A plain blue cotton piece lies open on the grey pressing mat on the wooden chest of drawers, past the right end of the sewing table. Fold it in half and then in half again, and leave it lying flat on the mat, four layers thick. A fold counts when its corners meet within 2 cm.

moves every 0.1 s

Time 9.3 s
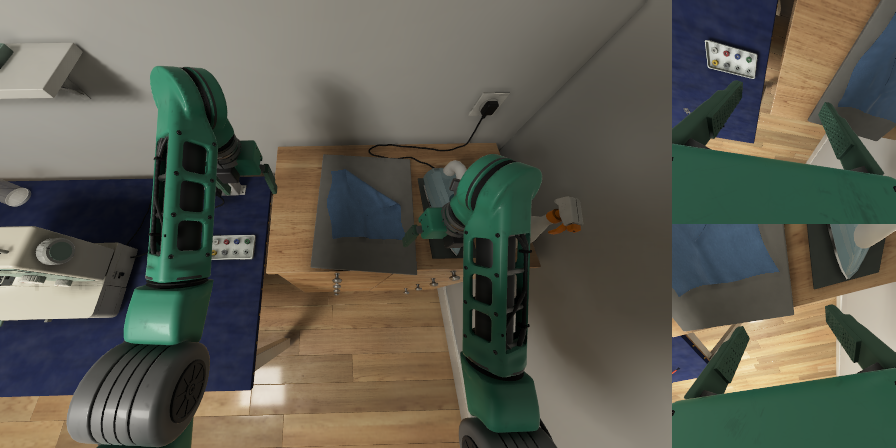C568 R552630295500600500600500503104e555600207 L443620325500600500600500503104e440579233

R500500500500500500490
R494500508500497500500 L505498498500505500500
R486500520500493500476e497503521 L513495495500514500500
R478500531500489500500 L520492493501521501500
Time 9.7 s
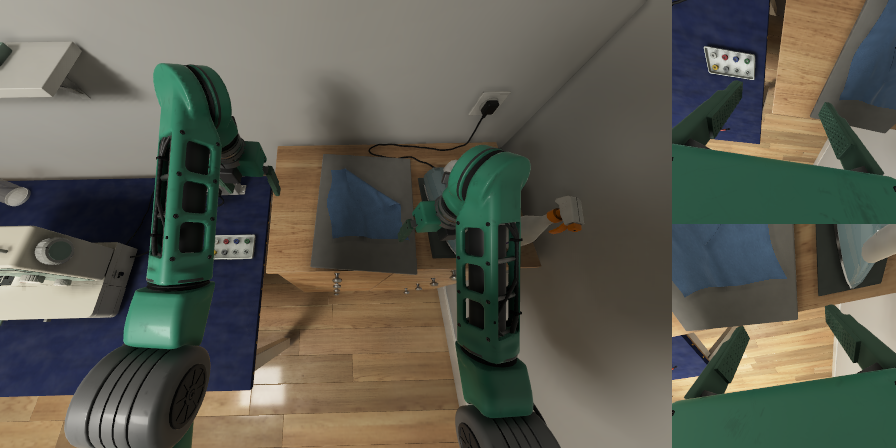C568 R548630301500600500600500509101e555599211 L446618324500600500599500489104e440578233

R474500536500486500463 L524492491501526501500
R474500536500484500500 L526493490500528500500
R475501535501484500464e491491531 L526496490500529500500
R476501533501484500500 L526496490500529501500
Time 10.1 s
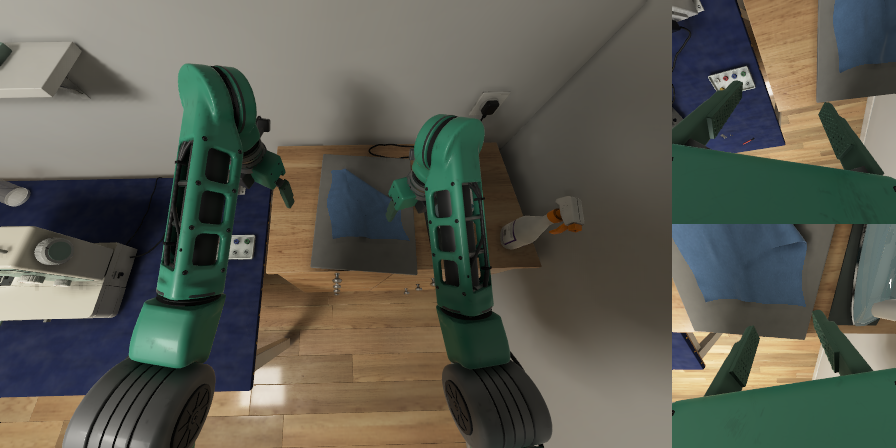C568 R537630316500600499595500532066e551597225 L457616320500600502587501450104e444577229

R479501529501484501468 L525498490500529501500
R481501526501484501500 L523500491500529500500
R483501524501484500483 L521501492501529500500
R484501521501484500500 L520502493501530501500
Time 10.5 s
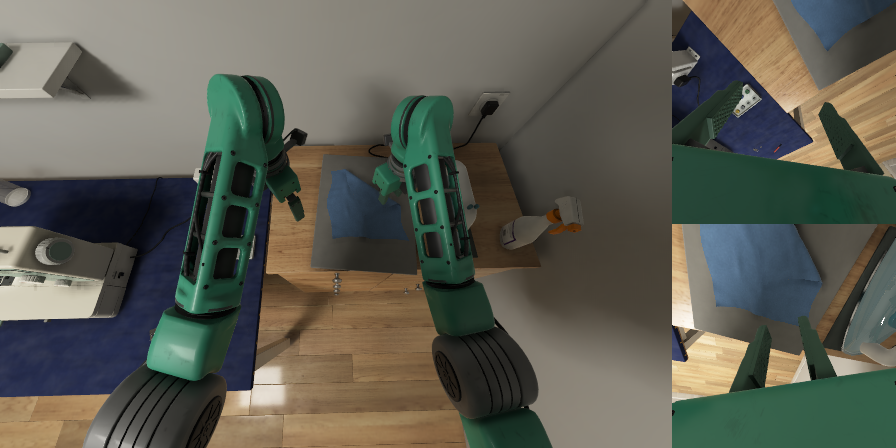C568 R529631326500600500585500553036e547593236 L467616316499600503558503419104e446579226

R487499518500484500500 L518503493500529501500
R490498516500484500500 L516504494500529500500
R491498513501484500500 L513505495500529500500
R493498509501485501500 L510507496501527501500
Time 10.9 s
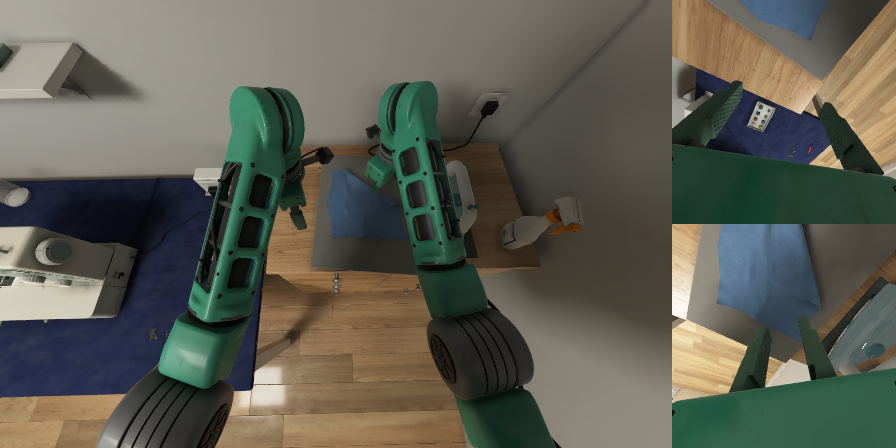C568 R525630333500600500570500571036e545589242 L473618314500600504519504402104e448581224

R495498507500487500500 L508510496501525501500
R497497505500491500500 L505508498500518500500
L502503500
L500501500500501500500
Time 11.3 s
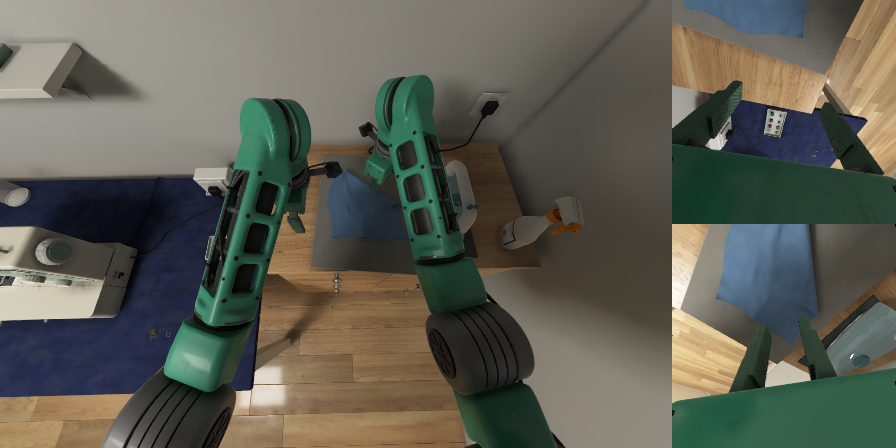C568 R524629334500600500562500578036e544587244 L475620313500600504498504400104e449582223

hold
hold
R500502500 L500501500
R500508500e500508500 L500507500e500510501
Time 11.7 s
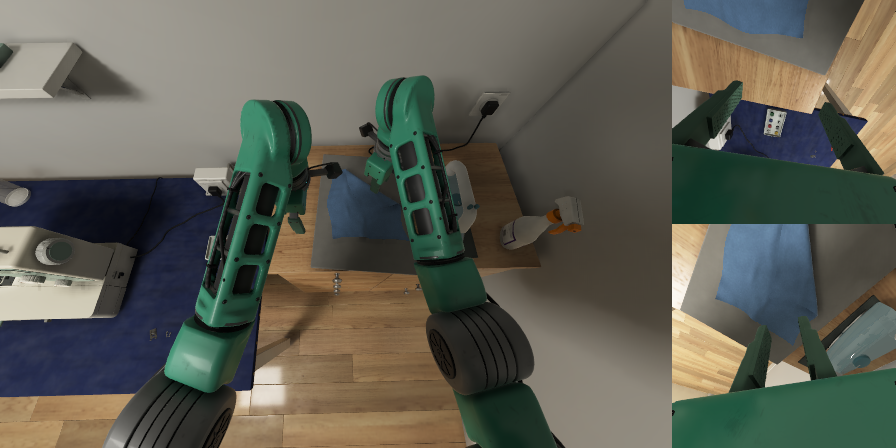C568 R524630334500600500562500578036e544587244 L475621313500600504498504400104e449582223

R500516500e500516500 L500515500e500518501
R500523500e500523500 L500523500e500524501
R500526500e500525499 L500526500e500525500
R500529500e500527499 L500530500e500527499
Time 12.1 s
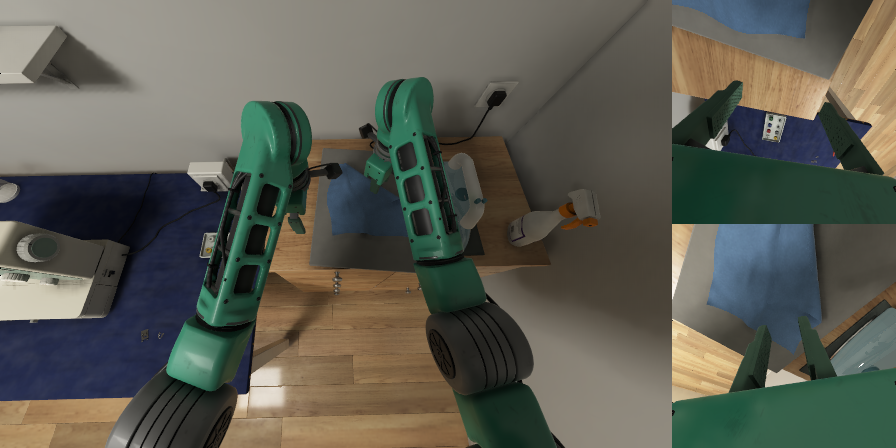C568 R524631334500600500562500578036e544586244 L475621313500600504498504400104e449582223

R500527500e500525499 L500527500e500525500
R500524500e500524500 L500523500e500524500
R500521500e500523500 L500521500e500522500
R500522500e500522500 L500522500e500522500
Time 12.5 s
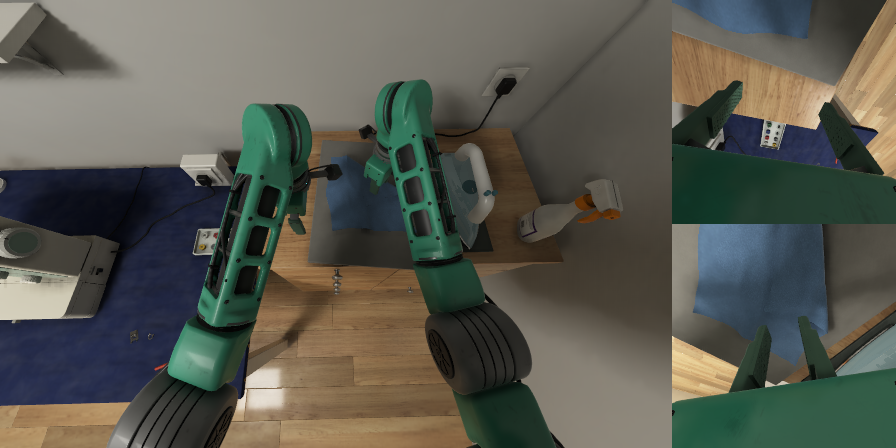C568 R524631334500600500562500578036e544587244 L475622313500600504498504400104e449583223

R500521500e500521500 L500521500e500521500
R500519500e500520500 L500519500e500520500
R500515500e500518500 L500515500e500518501
R500509500e500512500 L500509500e500512501
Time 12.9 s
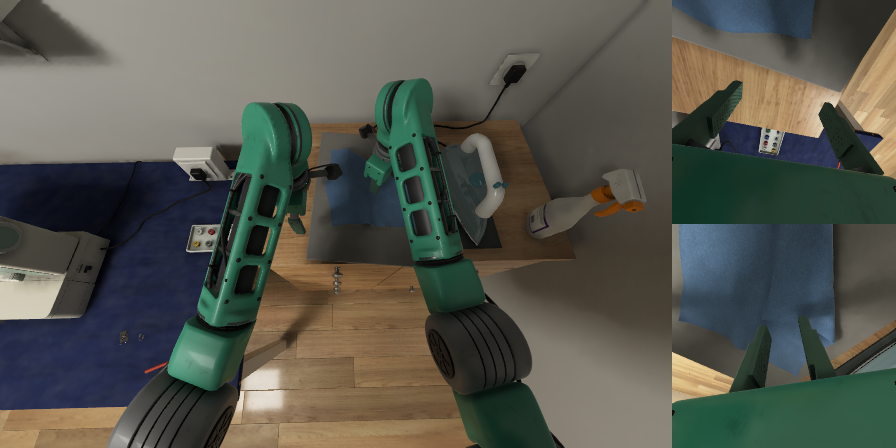C568 R524630334500600500562500578036e544587244 L475621313500600504498504400104e449583223

hold
hold
hold
hold
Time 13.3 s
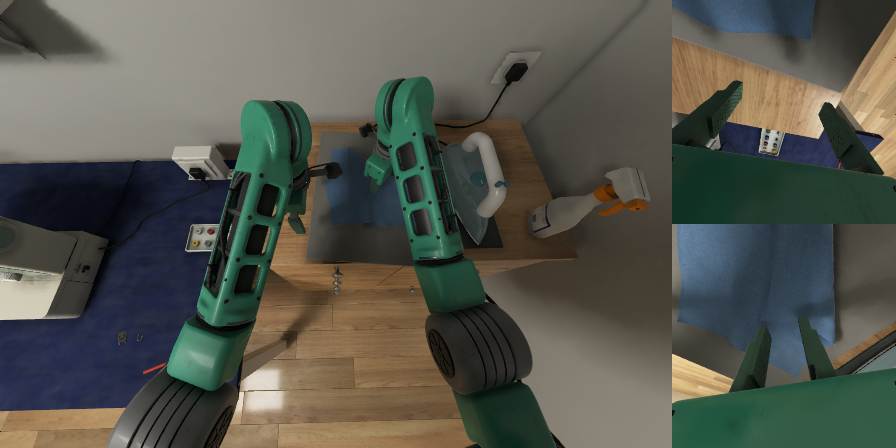C568 R524630334500600500562500578036e544588244 L475621313500600504498504400104e449584223

hold
R498507501500499500500
R495518501
R494523500
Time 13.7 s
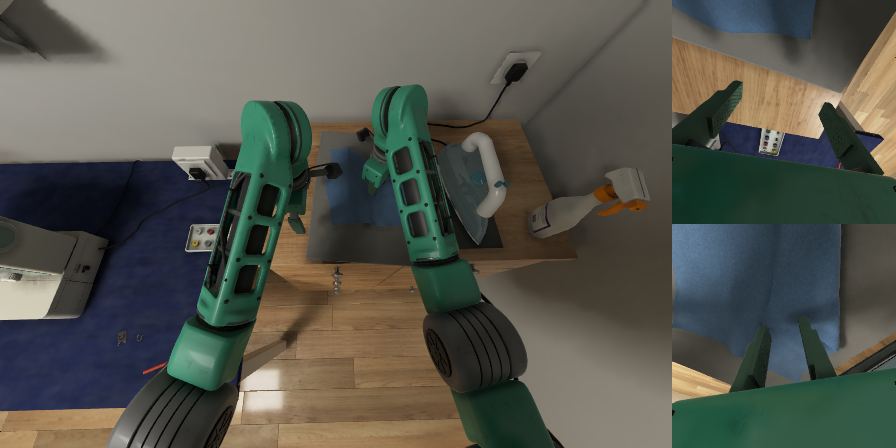C568 R523635334500600500562500579036e544589244 L475621313500600504498504400104e449584223

R496521500
R499516500
R500512500500500500492
R500507500
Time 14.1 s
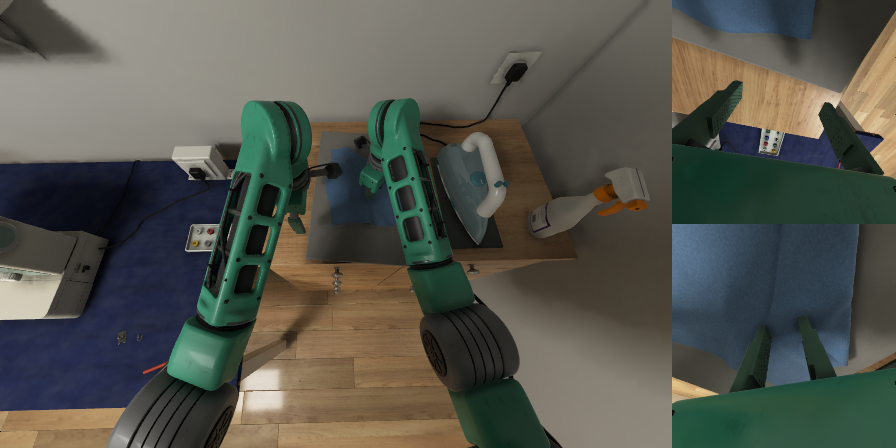C568 R522640335500600500562500579035e543593244 L475621313500600504498504400104e449584223

R500507499500500500490
hold
R501505499500500500490
R501504499500500500490
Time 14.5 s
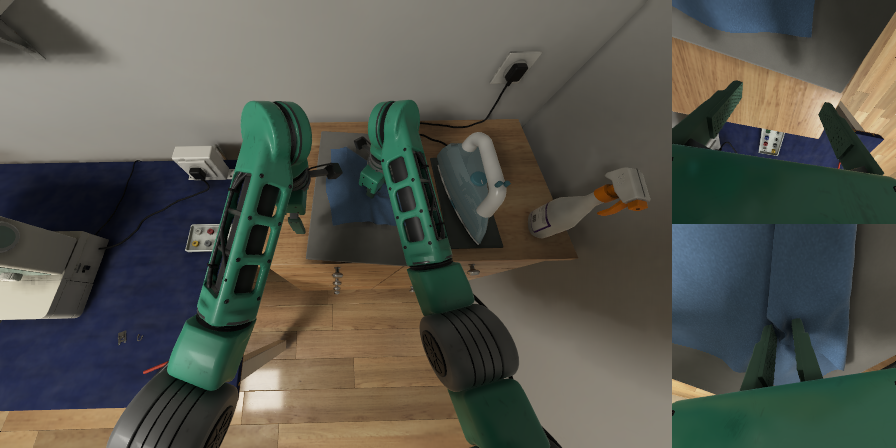C568 R522640335500600500562500579017e544593244 L475621313500600504498504400104e449584223

R501504499500500500490
hold
R501504499
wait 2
R500500499
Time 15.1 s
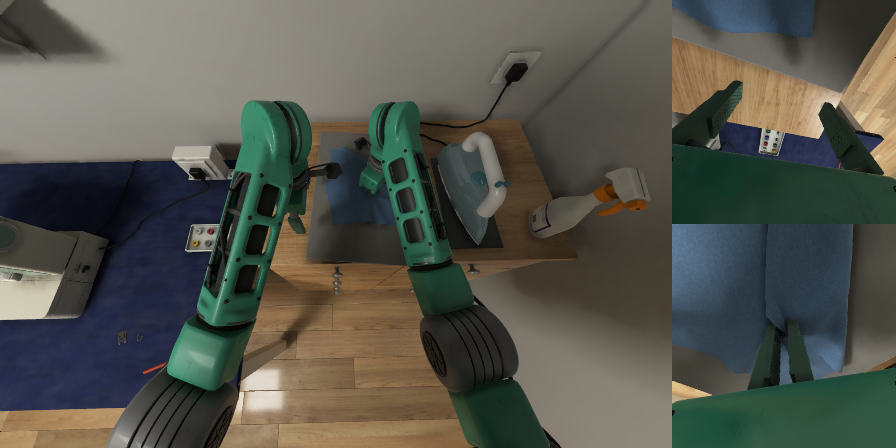C568 R522641335499600501562500579011e544593243 L475621313500600504498504400104e449584223

R500497499499500500494
R500497500500500500494
R501498500500500500494
hold
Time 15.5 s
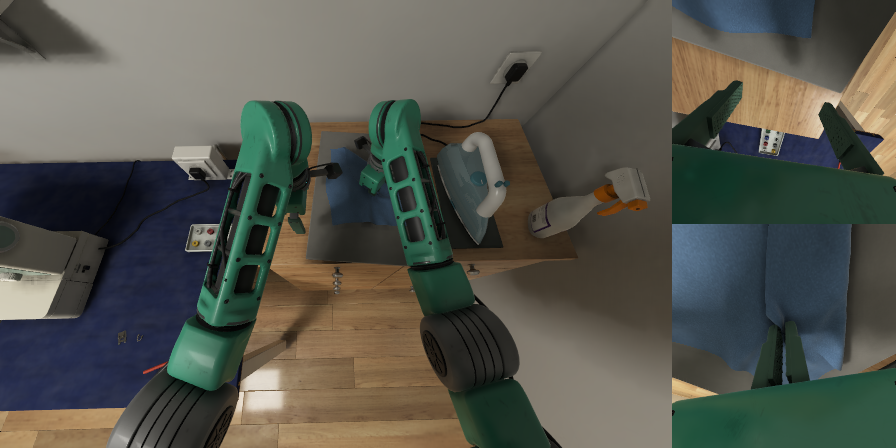C568 R522640334499600500562500579003e544593244 L475621313500600504498504400104e449584223

hold
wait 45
R500499501
R501492502
R503484504
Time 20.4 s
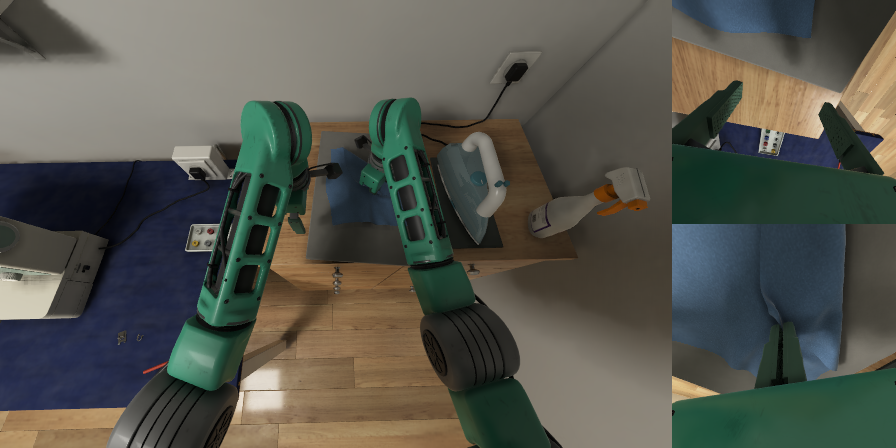C568 R522639335499600500562501579002e544592244 L475621313500600504498504400104e449584223

R505480506
R506480508
R504487505
hold
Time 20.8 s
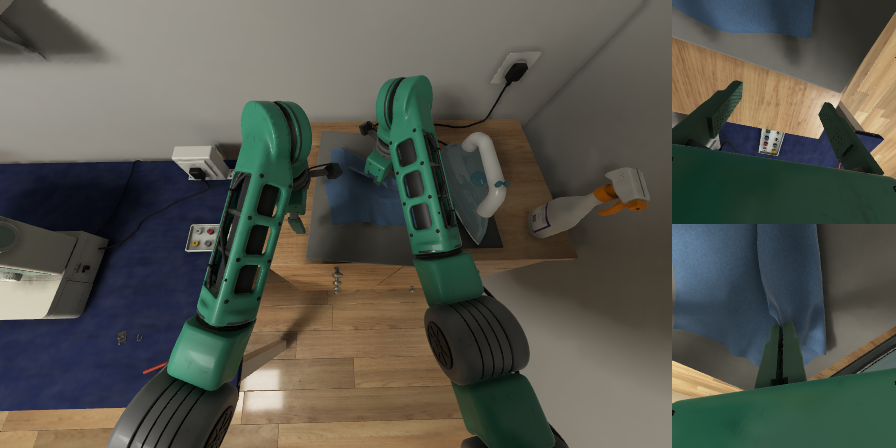C568 R524631337499600500562500579002e544588247 L475621313500600504498504400104e449584223

hold
hold
hold
R507493509503500498500
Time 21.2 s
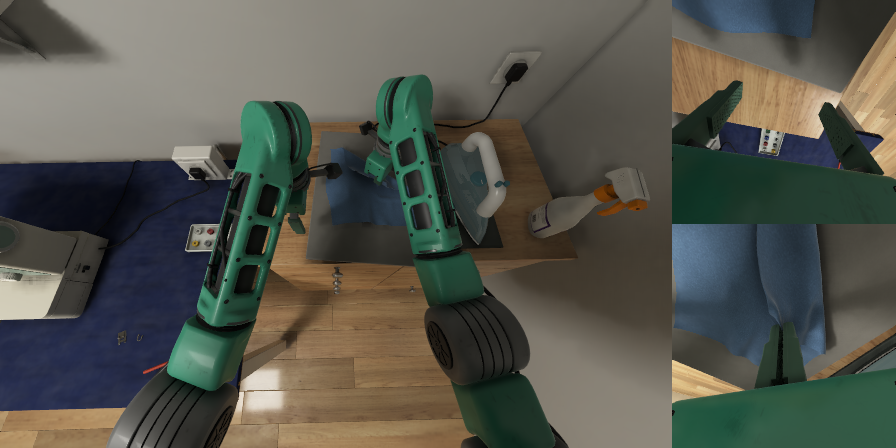C568 R524631337499600500562500579002e544588247 L475621313500600504498504400104e449584223

R515488519506500497500
R522488528508500496500
R526494531509500496500
R528503532510500496500
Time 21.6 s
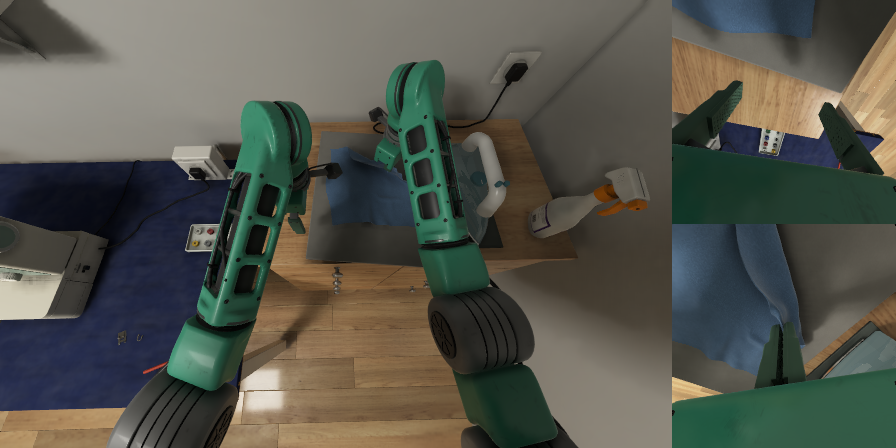C568 R532627348505599510562489578002e546586250 L475621313500600504498504400104e449584223

R527512531509500496500
R525519529507500496500
R521522526506500497500
R516522520
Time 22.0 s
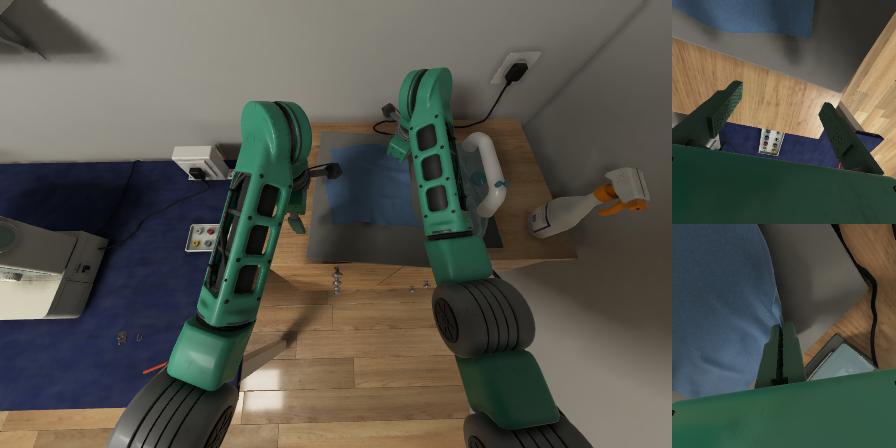C568 R543634360510597520561478576002e548588254 L475621313500600505498505400104e449584223

R512518514502500500517
R506510508501500500500
R502504503
hold
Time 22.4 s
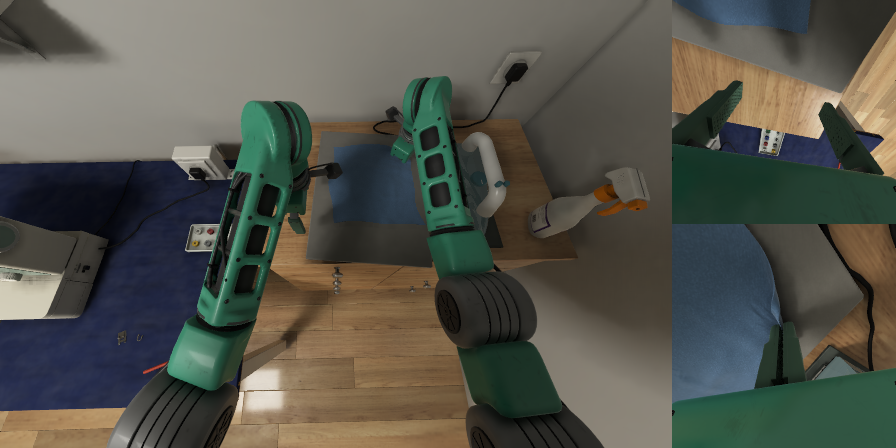C568 R546639364510597522561477576003e549588256 L475621313500600504498504400104e449584223

hold
hold
hold
hold
R501500500
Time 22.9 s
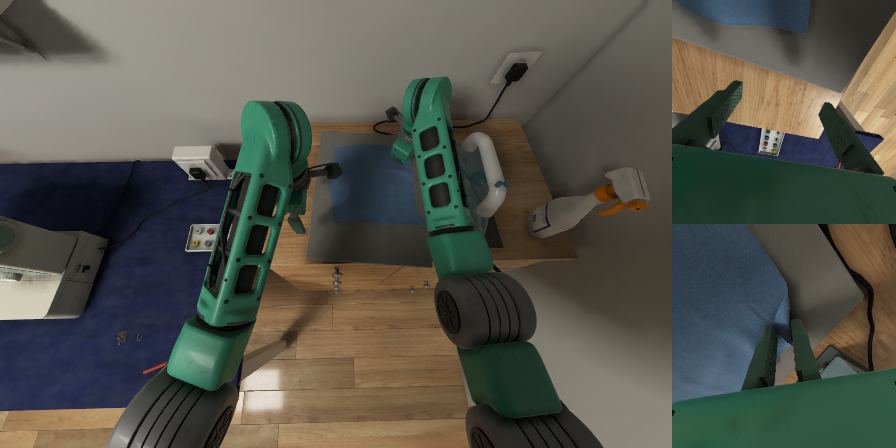C568 R546639364510597522561477576019e549588256 L475621313500600504498504400104e449584223

R504501504
R507502508
R510500513
R512499515
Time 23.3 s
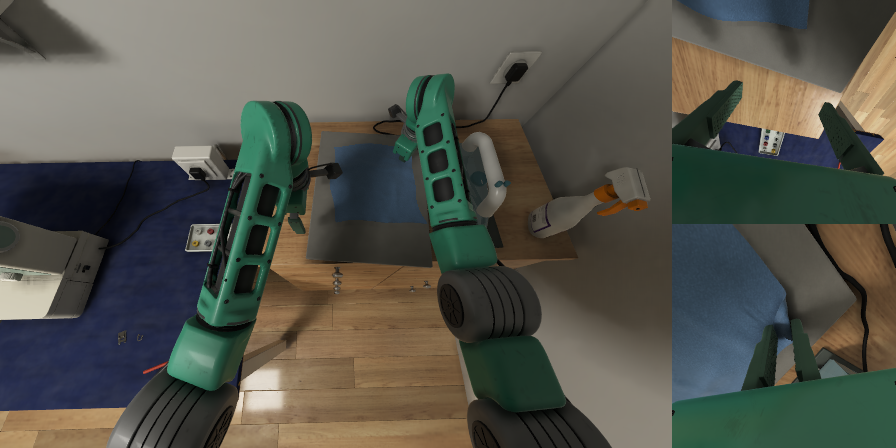C568 R548639367510597522561477576019e550585259 L475621313500600504498504400104e449584223

R512495514
R509489512500500500508
R506482508
R502476504500500500512
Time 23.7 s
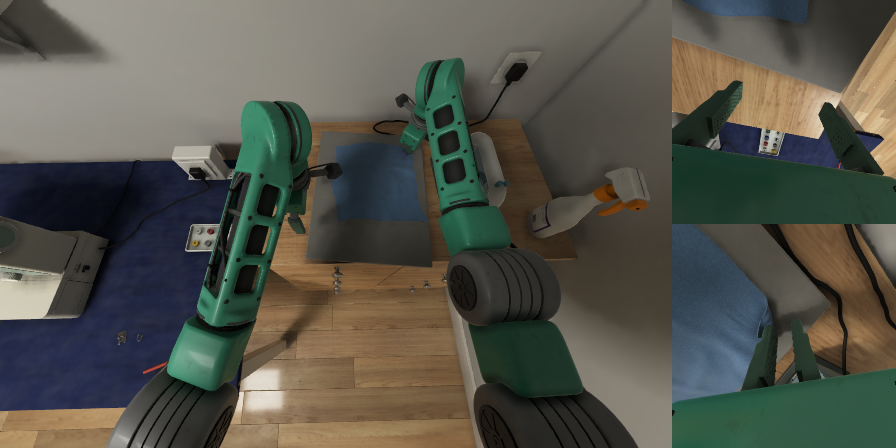C568 R552635372510597521561477576020e552578264 L475621313500600504498504400104e449584223

R499475499
R497478496
R498487497
R499496499
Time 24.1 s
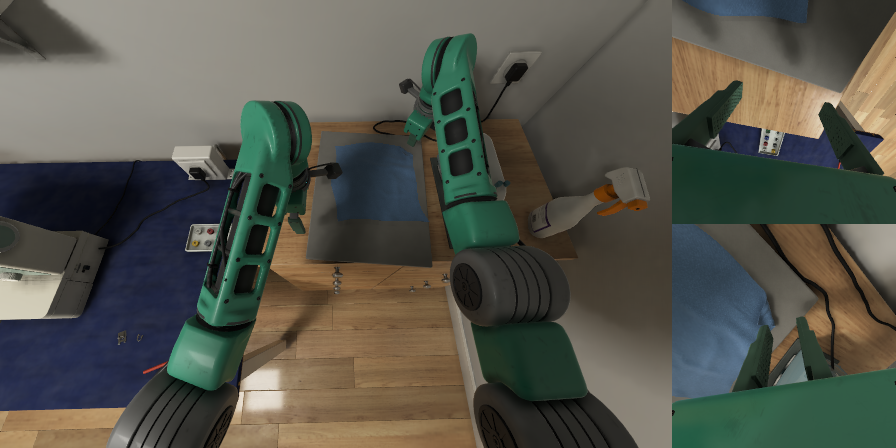C568 R552626371510597521561477576031e551576264 L475621313500600504498504400104e449584223

hold
hold
R499502499500501500488
R492509495497502503500
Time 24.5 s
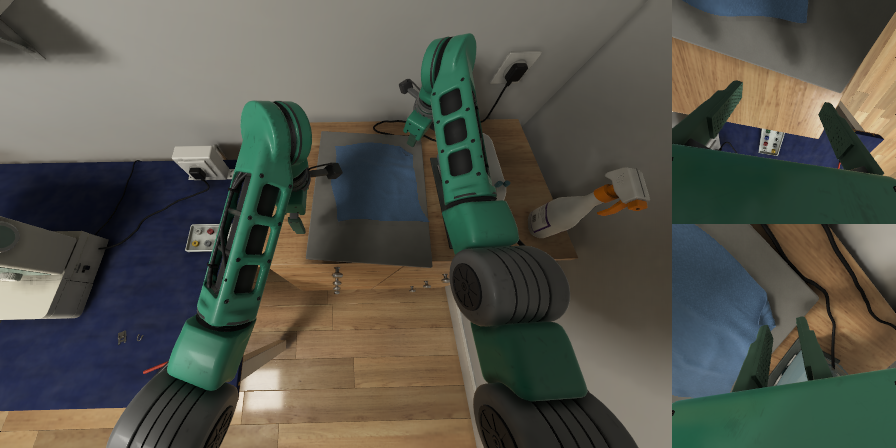C568 R551627371510597521562478576031e551576264 L475621313500600504498504400104e449584223

R485517490494502507481
R483522489493503509500
R485524490492503509500
R490521493495502506500
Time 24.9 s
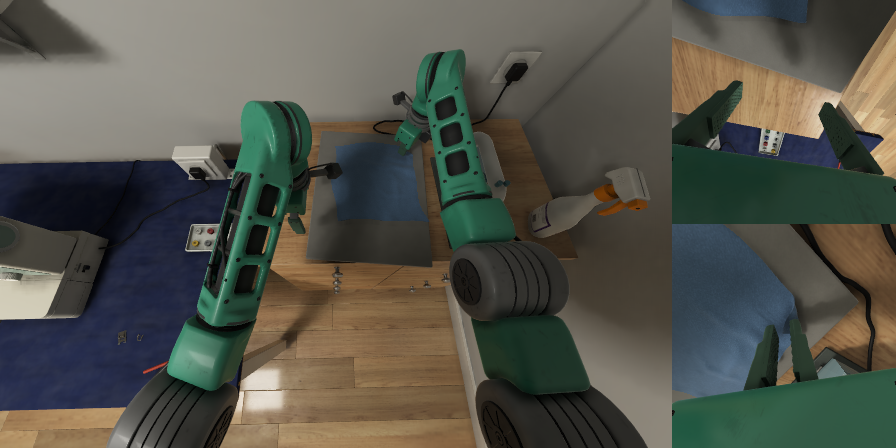C568 R545636366499599510566493575013e551576265 L475621313500600504498504400104e449584223

R495516497
R498514498
R499510500500500500508
R500506501
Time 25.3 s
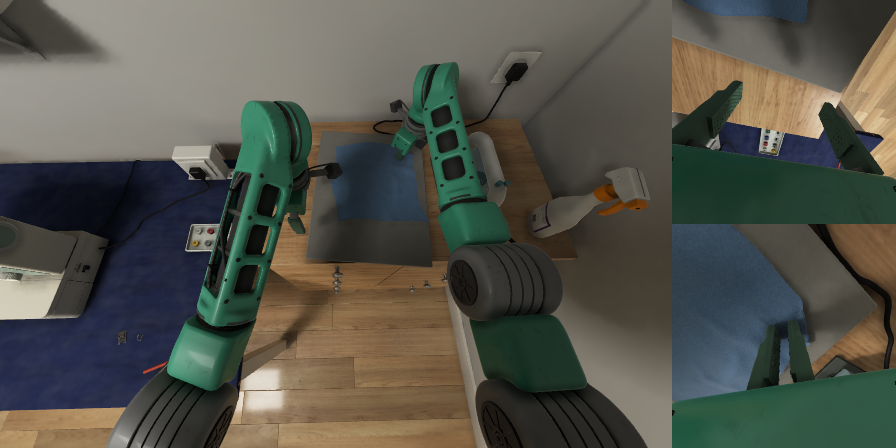C568 R544640366498599510567494574012e551577265 L475621313500600504498504400104e449584223

R500505501500500500517
R501504500499500500500
R502503501498500501526
R502503501
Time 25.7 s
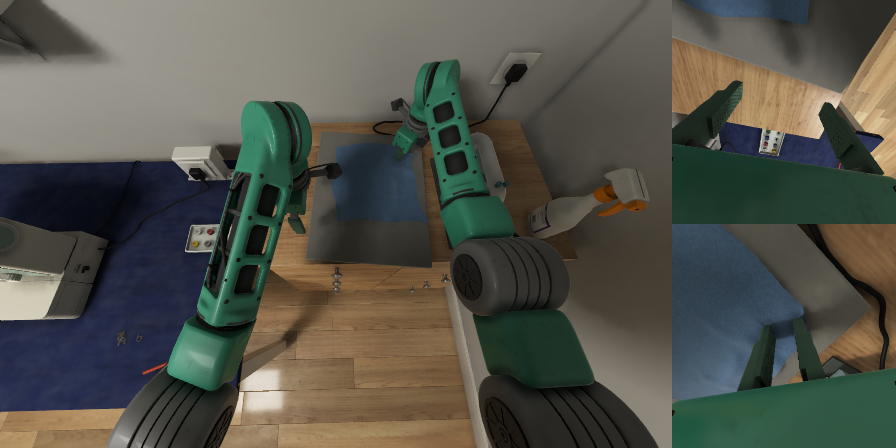C568 R545640367497600509567496575029e552575267 L475621313500600505498505400104e449584223

R502504500498500501523 L499500499
R501505500
R501505500499500501514
R501505500499500501500
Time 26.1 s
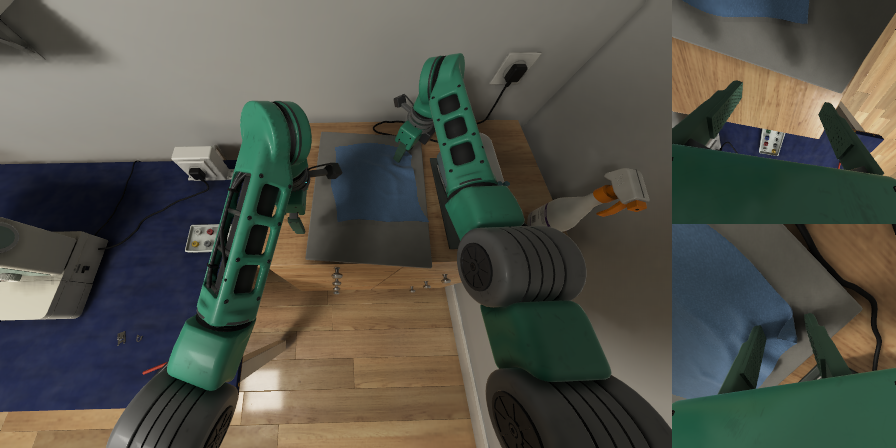C568 R546639369496600508566497575054e552571269 L475621313500600505498505400104e448584223

R502505500499500501500
R502504500
R503501501
R502492501502500498500
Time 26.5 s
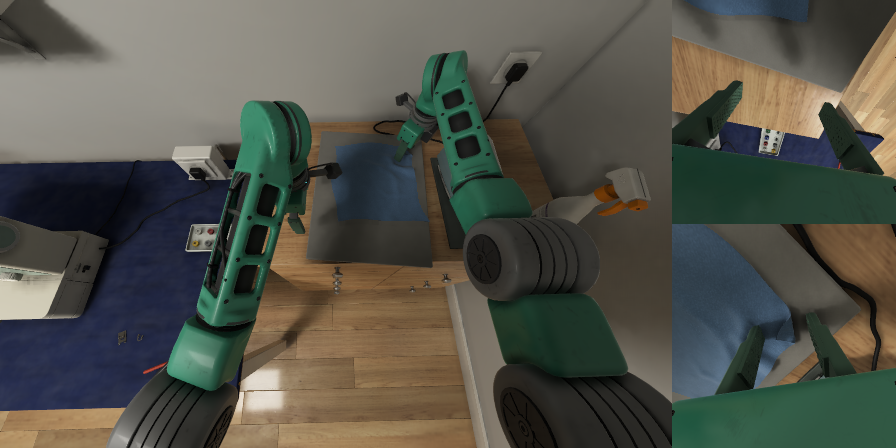C568 R547638369495600506566499575055e553567271 L475621313500600504498504400104e449584223

R501481501505500495500
R498474499508501493500
R497474498509501492500
R498483498
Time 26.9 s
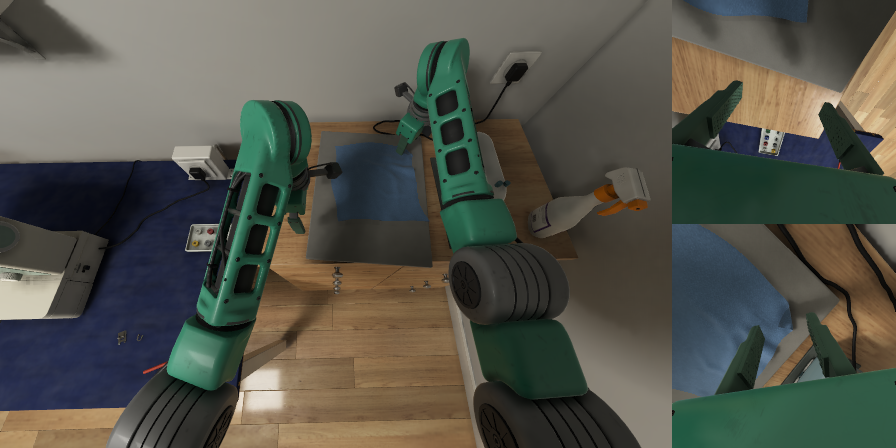C568 R546628369505598518566484573055e551575264 L475621313500600504498504400104e449584223

R500493499502500498500
hold
hold
R499501499499500500460
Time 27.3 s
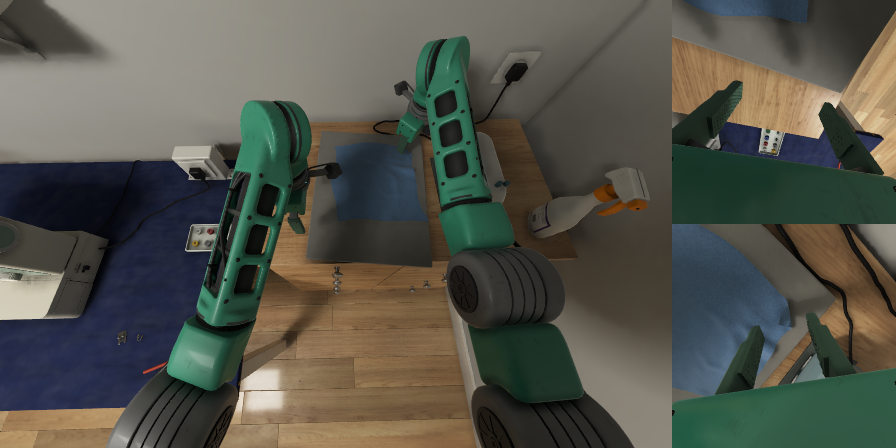C568 R546628368505598518566483573055e550576263 L475621313500600504498504400104e449584223

R496502495497500501500
R493503491496500502500
R492505488494500503500
R492508488494500503500
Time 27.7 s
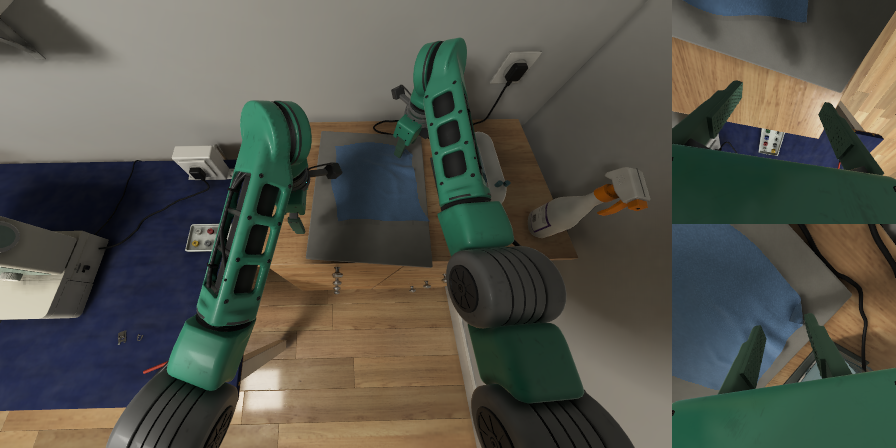C568 R544629365502599511567490574047e550576263 L475621313500600504498504400104e449584223

R494510490495500502500
R495513492496500501500
R497514496
R499514499
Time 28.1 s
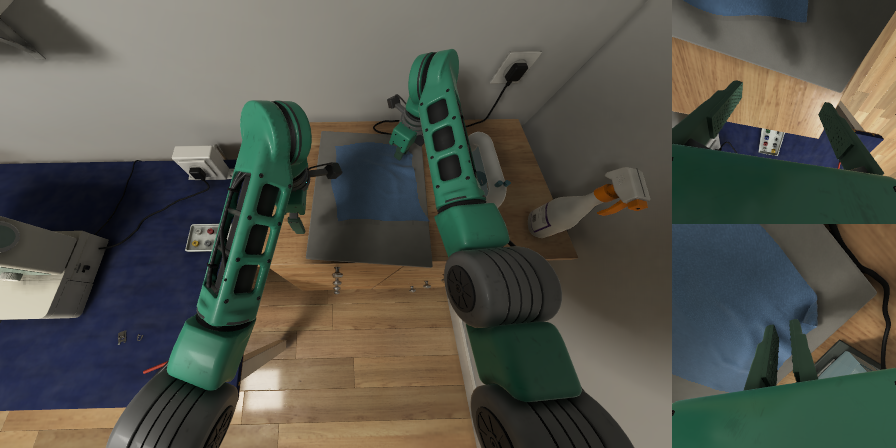C568 R542635362501600507567494574015e550577263 L475621313500600504498504400104e449584223

R500514500
R500514500
R500514501
R500512501500500500509
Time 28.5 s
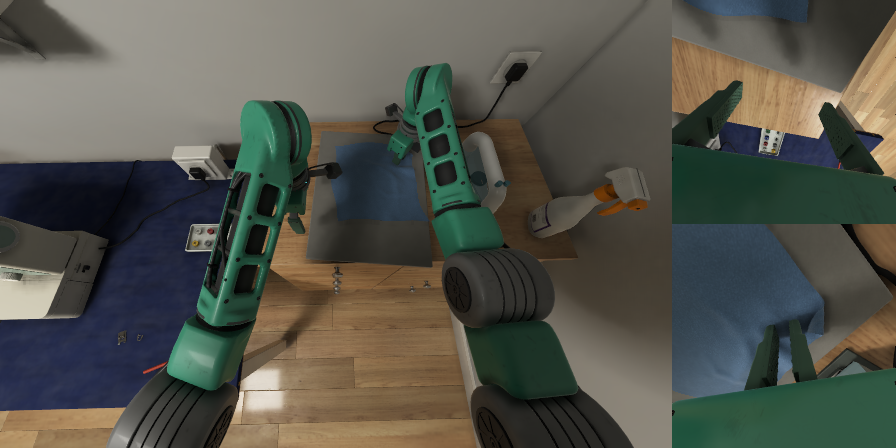C568 R542640362501600507567494574015e550579263 L475621313500600504498504400104e449584223

R500508501
R501507500500500500519
R502506500500500501500
R503504501499500501528
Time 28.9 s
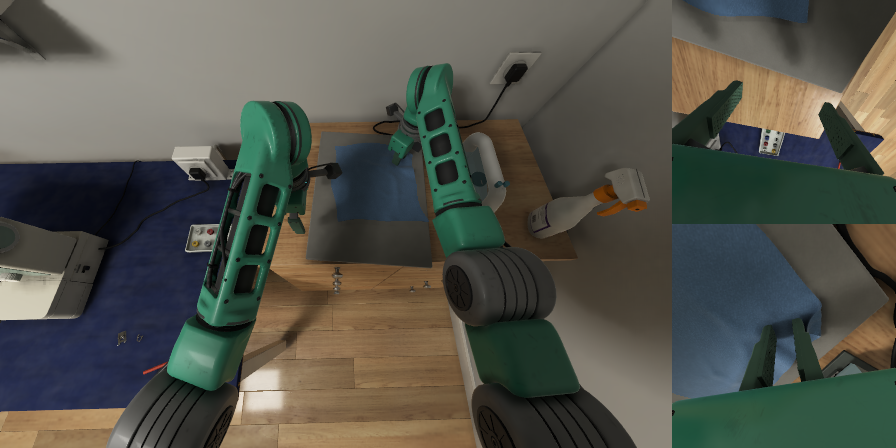C568 R543640363500600507567494574026e550579264 L475621313500600504498504400104e449584223

R503504501498499501500
R502505501498499501524
R502505500
R502506500499501501500
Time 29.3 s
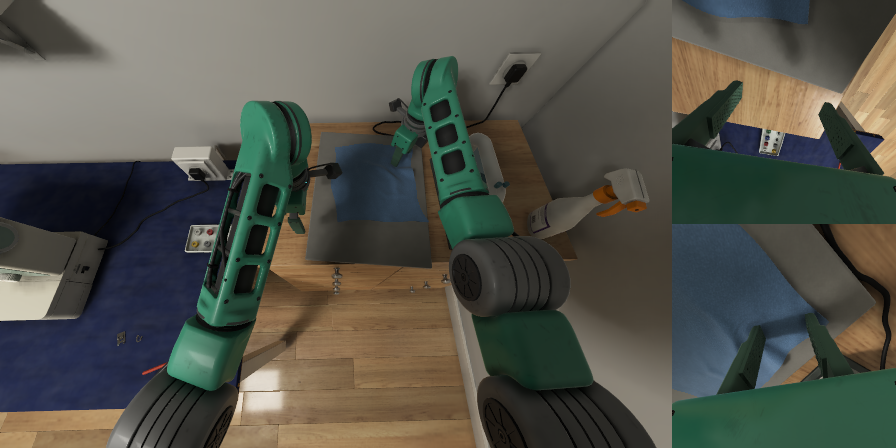C568 R544639365499600506566496575053e551574266 L475621313500600505498505400104e448584223

R502506500499501501500
R503505501499500501500
R503505501498500501500
R502504501498500502500
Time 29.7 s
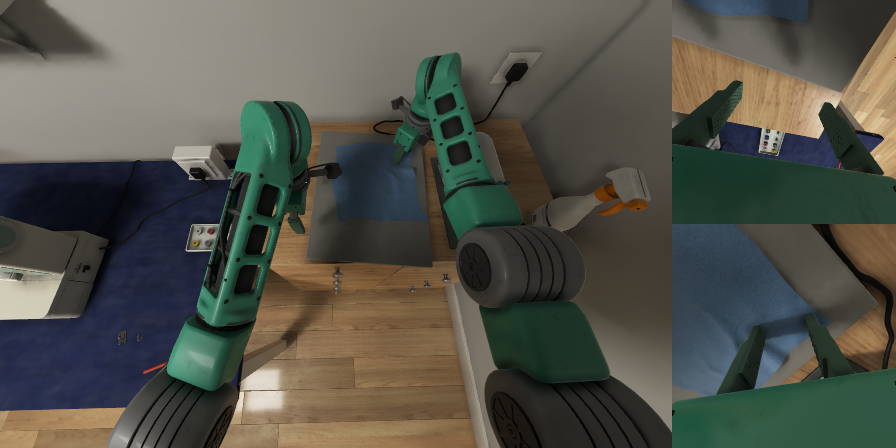C568 R545639365497600503567500575053e552570269 L475621313500600504498504400104e449584223

hold
R501504499
hold
R501504498499500500500
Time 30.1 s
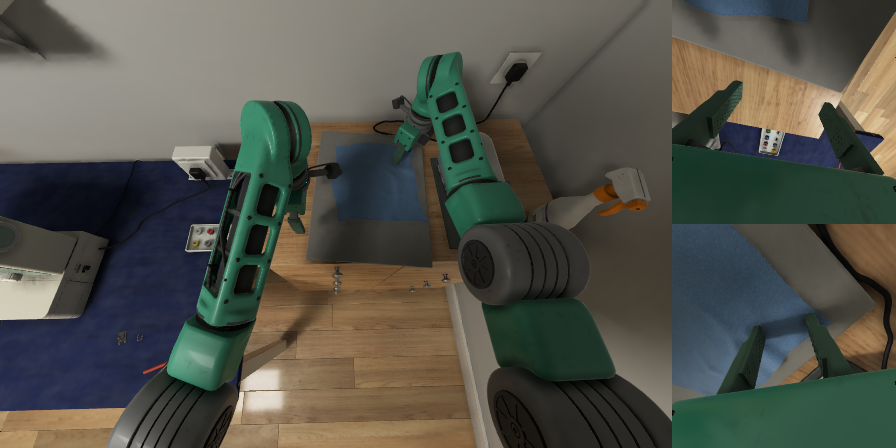C568 R545639366496600503566501575053e552569270 L475621313500600504498504400104e449584223

hold
hold
R501492495e501513496 L501502500500500500485
R502480491499499500497e501519492 L502503500500500500465
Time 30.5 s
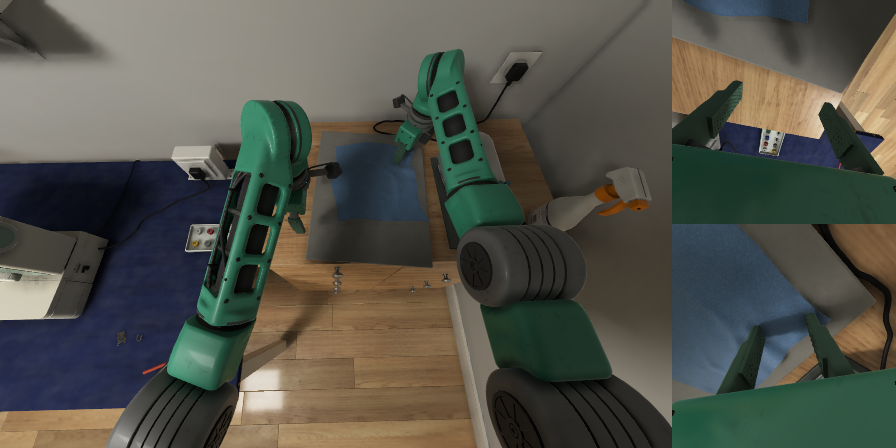C568 R545636364496600502566501575054e552570269 L475621313500600504498504400104e449583223

R503473484500495500500e502522486 L505504499500499500500e502508502
R504474476500490499491 L507503500500499500460
R505482467500486499500 L509505500500499500460
R505487462500484499489 L511506499500499500460
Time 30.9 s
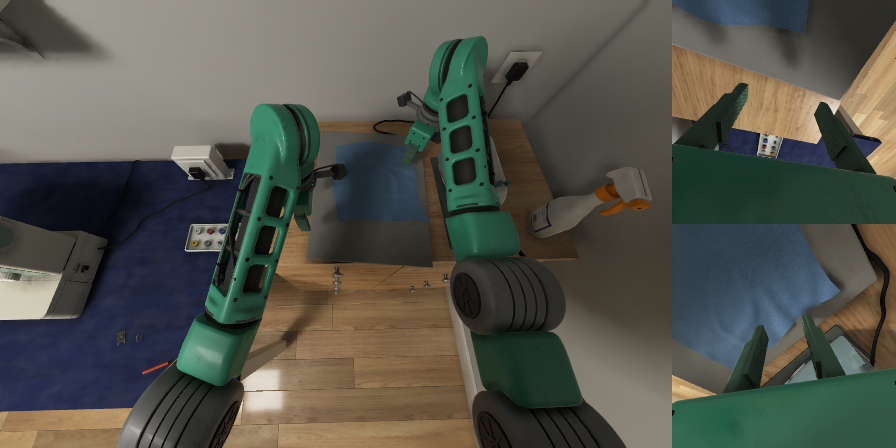C568 R547626354497600502554500584043e553580261 L478622313500600504500504400085e450586224

R507492458500483499500 L514506499500499500460
R507495456500482498492 L515505500500499500460
R508499454500482498500 L517504500500499500460
R507501454500483499500 L518505500
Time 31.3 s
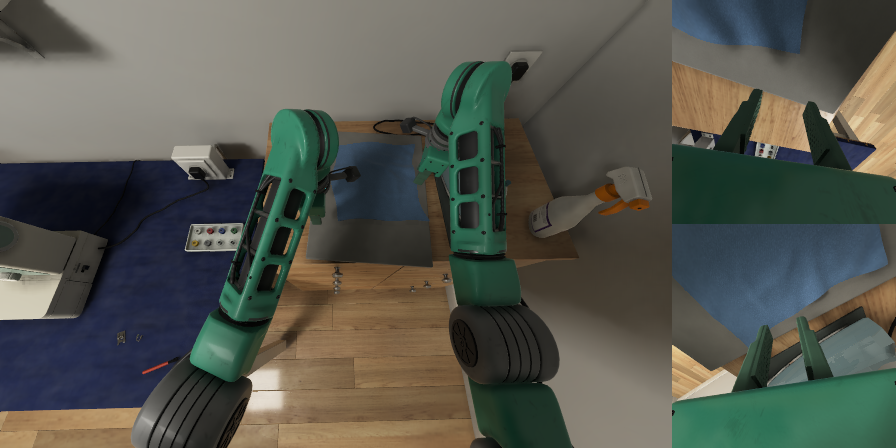C568 R550625335498600503531497595032e554589245 L485624313500600504501504400049e452587225

R507503455500483499500 L519505500
R507504458500482498500 L520505499500499500500
R506507464499482498500 L521505499
R505508470499483498500 L522507500501499500500
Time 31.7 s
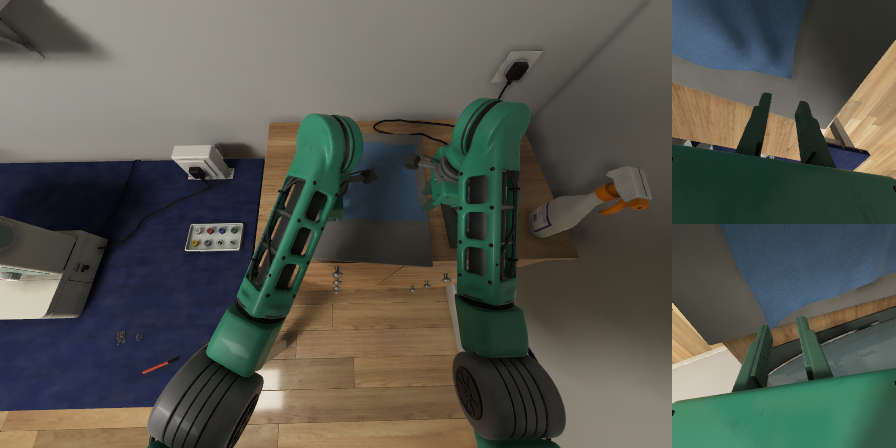C568 R552627319500600504506496600032e555595229 L494627313499600504502504400032e455587227

R504510477500488499500 L523508500
R503511484500492500500 L523509500
R502508492 L515506500
L506502501500500499500
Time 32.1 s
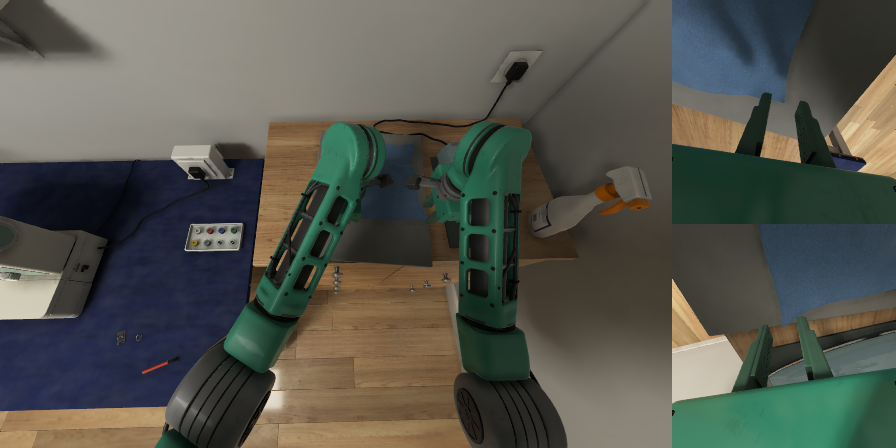C568 R554630313500600504496496600032e555598221 L501630313499600504503504400032e459589229

hold
R499500500
R500502500 L500502500
R499511501 L500512501
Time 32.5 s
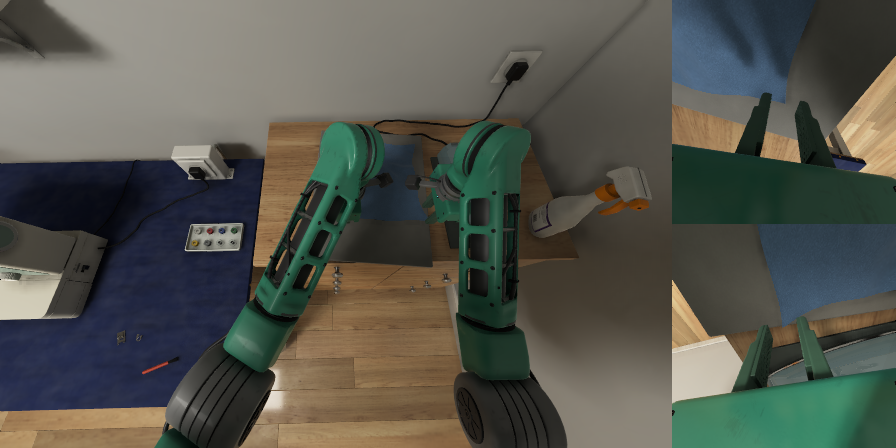C568 R554631313500600504496496600032e555598221 L501630313500600504503504400032e459589229

R498522502 L499522501500499500500
R497524502 L499525500
R498519501 L500520501
R500513501 L500514501
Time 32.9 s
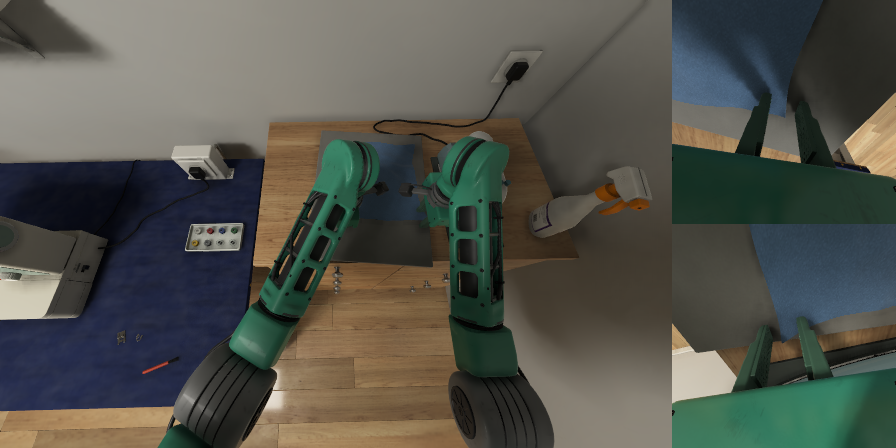C568 R553639314500600504496496600032e555602221 L501640313500600504504504400032e459593228

R500510500500500500492 L500510501500500500492
R500508500
R500507500500500500484 L500507500500500500484
R500506501 L500506501
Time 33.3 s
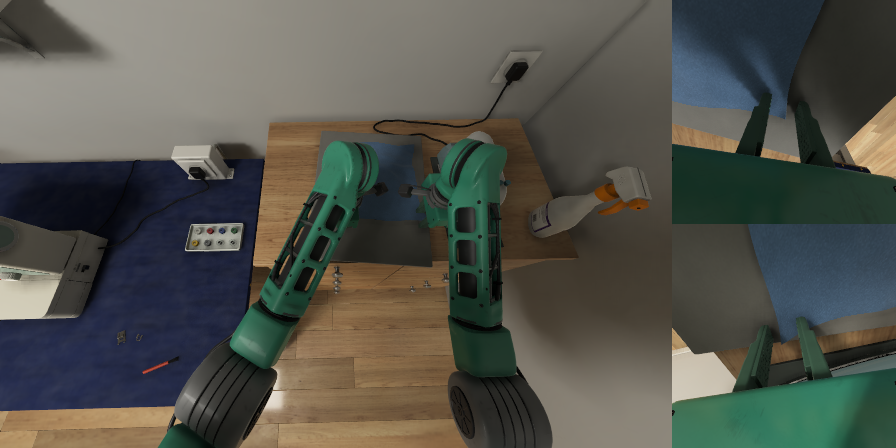C568 R553640314500600504496496600029e555603221 L501640314500600504504504400030e458594228

R500506502500500500478 L500505502500500500478
R500504502 L500504502
R500503499499500500492 L500503500500500500491
R500503500 L500503501500500500495
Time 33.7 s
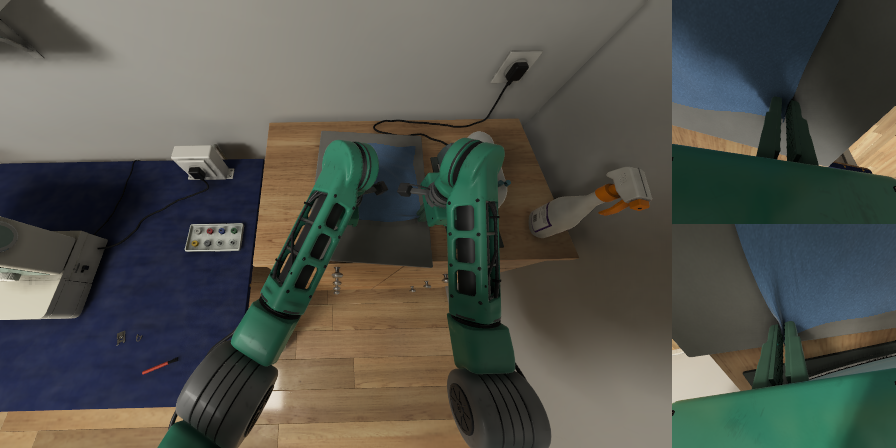C568 R553641315500600504496496600006e555603222 L501640315500600504504504400009e459594229

R500504502500500500495 L500503502500500500495
R500505502 L499504502
R500504501
L499504501
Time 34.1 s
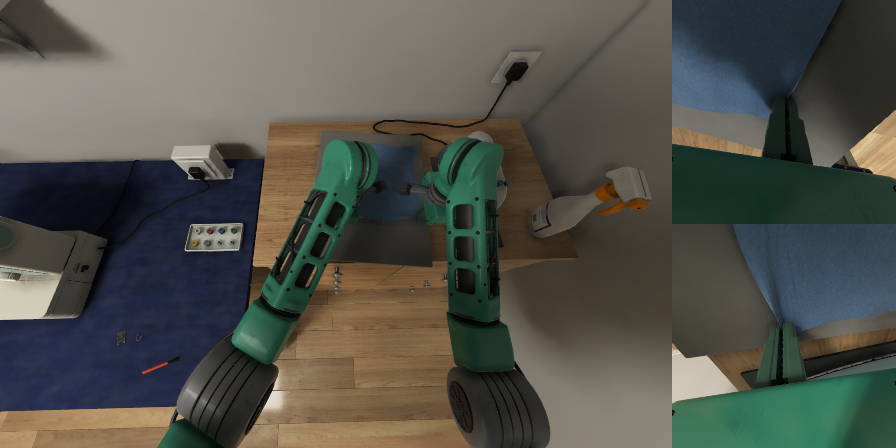C568 R553641316500600504496496600002e555603222 L501641316500600505504505400002e459594229

R500504500
hold
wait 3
R500495504 L499494504
R499486509 L499485509
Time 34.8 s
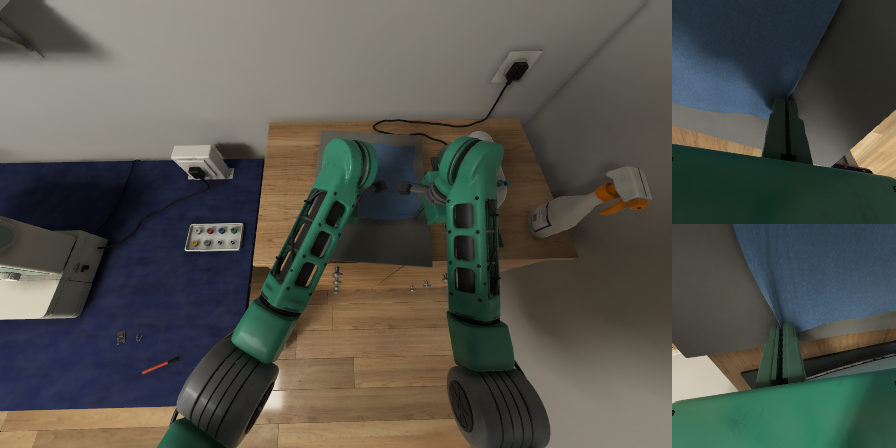C568 R553640317500600504496496600002e555602223 L501640316500600504504504400002e459593230

R499473517501500500500 L499472517502500500500
R499466523 L499465524505501499500
R499465529502501500500 L499464531507501499500
R498469535503502500500 L498469537508501499500
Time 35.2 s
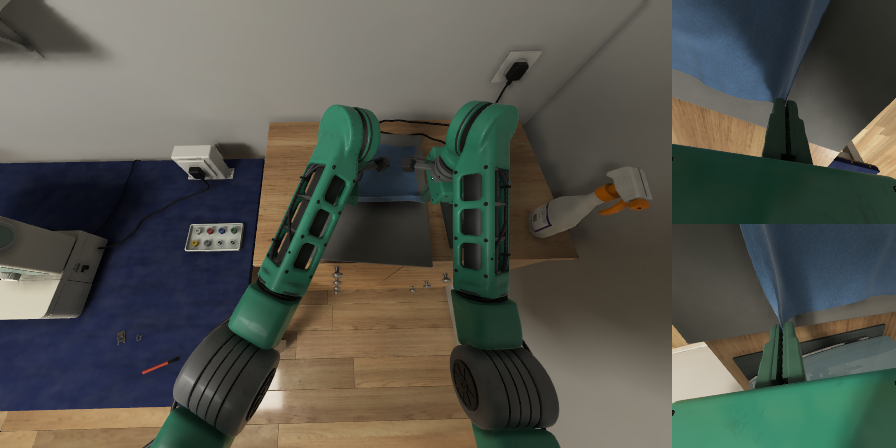C568 R552628326500600505497495600002e555595233 L500627325501599510503510401002e461587236

R498476542504502500500 L498476543509501498500
R498486546504501500500 L498486547510501498500
R498503545504501500500 L498502547511501499500
R498516543504501501500 L499516545510502499500
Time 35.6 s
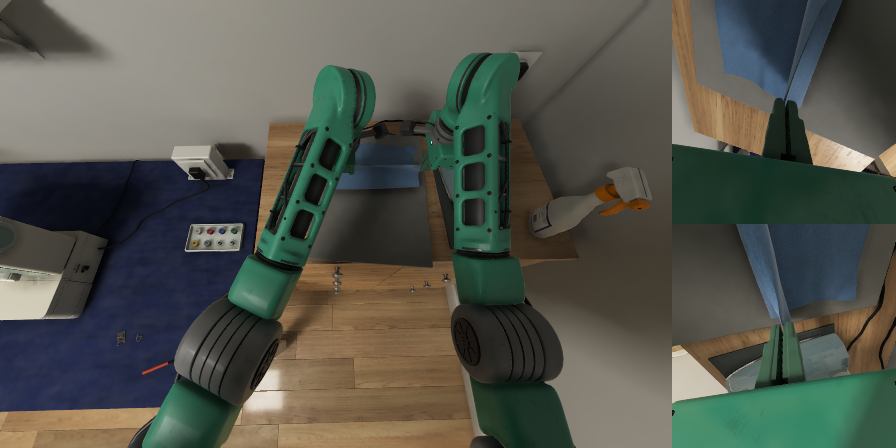C568 R551622344500599510499490599002e554588247 L499621345503597524502524403002e462583245

R498527538503501501500 L499528539509502498500e499501513
R498529534503501500500 L498529535507501498500
R498528528e499493515 L498528529505500499500
R499521521502501500500 L500521522
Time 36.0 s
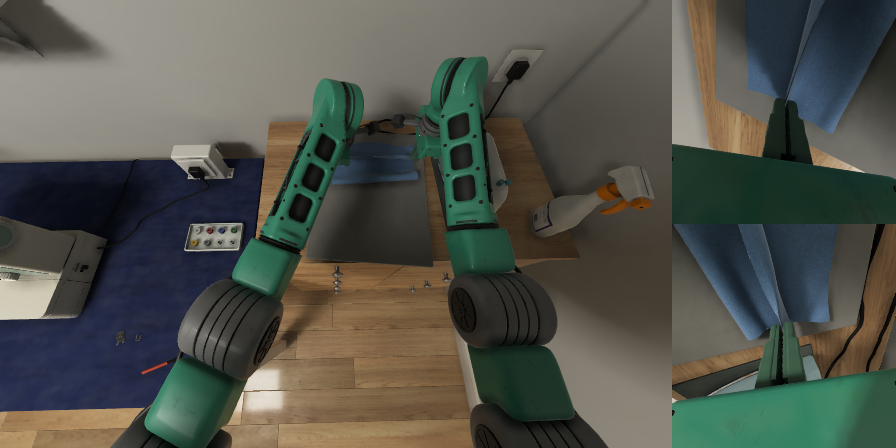C568 R550632358500599513500487599002e554584257 L499632360505594532501532405002e462581251

R500513512 L501513512
hold
hold
hold
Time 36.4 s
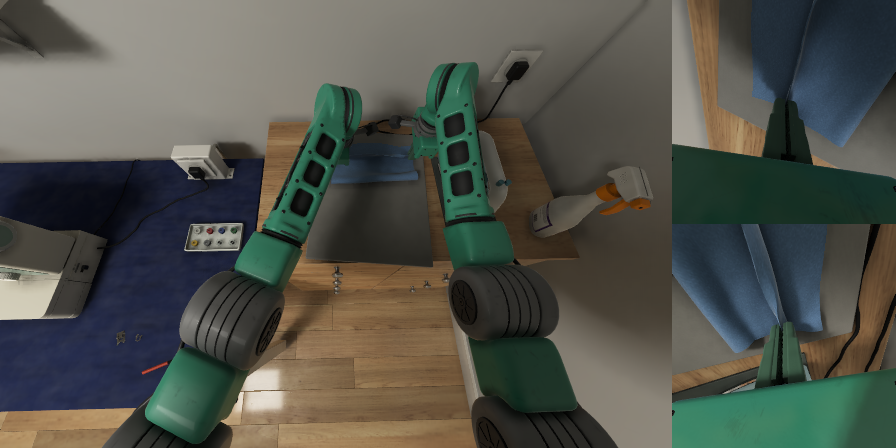C568 R550635361500599514501486599002e553584259 L499635363505594533501533406002e462580253

hold
hold
R501502504 L500502506
R501504507 L500503511
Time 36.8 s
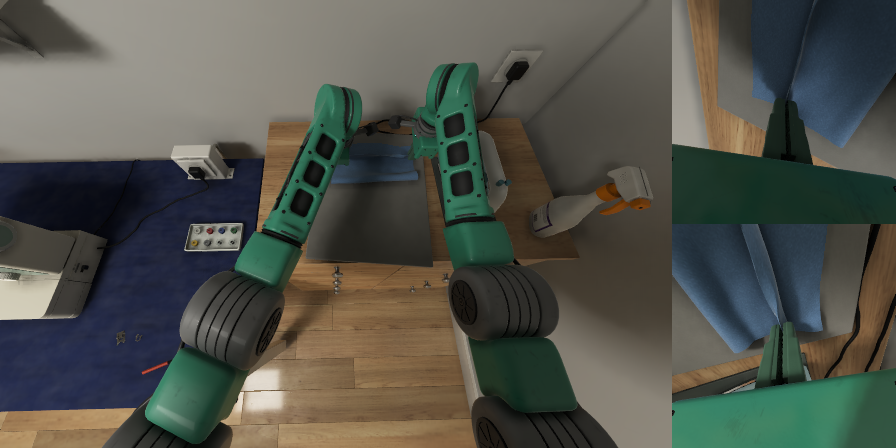C568 R550636362500599514501486599002e554583259 L499635363505594533501533406002e463580254

R501503510 L500502515
R500503509 L501502514
R500504508 L501503512
R500504507500500500518 L501502510500500500518
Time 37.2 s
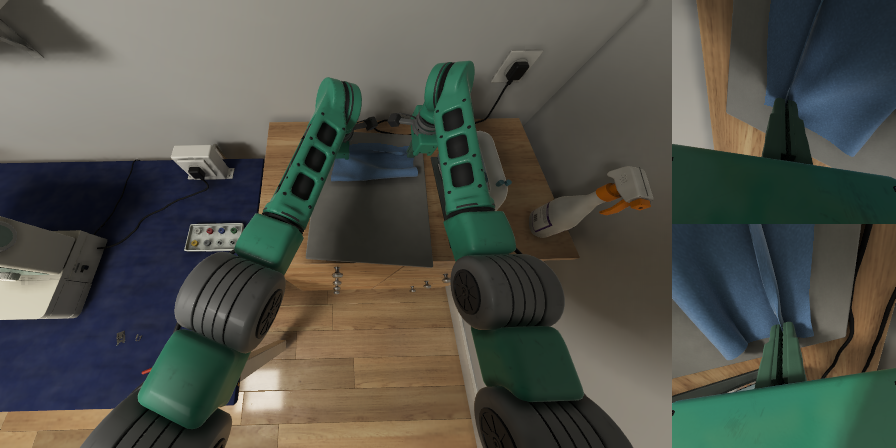C568 R550637366500599513501487599002e554580263 L499637369505594533501533406002e464573259

L500500506
hold
L500501499
hold
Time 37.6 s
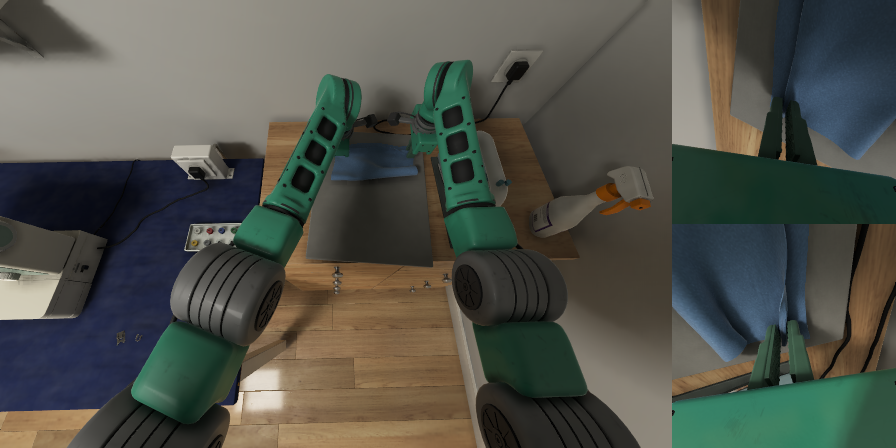C568 R550638366500599513501487599016e554579264 L499637371505594533501533406011e464571261

hold
R500499502
R500499506
R500498512500500500504 L500498501500500500505
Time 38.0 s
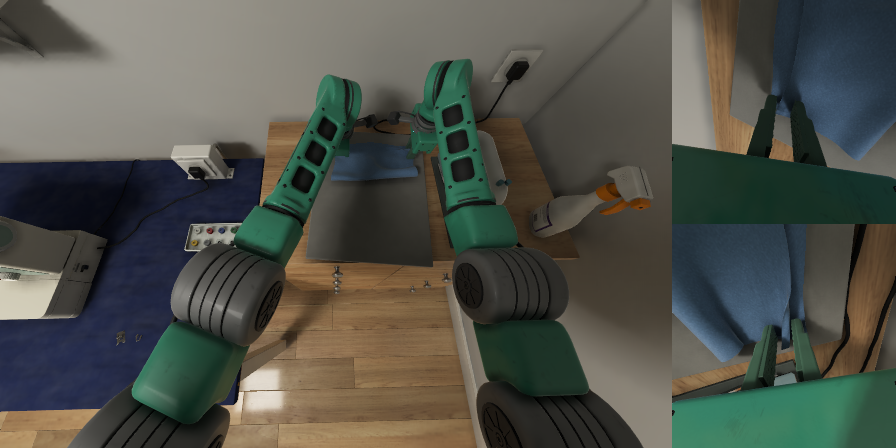C568 R550638368500599513501487599020e553578265 L499637371505594533501533406020e464571261

R501493515 L500493504
R501487515500500500506 L500487506500500500506
R500483510 L500483505
R500481504500502500508 L499480502500500500515
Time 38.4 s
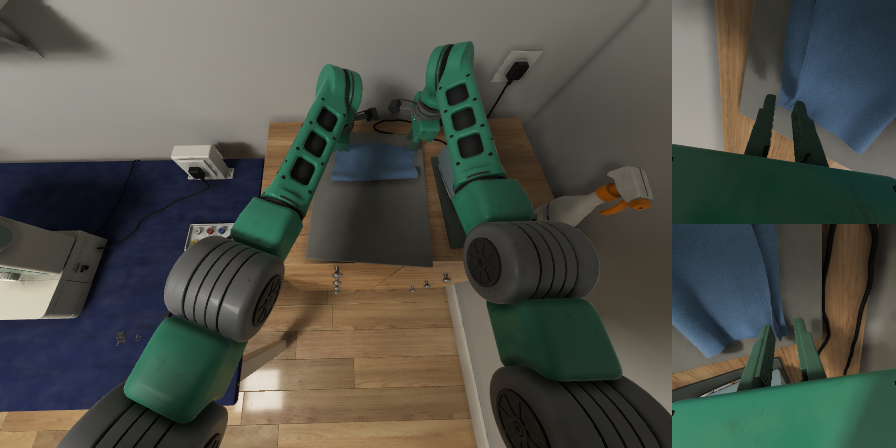C568 R551633373500599513501487599026e553567270 L499632372505594533501533406026e464567262

R500482498499515502500e500499501 L496478497
R500482494497529503504 L491477494498500501512
R500485489496535504500 L484476490497500501500
R500486486496536504500 L476475487496500501514
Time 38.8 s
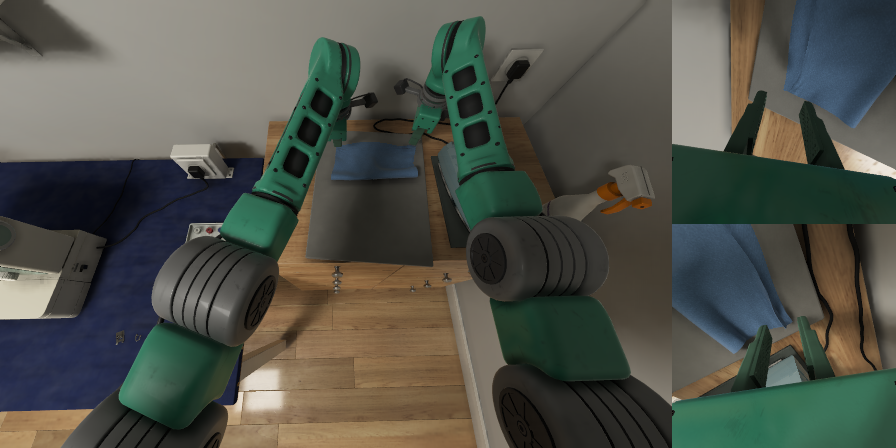C568 R550625371500599510535490593034e553566270 L495621370504595532500532405044e462566260

R501494480496537504500 L468480482495500501500
R501496478496537504500 L463481481495500502515
R501500479496537504500 L459482481495500502500
R501502480496537504500 L457484481495500501515
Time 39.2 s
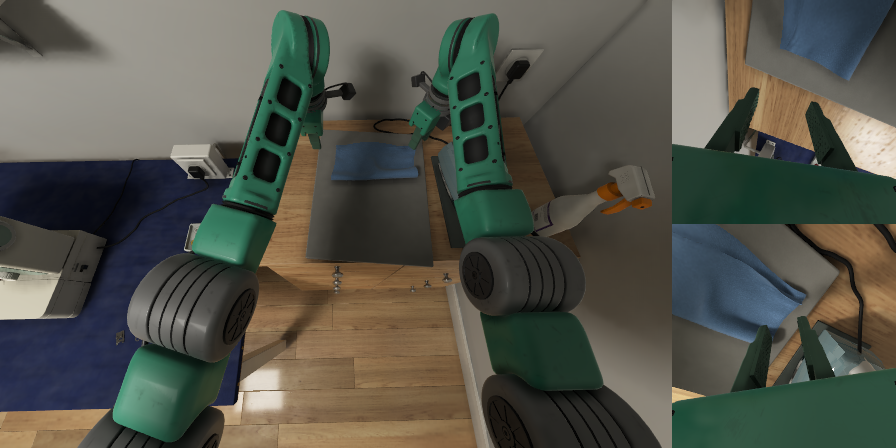C568 R551623363498600505579498562034e554574266 L481613363502597526500526403064e456568256

R501506482495536504500 L454487483495500501500
R500508484495536504500 L453490486495500502512
R500509490496533503500 L458493491495500502500
R501509494497529503500 L464495495496500501500
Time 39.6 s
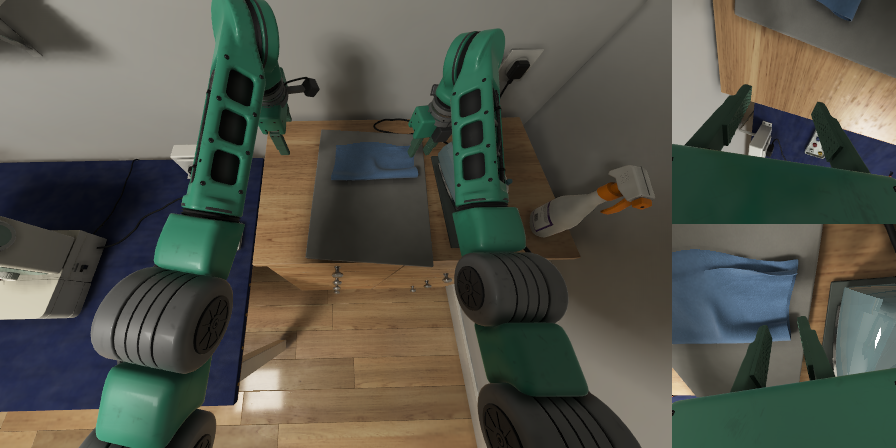C568 R551626356494600501599506514034e555581263 L462608357501598519499519402080e448568253

R501506498498517502500 L479498498
L492500499499500501500
hold
hold
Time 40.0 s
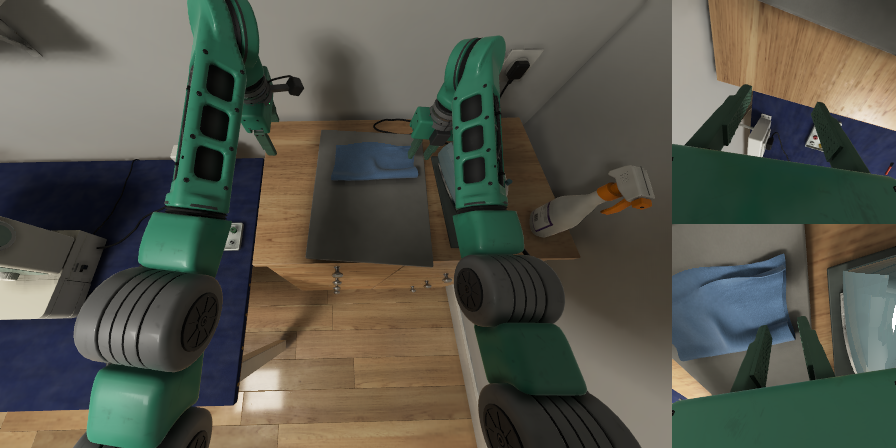C568 R551627356493600500600507499034e556583263 L457608356500598517499517402080e446567254

R496507506502500498500
R492515512504500496500
R491519516506500495500
R493517518506500495500
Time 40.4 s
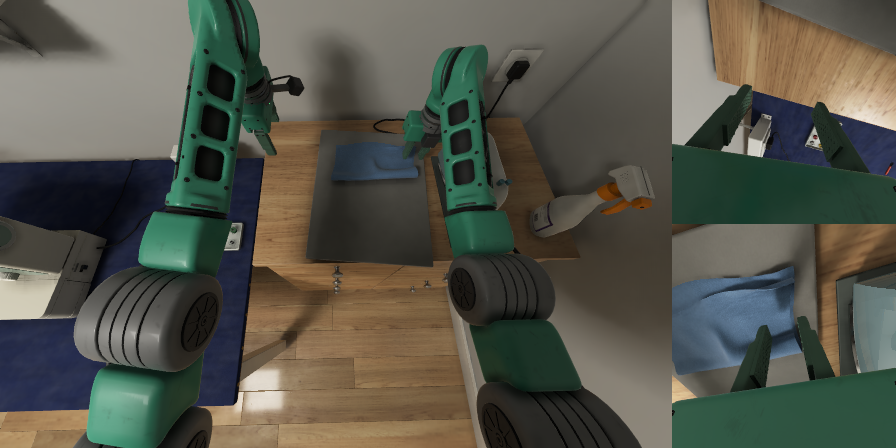C568 R549632360497600505600503499034e554584263 L457608356500598517499517402080e446567254

R496513518504500497500
R498510517502500499500
R499507513
R499505509
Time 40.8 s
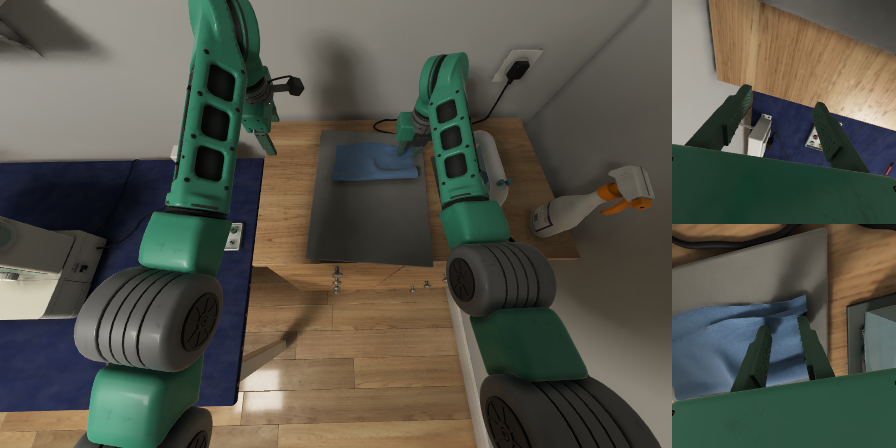C568 R548637366500600508600500499034e552579267 L457608356500598517499517402080e446567254

R500504505
R500501502
R500494500
R500487498
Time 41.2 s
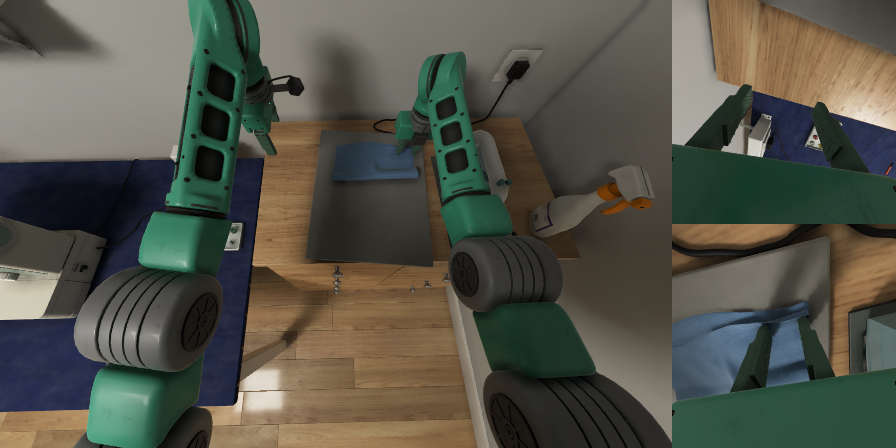C568 R548637368500600508600500499034e552577268 L457608356500598517499517402080e446567254

R498481490498500500500
R497481479496500500500
R495488468494500500500
R495497461494500500500
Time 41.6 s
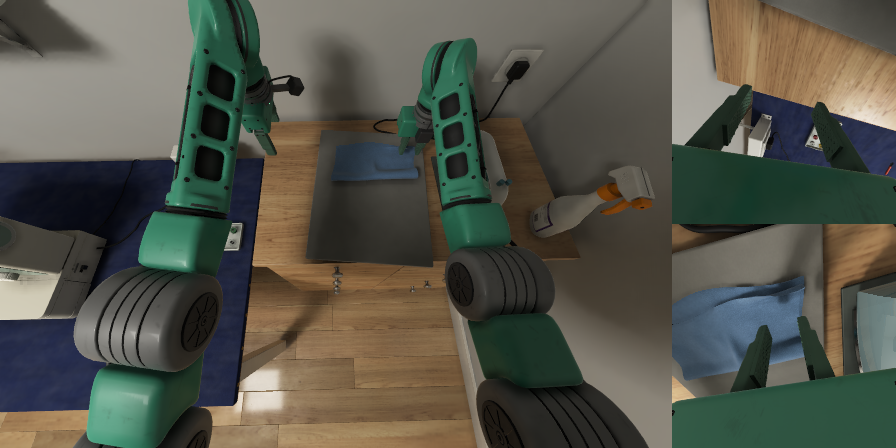C568 R547630360500600504600500499034e552582264 L457608356500598517499517402080e446567254

R496506465495500500500
R499513473
R500515482
R500514488
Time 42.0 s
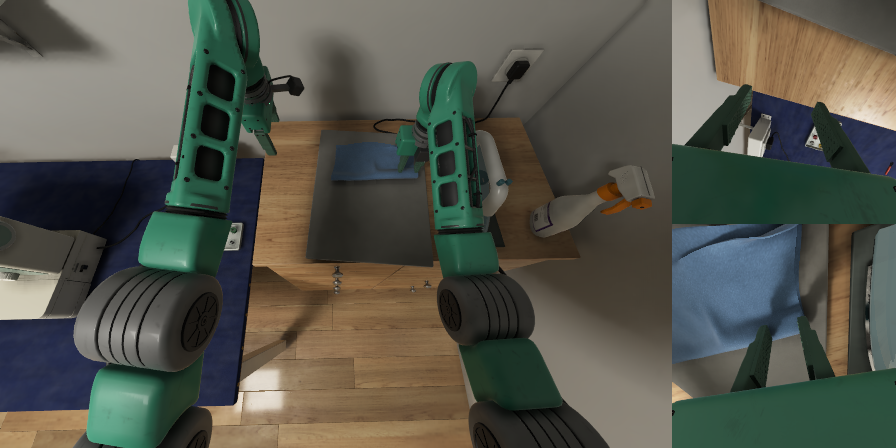C568 R546634348500600500600500499034e552592256 L457608356500599517499517401080e446567254

R500511492
R500510494
R500507496
R500503499
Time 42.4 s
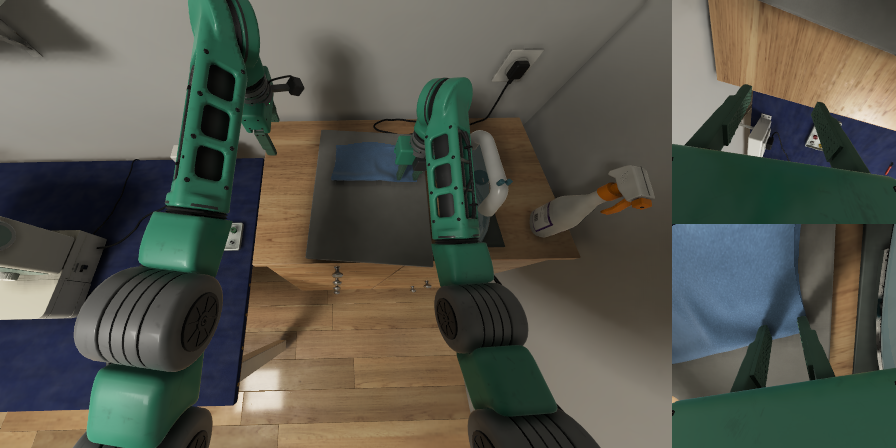C568 R546638345500600500600500499034e552596253 L457608356500598517499517402080e446567254

R501494501
R502486502
R506478509500500502500
R511476517500500504500
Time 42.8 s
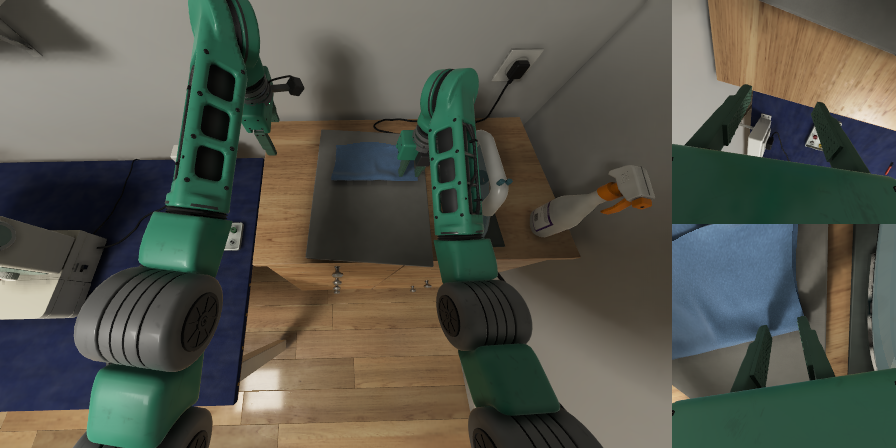C568 R547633347499600500600501499034e553593256 L457608356500599517499517402080e446567254

R512481525500500505500
R510488527500500505500
R505495517
R502498506501500501500
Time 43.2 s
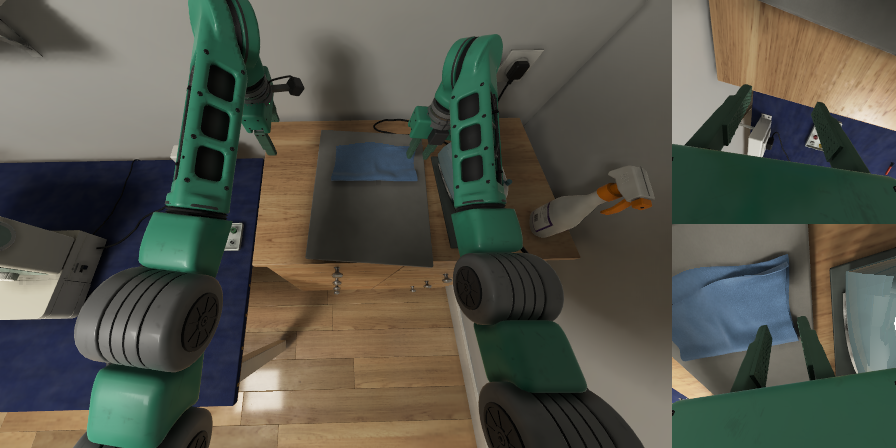C568 R551627356493600499600507499034e556582264 L457608356500598517499517402080e446567253

hold
hold
R499512505500502500500
R498522508500504500500
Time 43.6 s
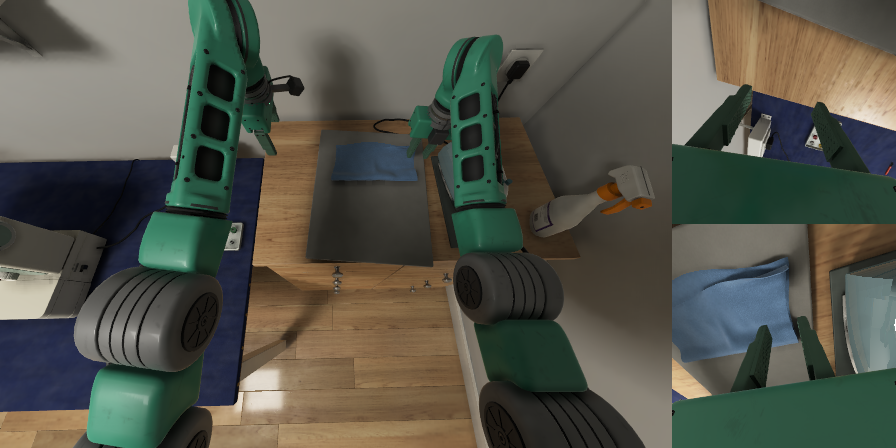C568 R551629357493600500600508498034e556582264 L457608356500598517499517402080e446567254

R498525506
R500519504
R501514501
R500509500501501500493
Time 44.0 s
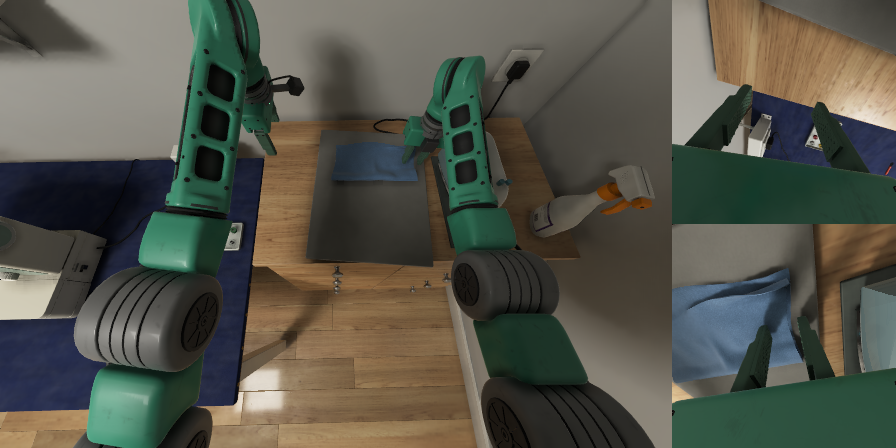C568 R550637359492600500600508496034e556584265 L457608356500598517499517402080e446567254

R500506500
R499504500500500500484
R498504500
R496505500500500501475
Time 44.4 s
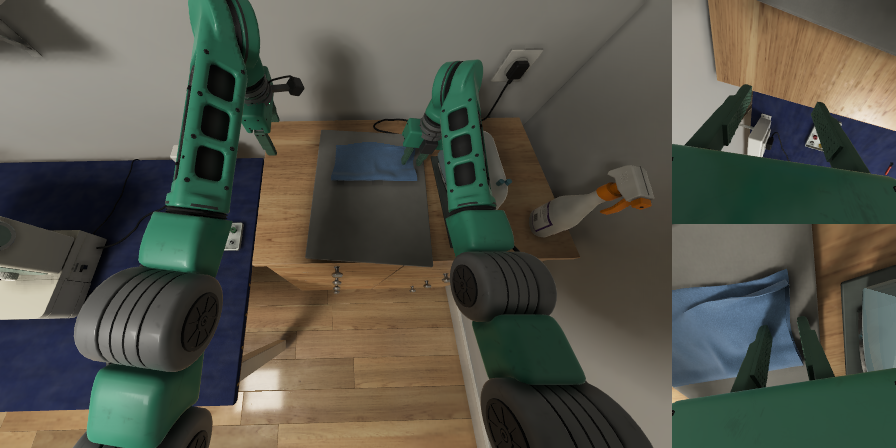C568 R550638359493600500600507495031e555584264 L457608356500598517499517402080e446567254

R494505500
R494505499500500501475
R494504500500500502500
R497503500
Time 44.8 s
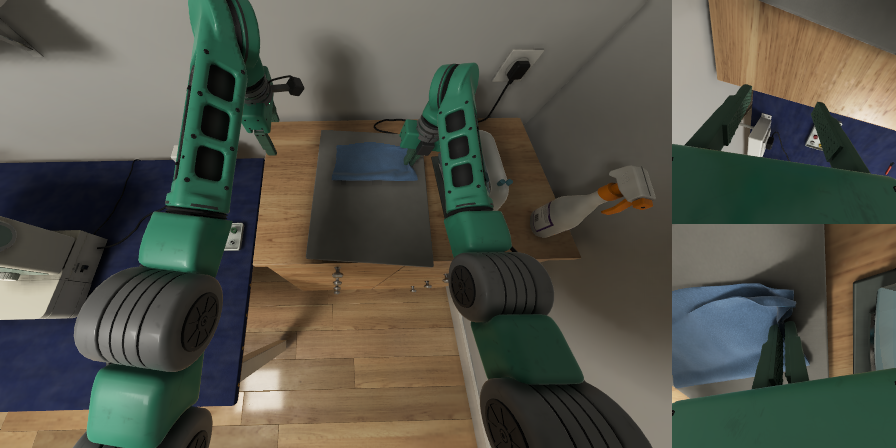C568 R548640359491600501599509495005e555585264 L457608356500598517499517402080e446567254

R498504499500500501500
R497504499500499501500
hold
R498504498499500501500
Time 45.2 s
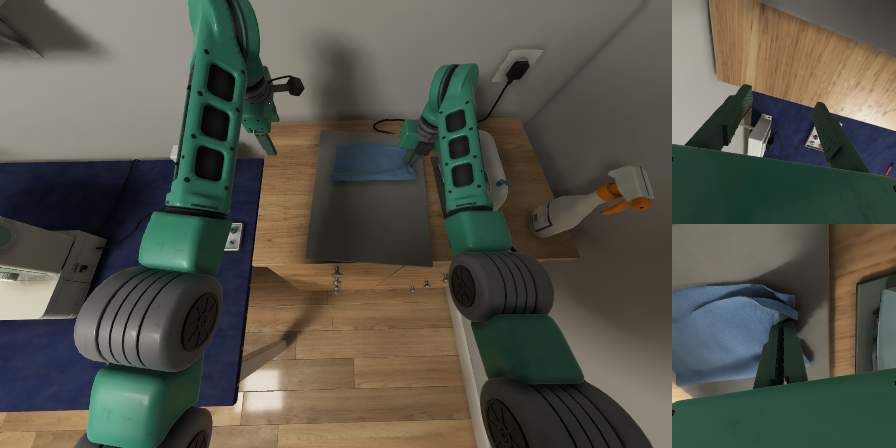C568 R547640359490599501599510495004e555585264 L457608356500598517499517402080e446567254

hold
R499504498
R499503498
R495496498
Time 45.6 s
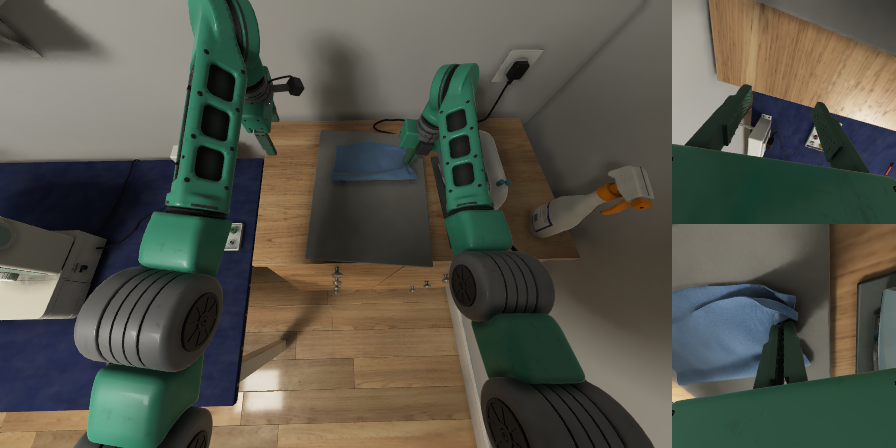C568 R547640359489599501599511495004e555584264 L457608356500598517499517402080e446567254

R491487499500500500500
R485476500501500499500
R480468501502500498500
R473466502503501497500
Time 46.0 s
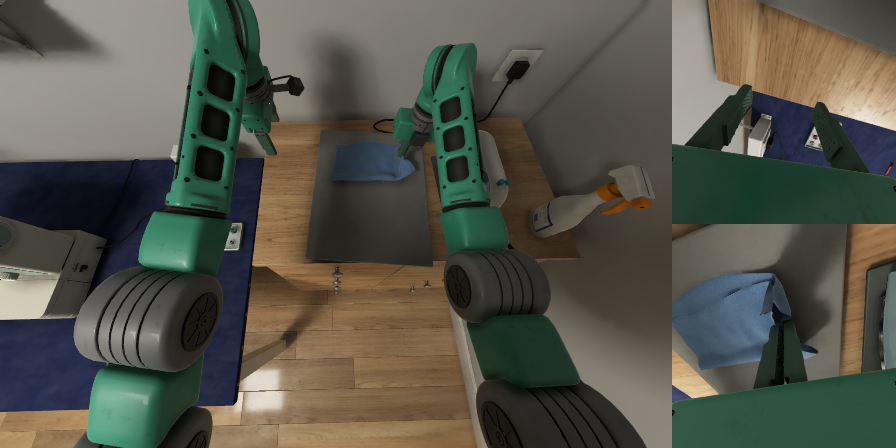C568 R540629359491600503599509495004e552583264 L457608356500598517499517402080e446567254

R468469502503501497500
R463477502503501497500
R460486503504501497500
R458500502504501496500
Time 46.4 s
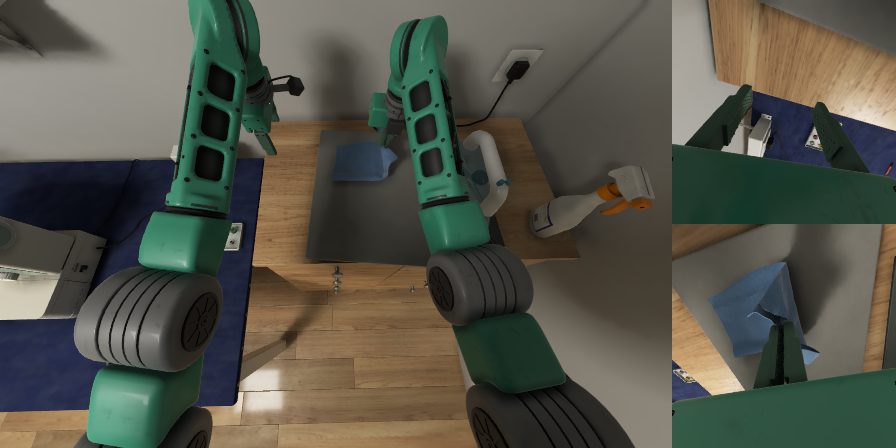C568 R524621360496600508600505494004e544580265 L457608356500598517499517402080e446567254

R459512502505501496500
R462522502504501497500
R467526502503501498500
R474524501502501499500
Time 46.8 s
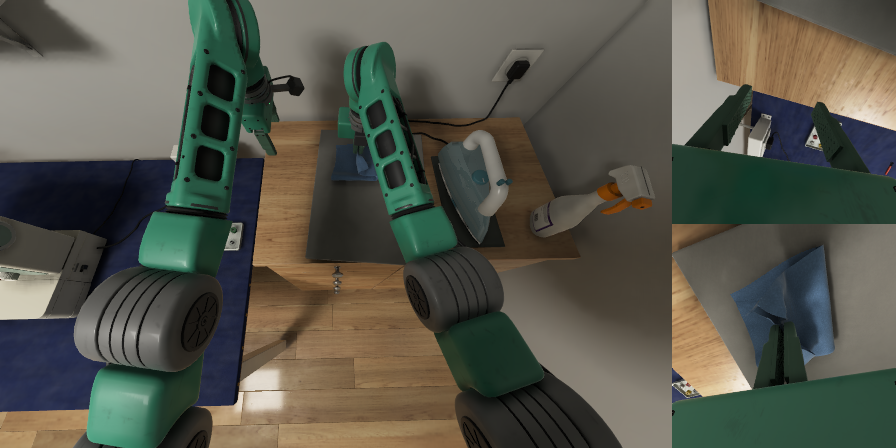C568 R509630361500599513600501492004e536581263 L457608356500598517499517402080e446567254

R480520501502500499500
R489512501
hold
R500500500
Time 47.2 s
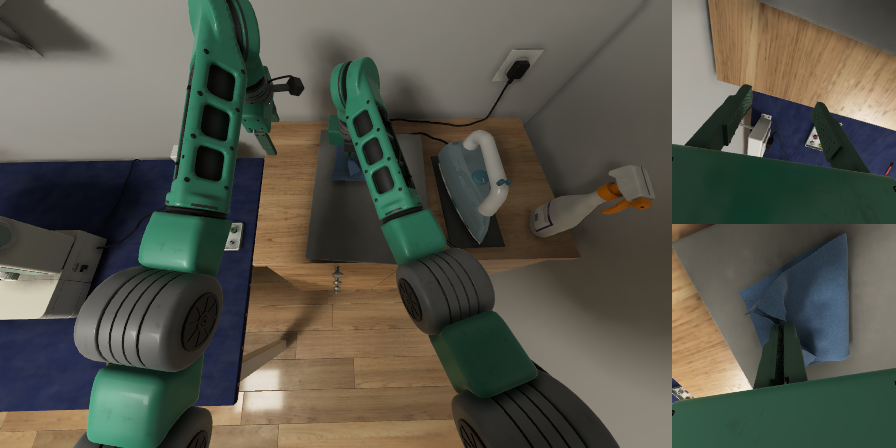C568 R505634361501599514600500492004e533582263 L457608356500598517499517402080e446567254

hold
hold
R496502500
R492504500
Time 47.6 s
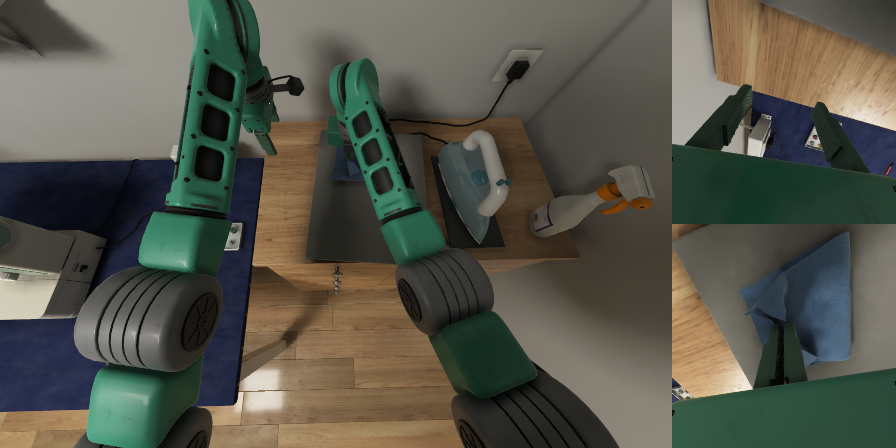C568 R504635361501599514600500493004e533582263 L457608356500598517499517402080e446567254

R490505500
R491505500500500500518
R494504500
hold
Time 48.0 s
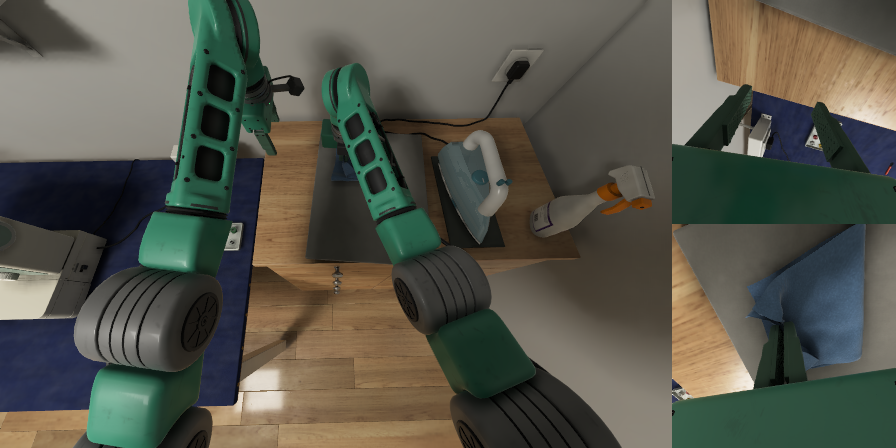C568 R501636361501599514600500492004e531580263 L457608356500598517499517402080e446567254

hold
hold
hold
hold
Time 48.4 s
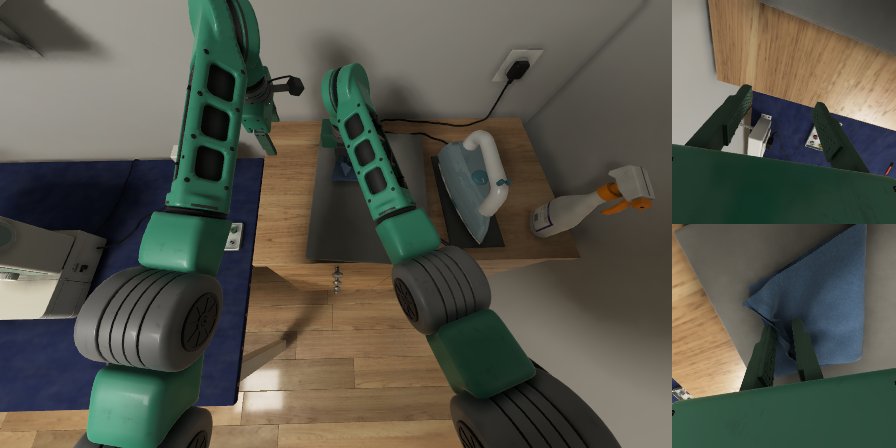C568 R501636361501599514600500492022e531580263 L457608356500598517499517402080e446567254

hold
hold
R493500499
R484499498500500500508
R478495497502499500500
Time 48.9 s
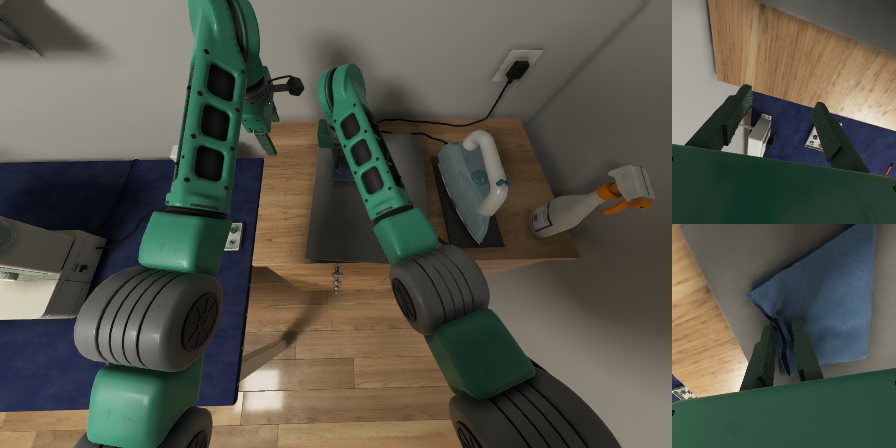C568 R498636360501599514600500493022e530579263 L457608356500598517499517402080e446567254

R478491496504498500518
R484485497505498500500
R492479499504498500537
R503474500501498500500
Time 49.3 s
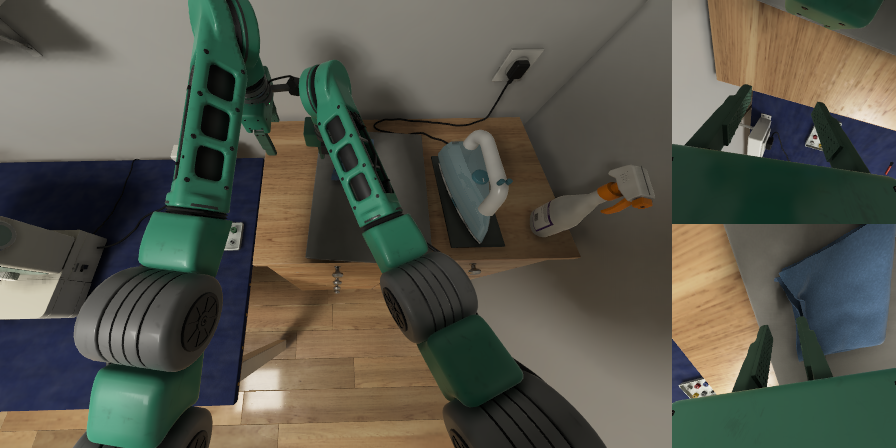C568 R491630359500598520600501495036e527581261 L457608356500599517499517401080e446567254

R512473499498498500534
R523479497496497500500
R532486496495497500500
R534495496495498500500
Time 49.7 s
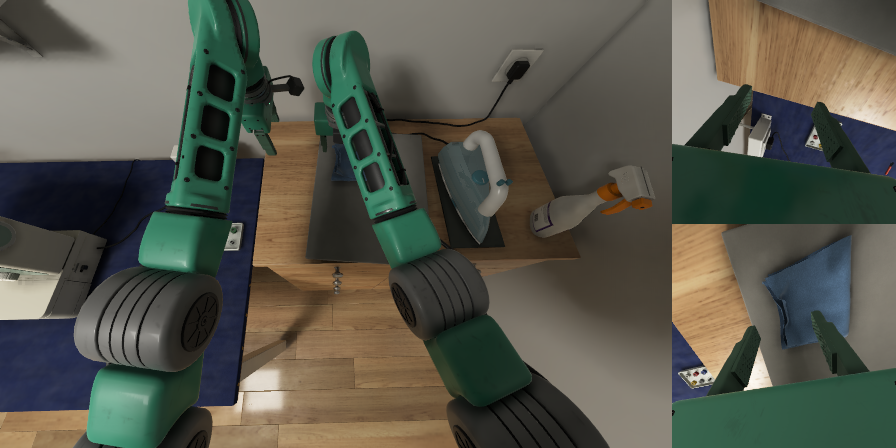C568 R499621358500599516600501499070e531580262 L457608356500598517499517402080e446567254

R530500497497498500500
R519503498498499500500
hold
R501500500
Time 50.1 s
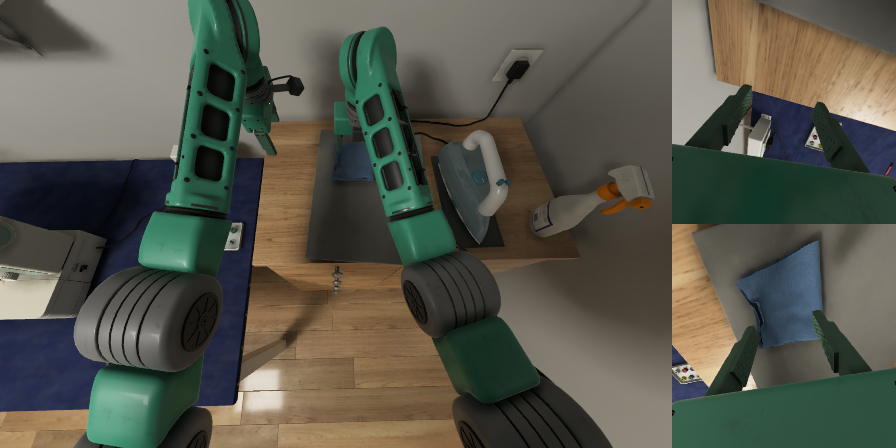C568 R508621357499599512600501501070e535582262 L457608356500598517499517402080e446567254

hold
R500501501500500499518
R501501512501500499500
R502503527504501500500
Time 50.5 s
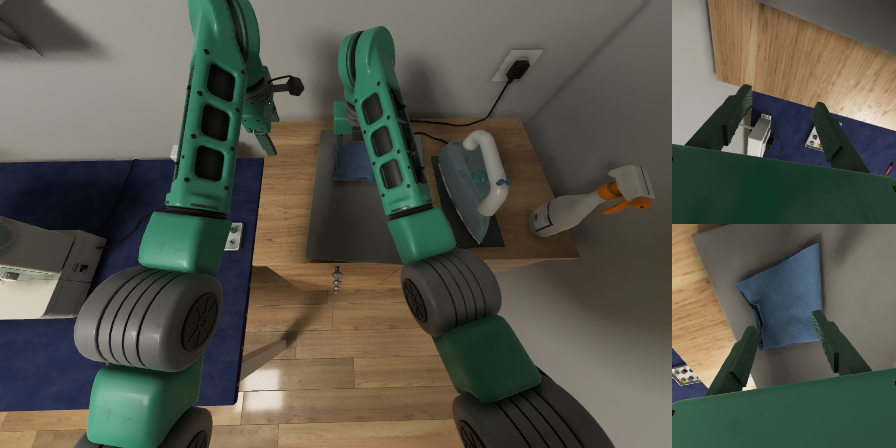C568 R508622359500599513600500501070e535580263 L457608356500599517499517401080e446567254

R503513531506502500500
R502527524506502500500
R501533513505502500500
R500528506
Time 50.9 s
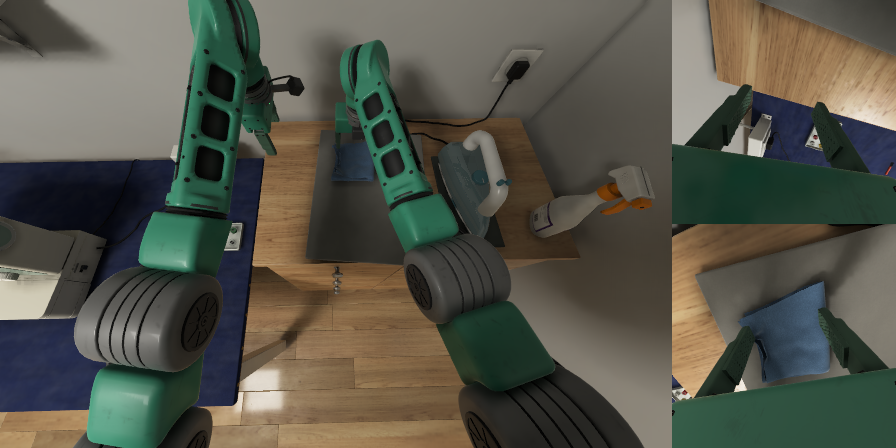C568 R509631369501598520600500498088e535576266 L457608356500598517499517402080e446567254

R500517502
R499507501
hold
hold
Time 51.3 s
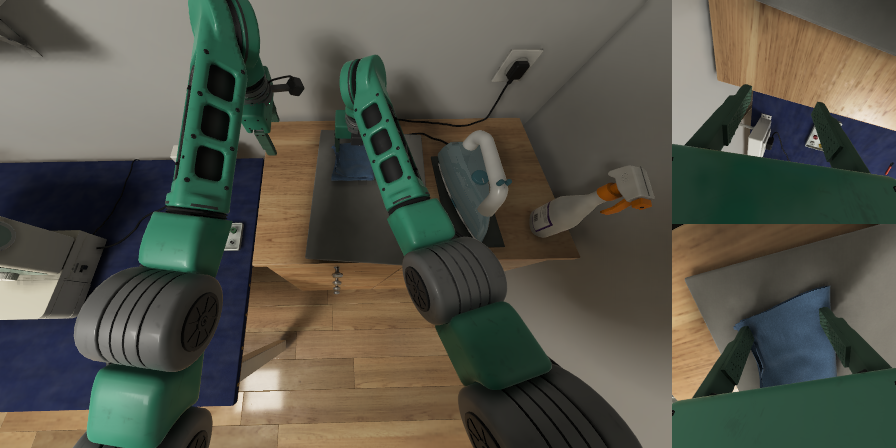C568 R509635370500598521600500498088e535577266 L457608356500598517499517402080e446567254

hold
R500491495
R500481490499500500500
R499476479496500501500
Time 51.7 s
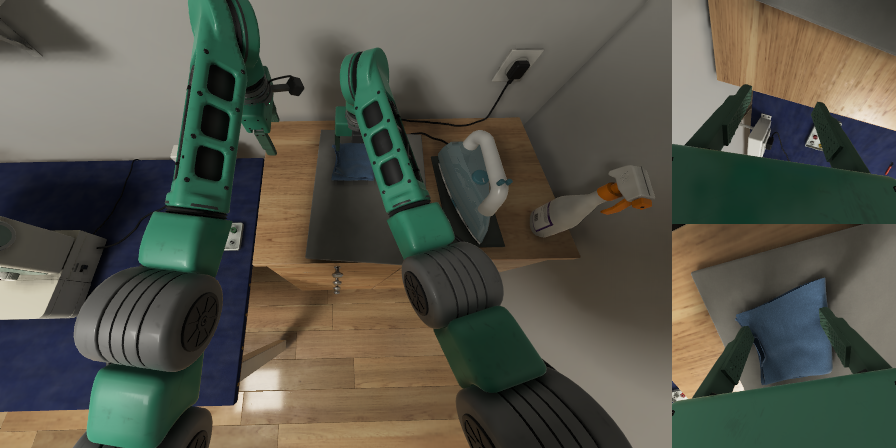C568 R509629367500598520600500498088e535580265 L457608356500599517499517402080e446567254

R499479468493500500500
R498488460492500500500
R498499457492500500500
R499513461492500500500
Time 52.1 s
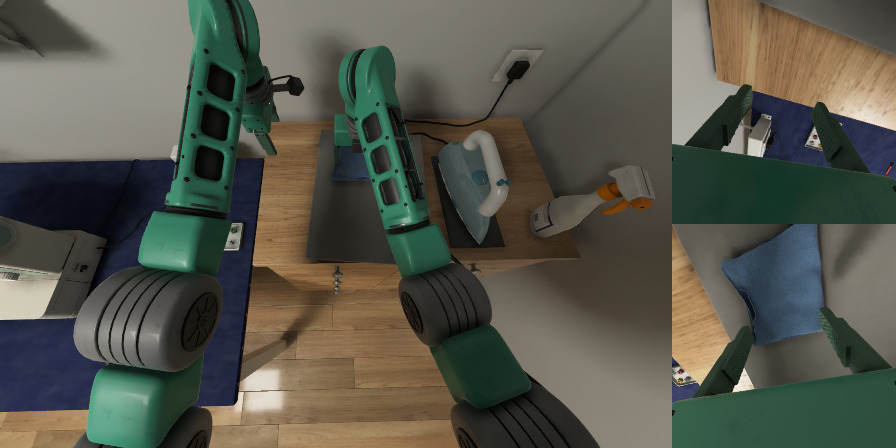C568 R508626351500599510600500498088e535588258 L457608356500599517499517401080e446567254

R499522471494500500500
R499524482496500500500
R499520491
R500512498
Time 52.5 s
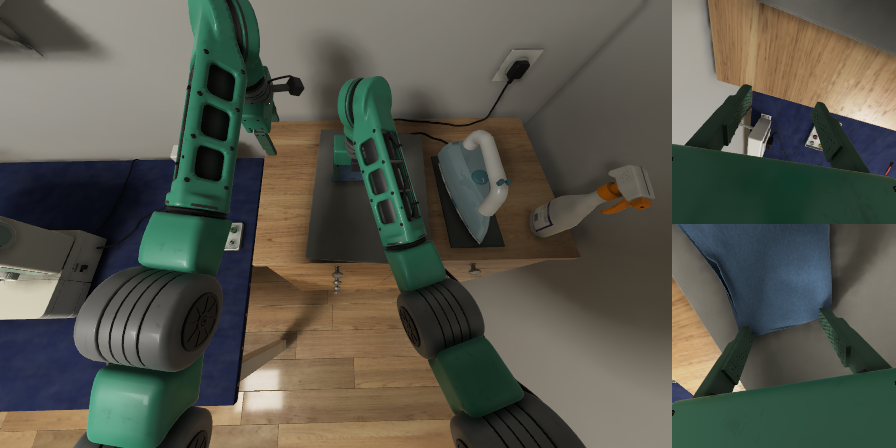C568 R508635344500600506600501498088e536596254 L457608356500599517499517402080e446567254

hold
R501504499
hold
Re500495500
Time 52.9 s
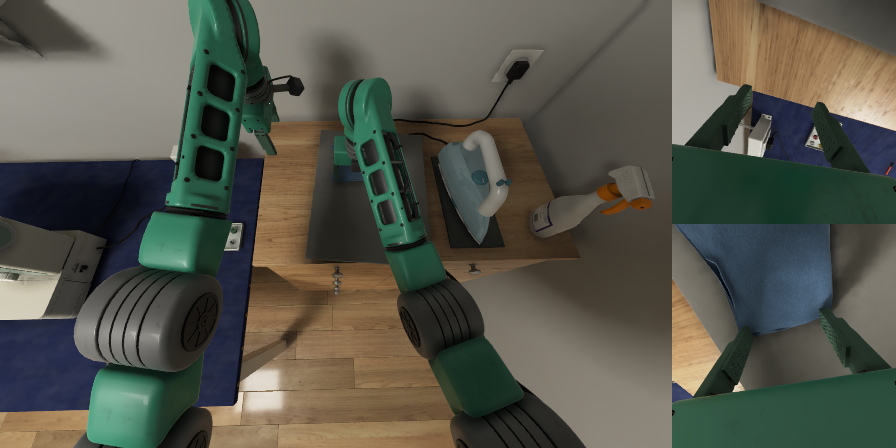C568 R508634344499600506600501498088e536596253 L457608356500598517499517402080e446567254

R500500500
R499490504
R499479511501500500500
R498471525505499499500
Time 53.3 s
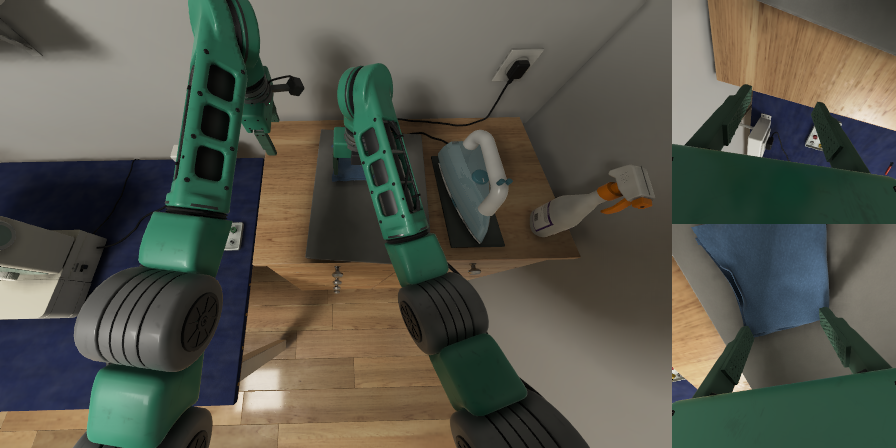C568 R508629347500600507600501498088e536592255 L457608356500598517499517402080e446567254

R497475537508499499500
R495483544510499499500
R495495546512498499500
R495507544513498499500
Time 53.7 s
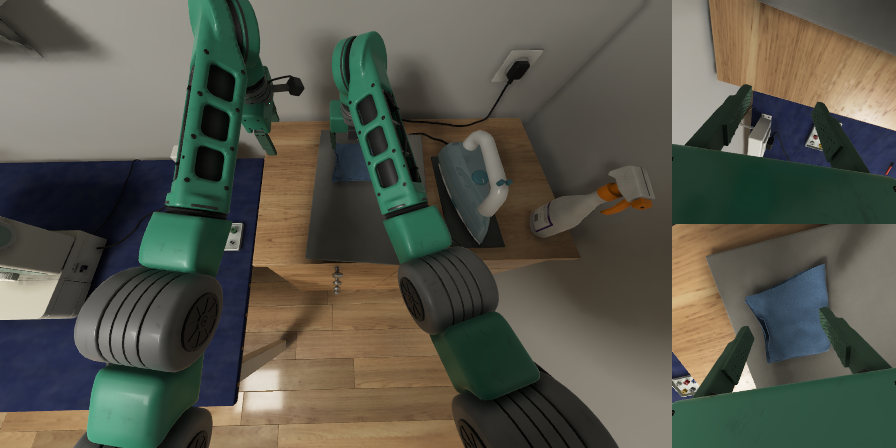C568 R506624366501598521600499500088e533580263 L457608356500598517499517402080e446567254

R496517538513498499500
R498521525508499499500
R499522512504500500500
R501517504
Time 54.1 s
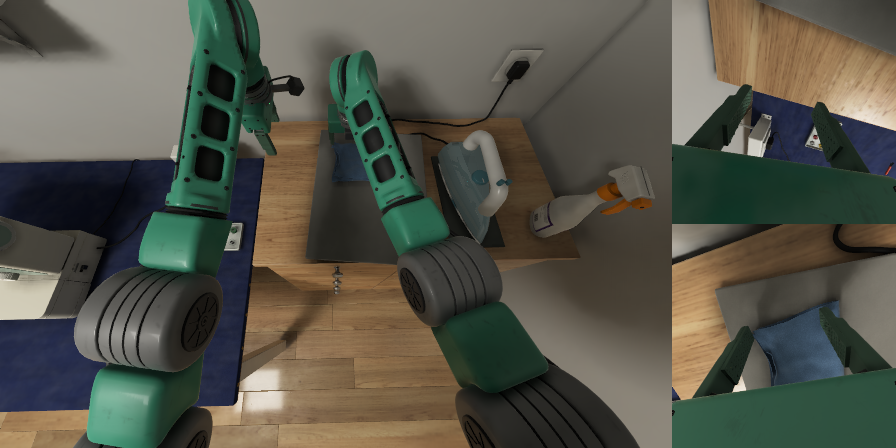C568 R505632375502595531600498501088e532576265 L457608356500598517499517402080e446567254

R502513499
R501507498
R500504499
R500503500
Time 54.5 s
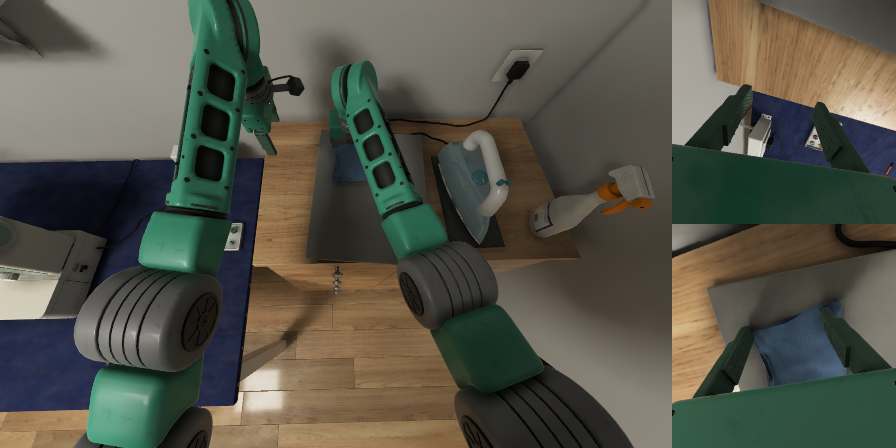C568 R505634374501595531600498501088e533579264 L457608356500598517499517402080e446567254

hold
hold
R501487497
R502472495499500499506
R503458490496500500500
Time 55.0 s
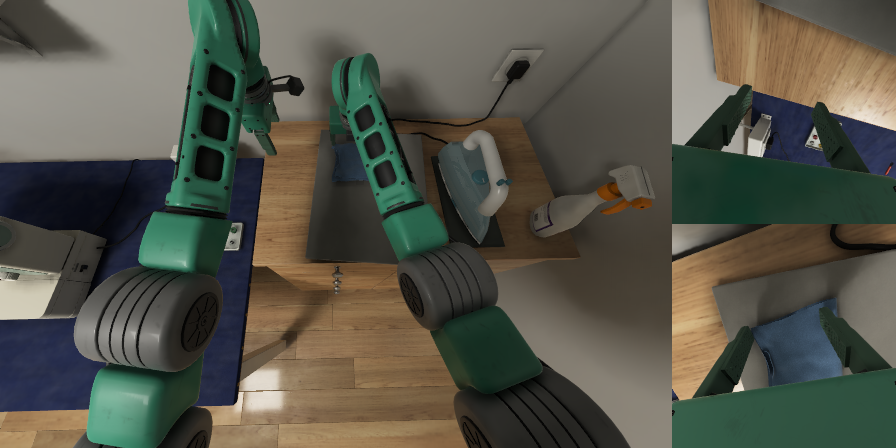C568 R506629373502595531600498501088e533579264 L457608356500599517499517402080e446567254

R505454482492500501512
R509454474491500501500
R510461469491500501500
R510469469491500501500
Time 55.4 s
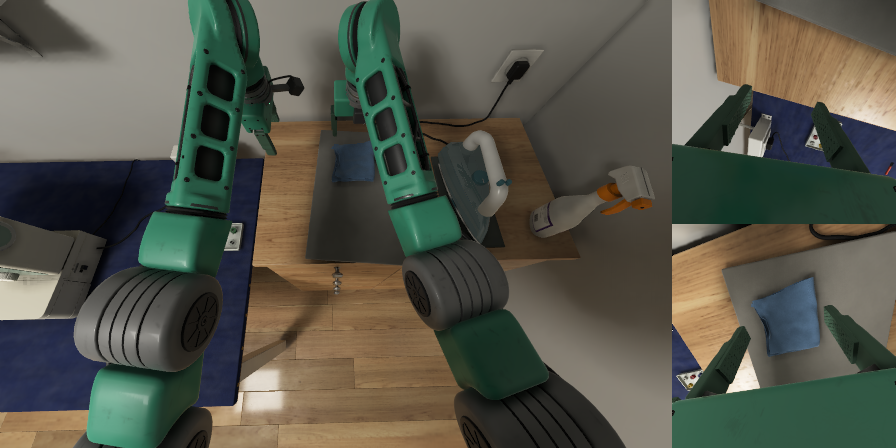C568 R509610363500598520600500501100e534576264 L457608356500598517499517402080e446567254

R509478475493500501500
R505488485
hold
hold
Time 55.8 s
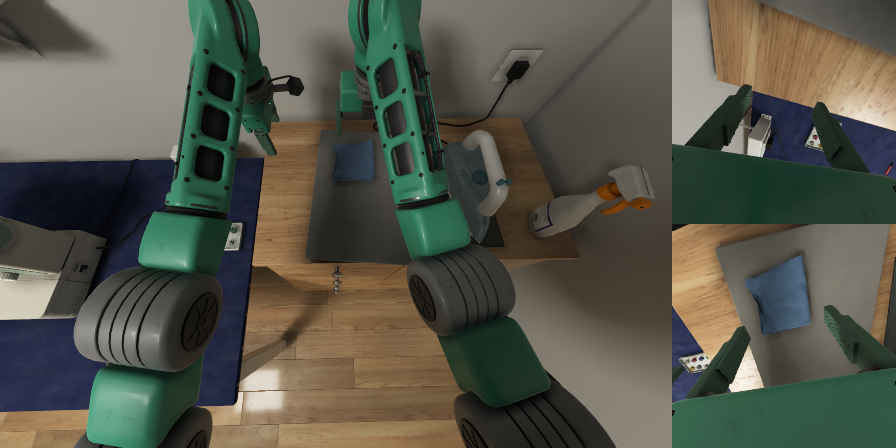C568 R511604357499599515600501501100e536576263 L457608356500599517499517402080e446567254

hold
hold
Re500494500
hold
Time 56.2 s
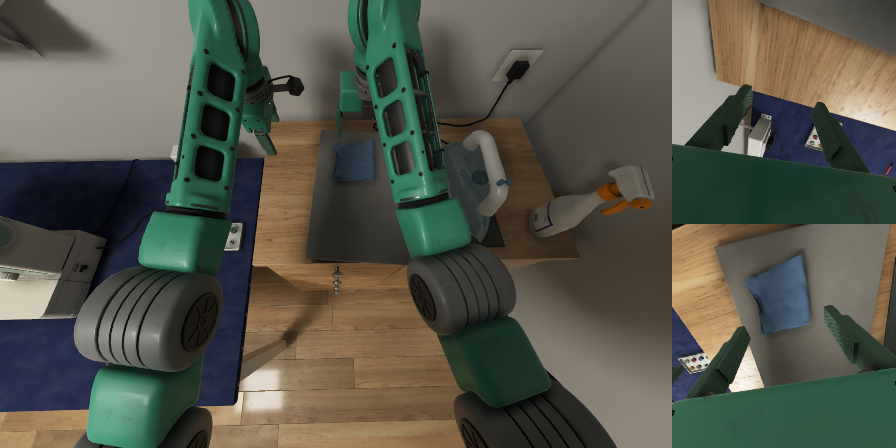C568 R511604357499599514600501501100e536576263 L457608356500598517499517402080e446567254

hold
R501500500
hold
hold
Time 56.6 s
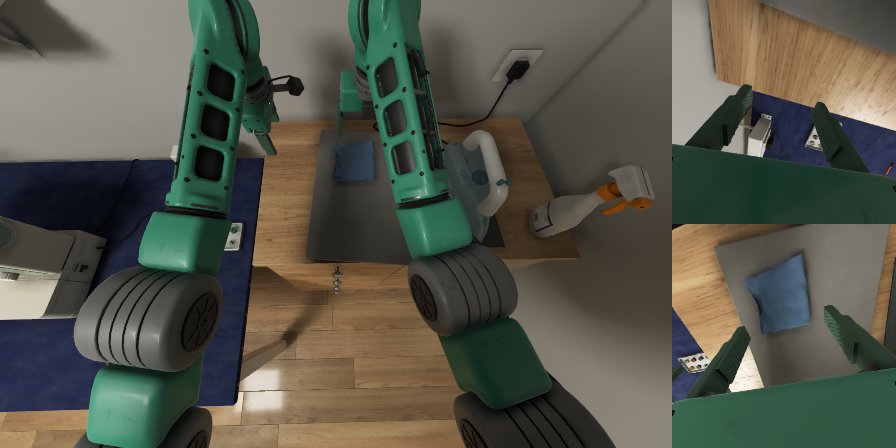C568 R511604357499599514600501501100e536576263 L457608356500598517499517402080e446567254

hold
hold
hold
hold
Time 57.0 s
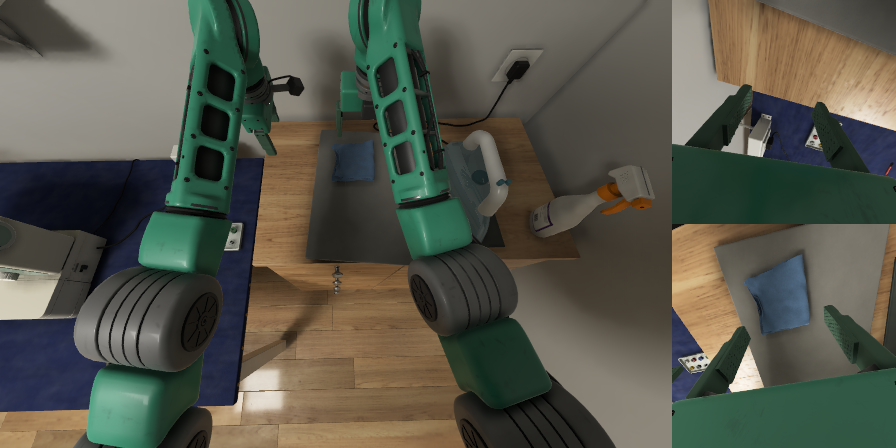C568 R511604357499599514600501501100e536576263 L457608356500598517499517402080e446567254

hold
hold
hold
hold
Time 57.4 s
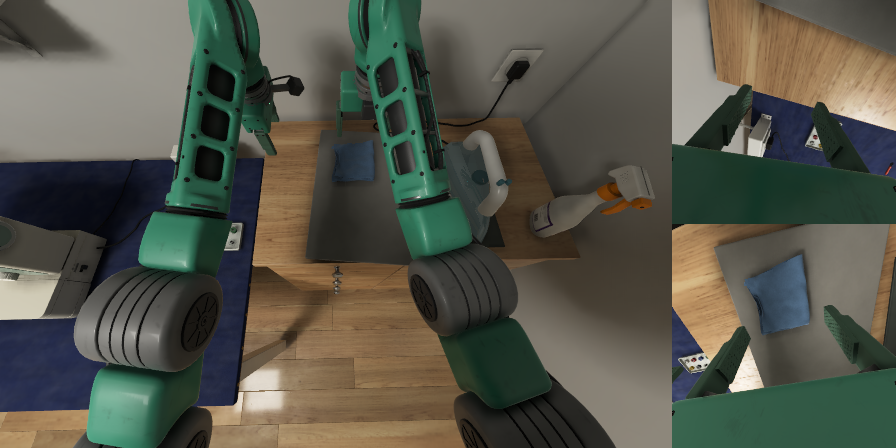C568 R511604357499599514600501501100e536576263 L457608356500598517499517402080e446567254

done
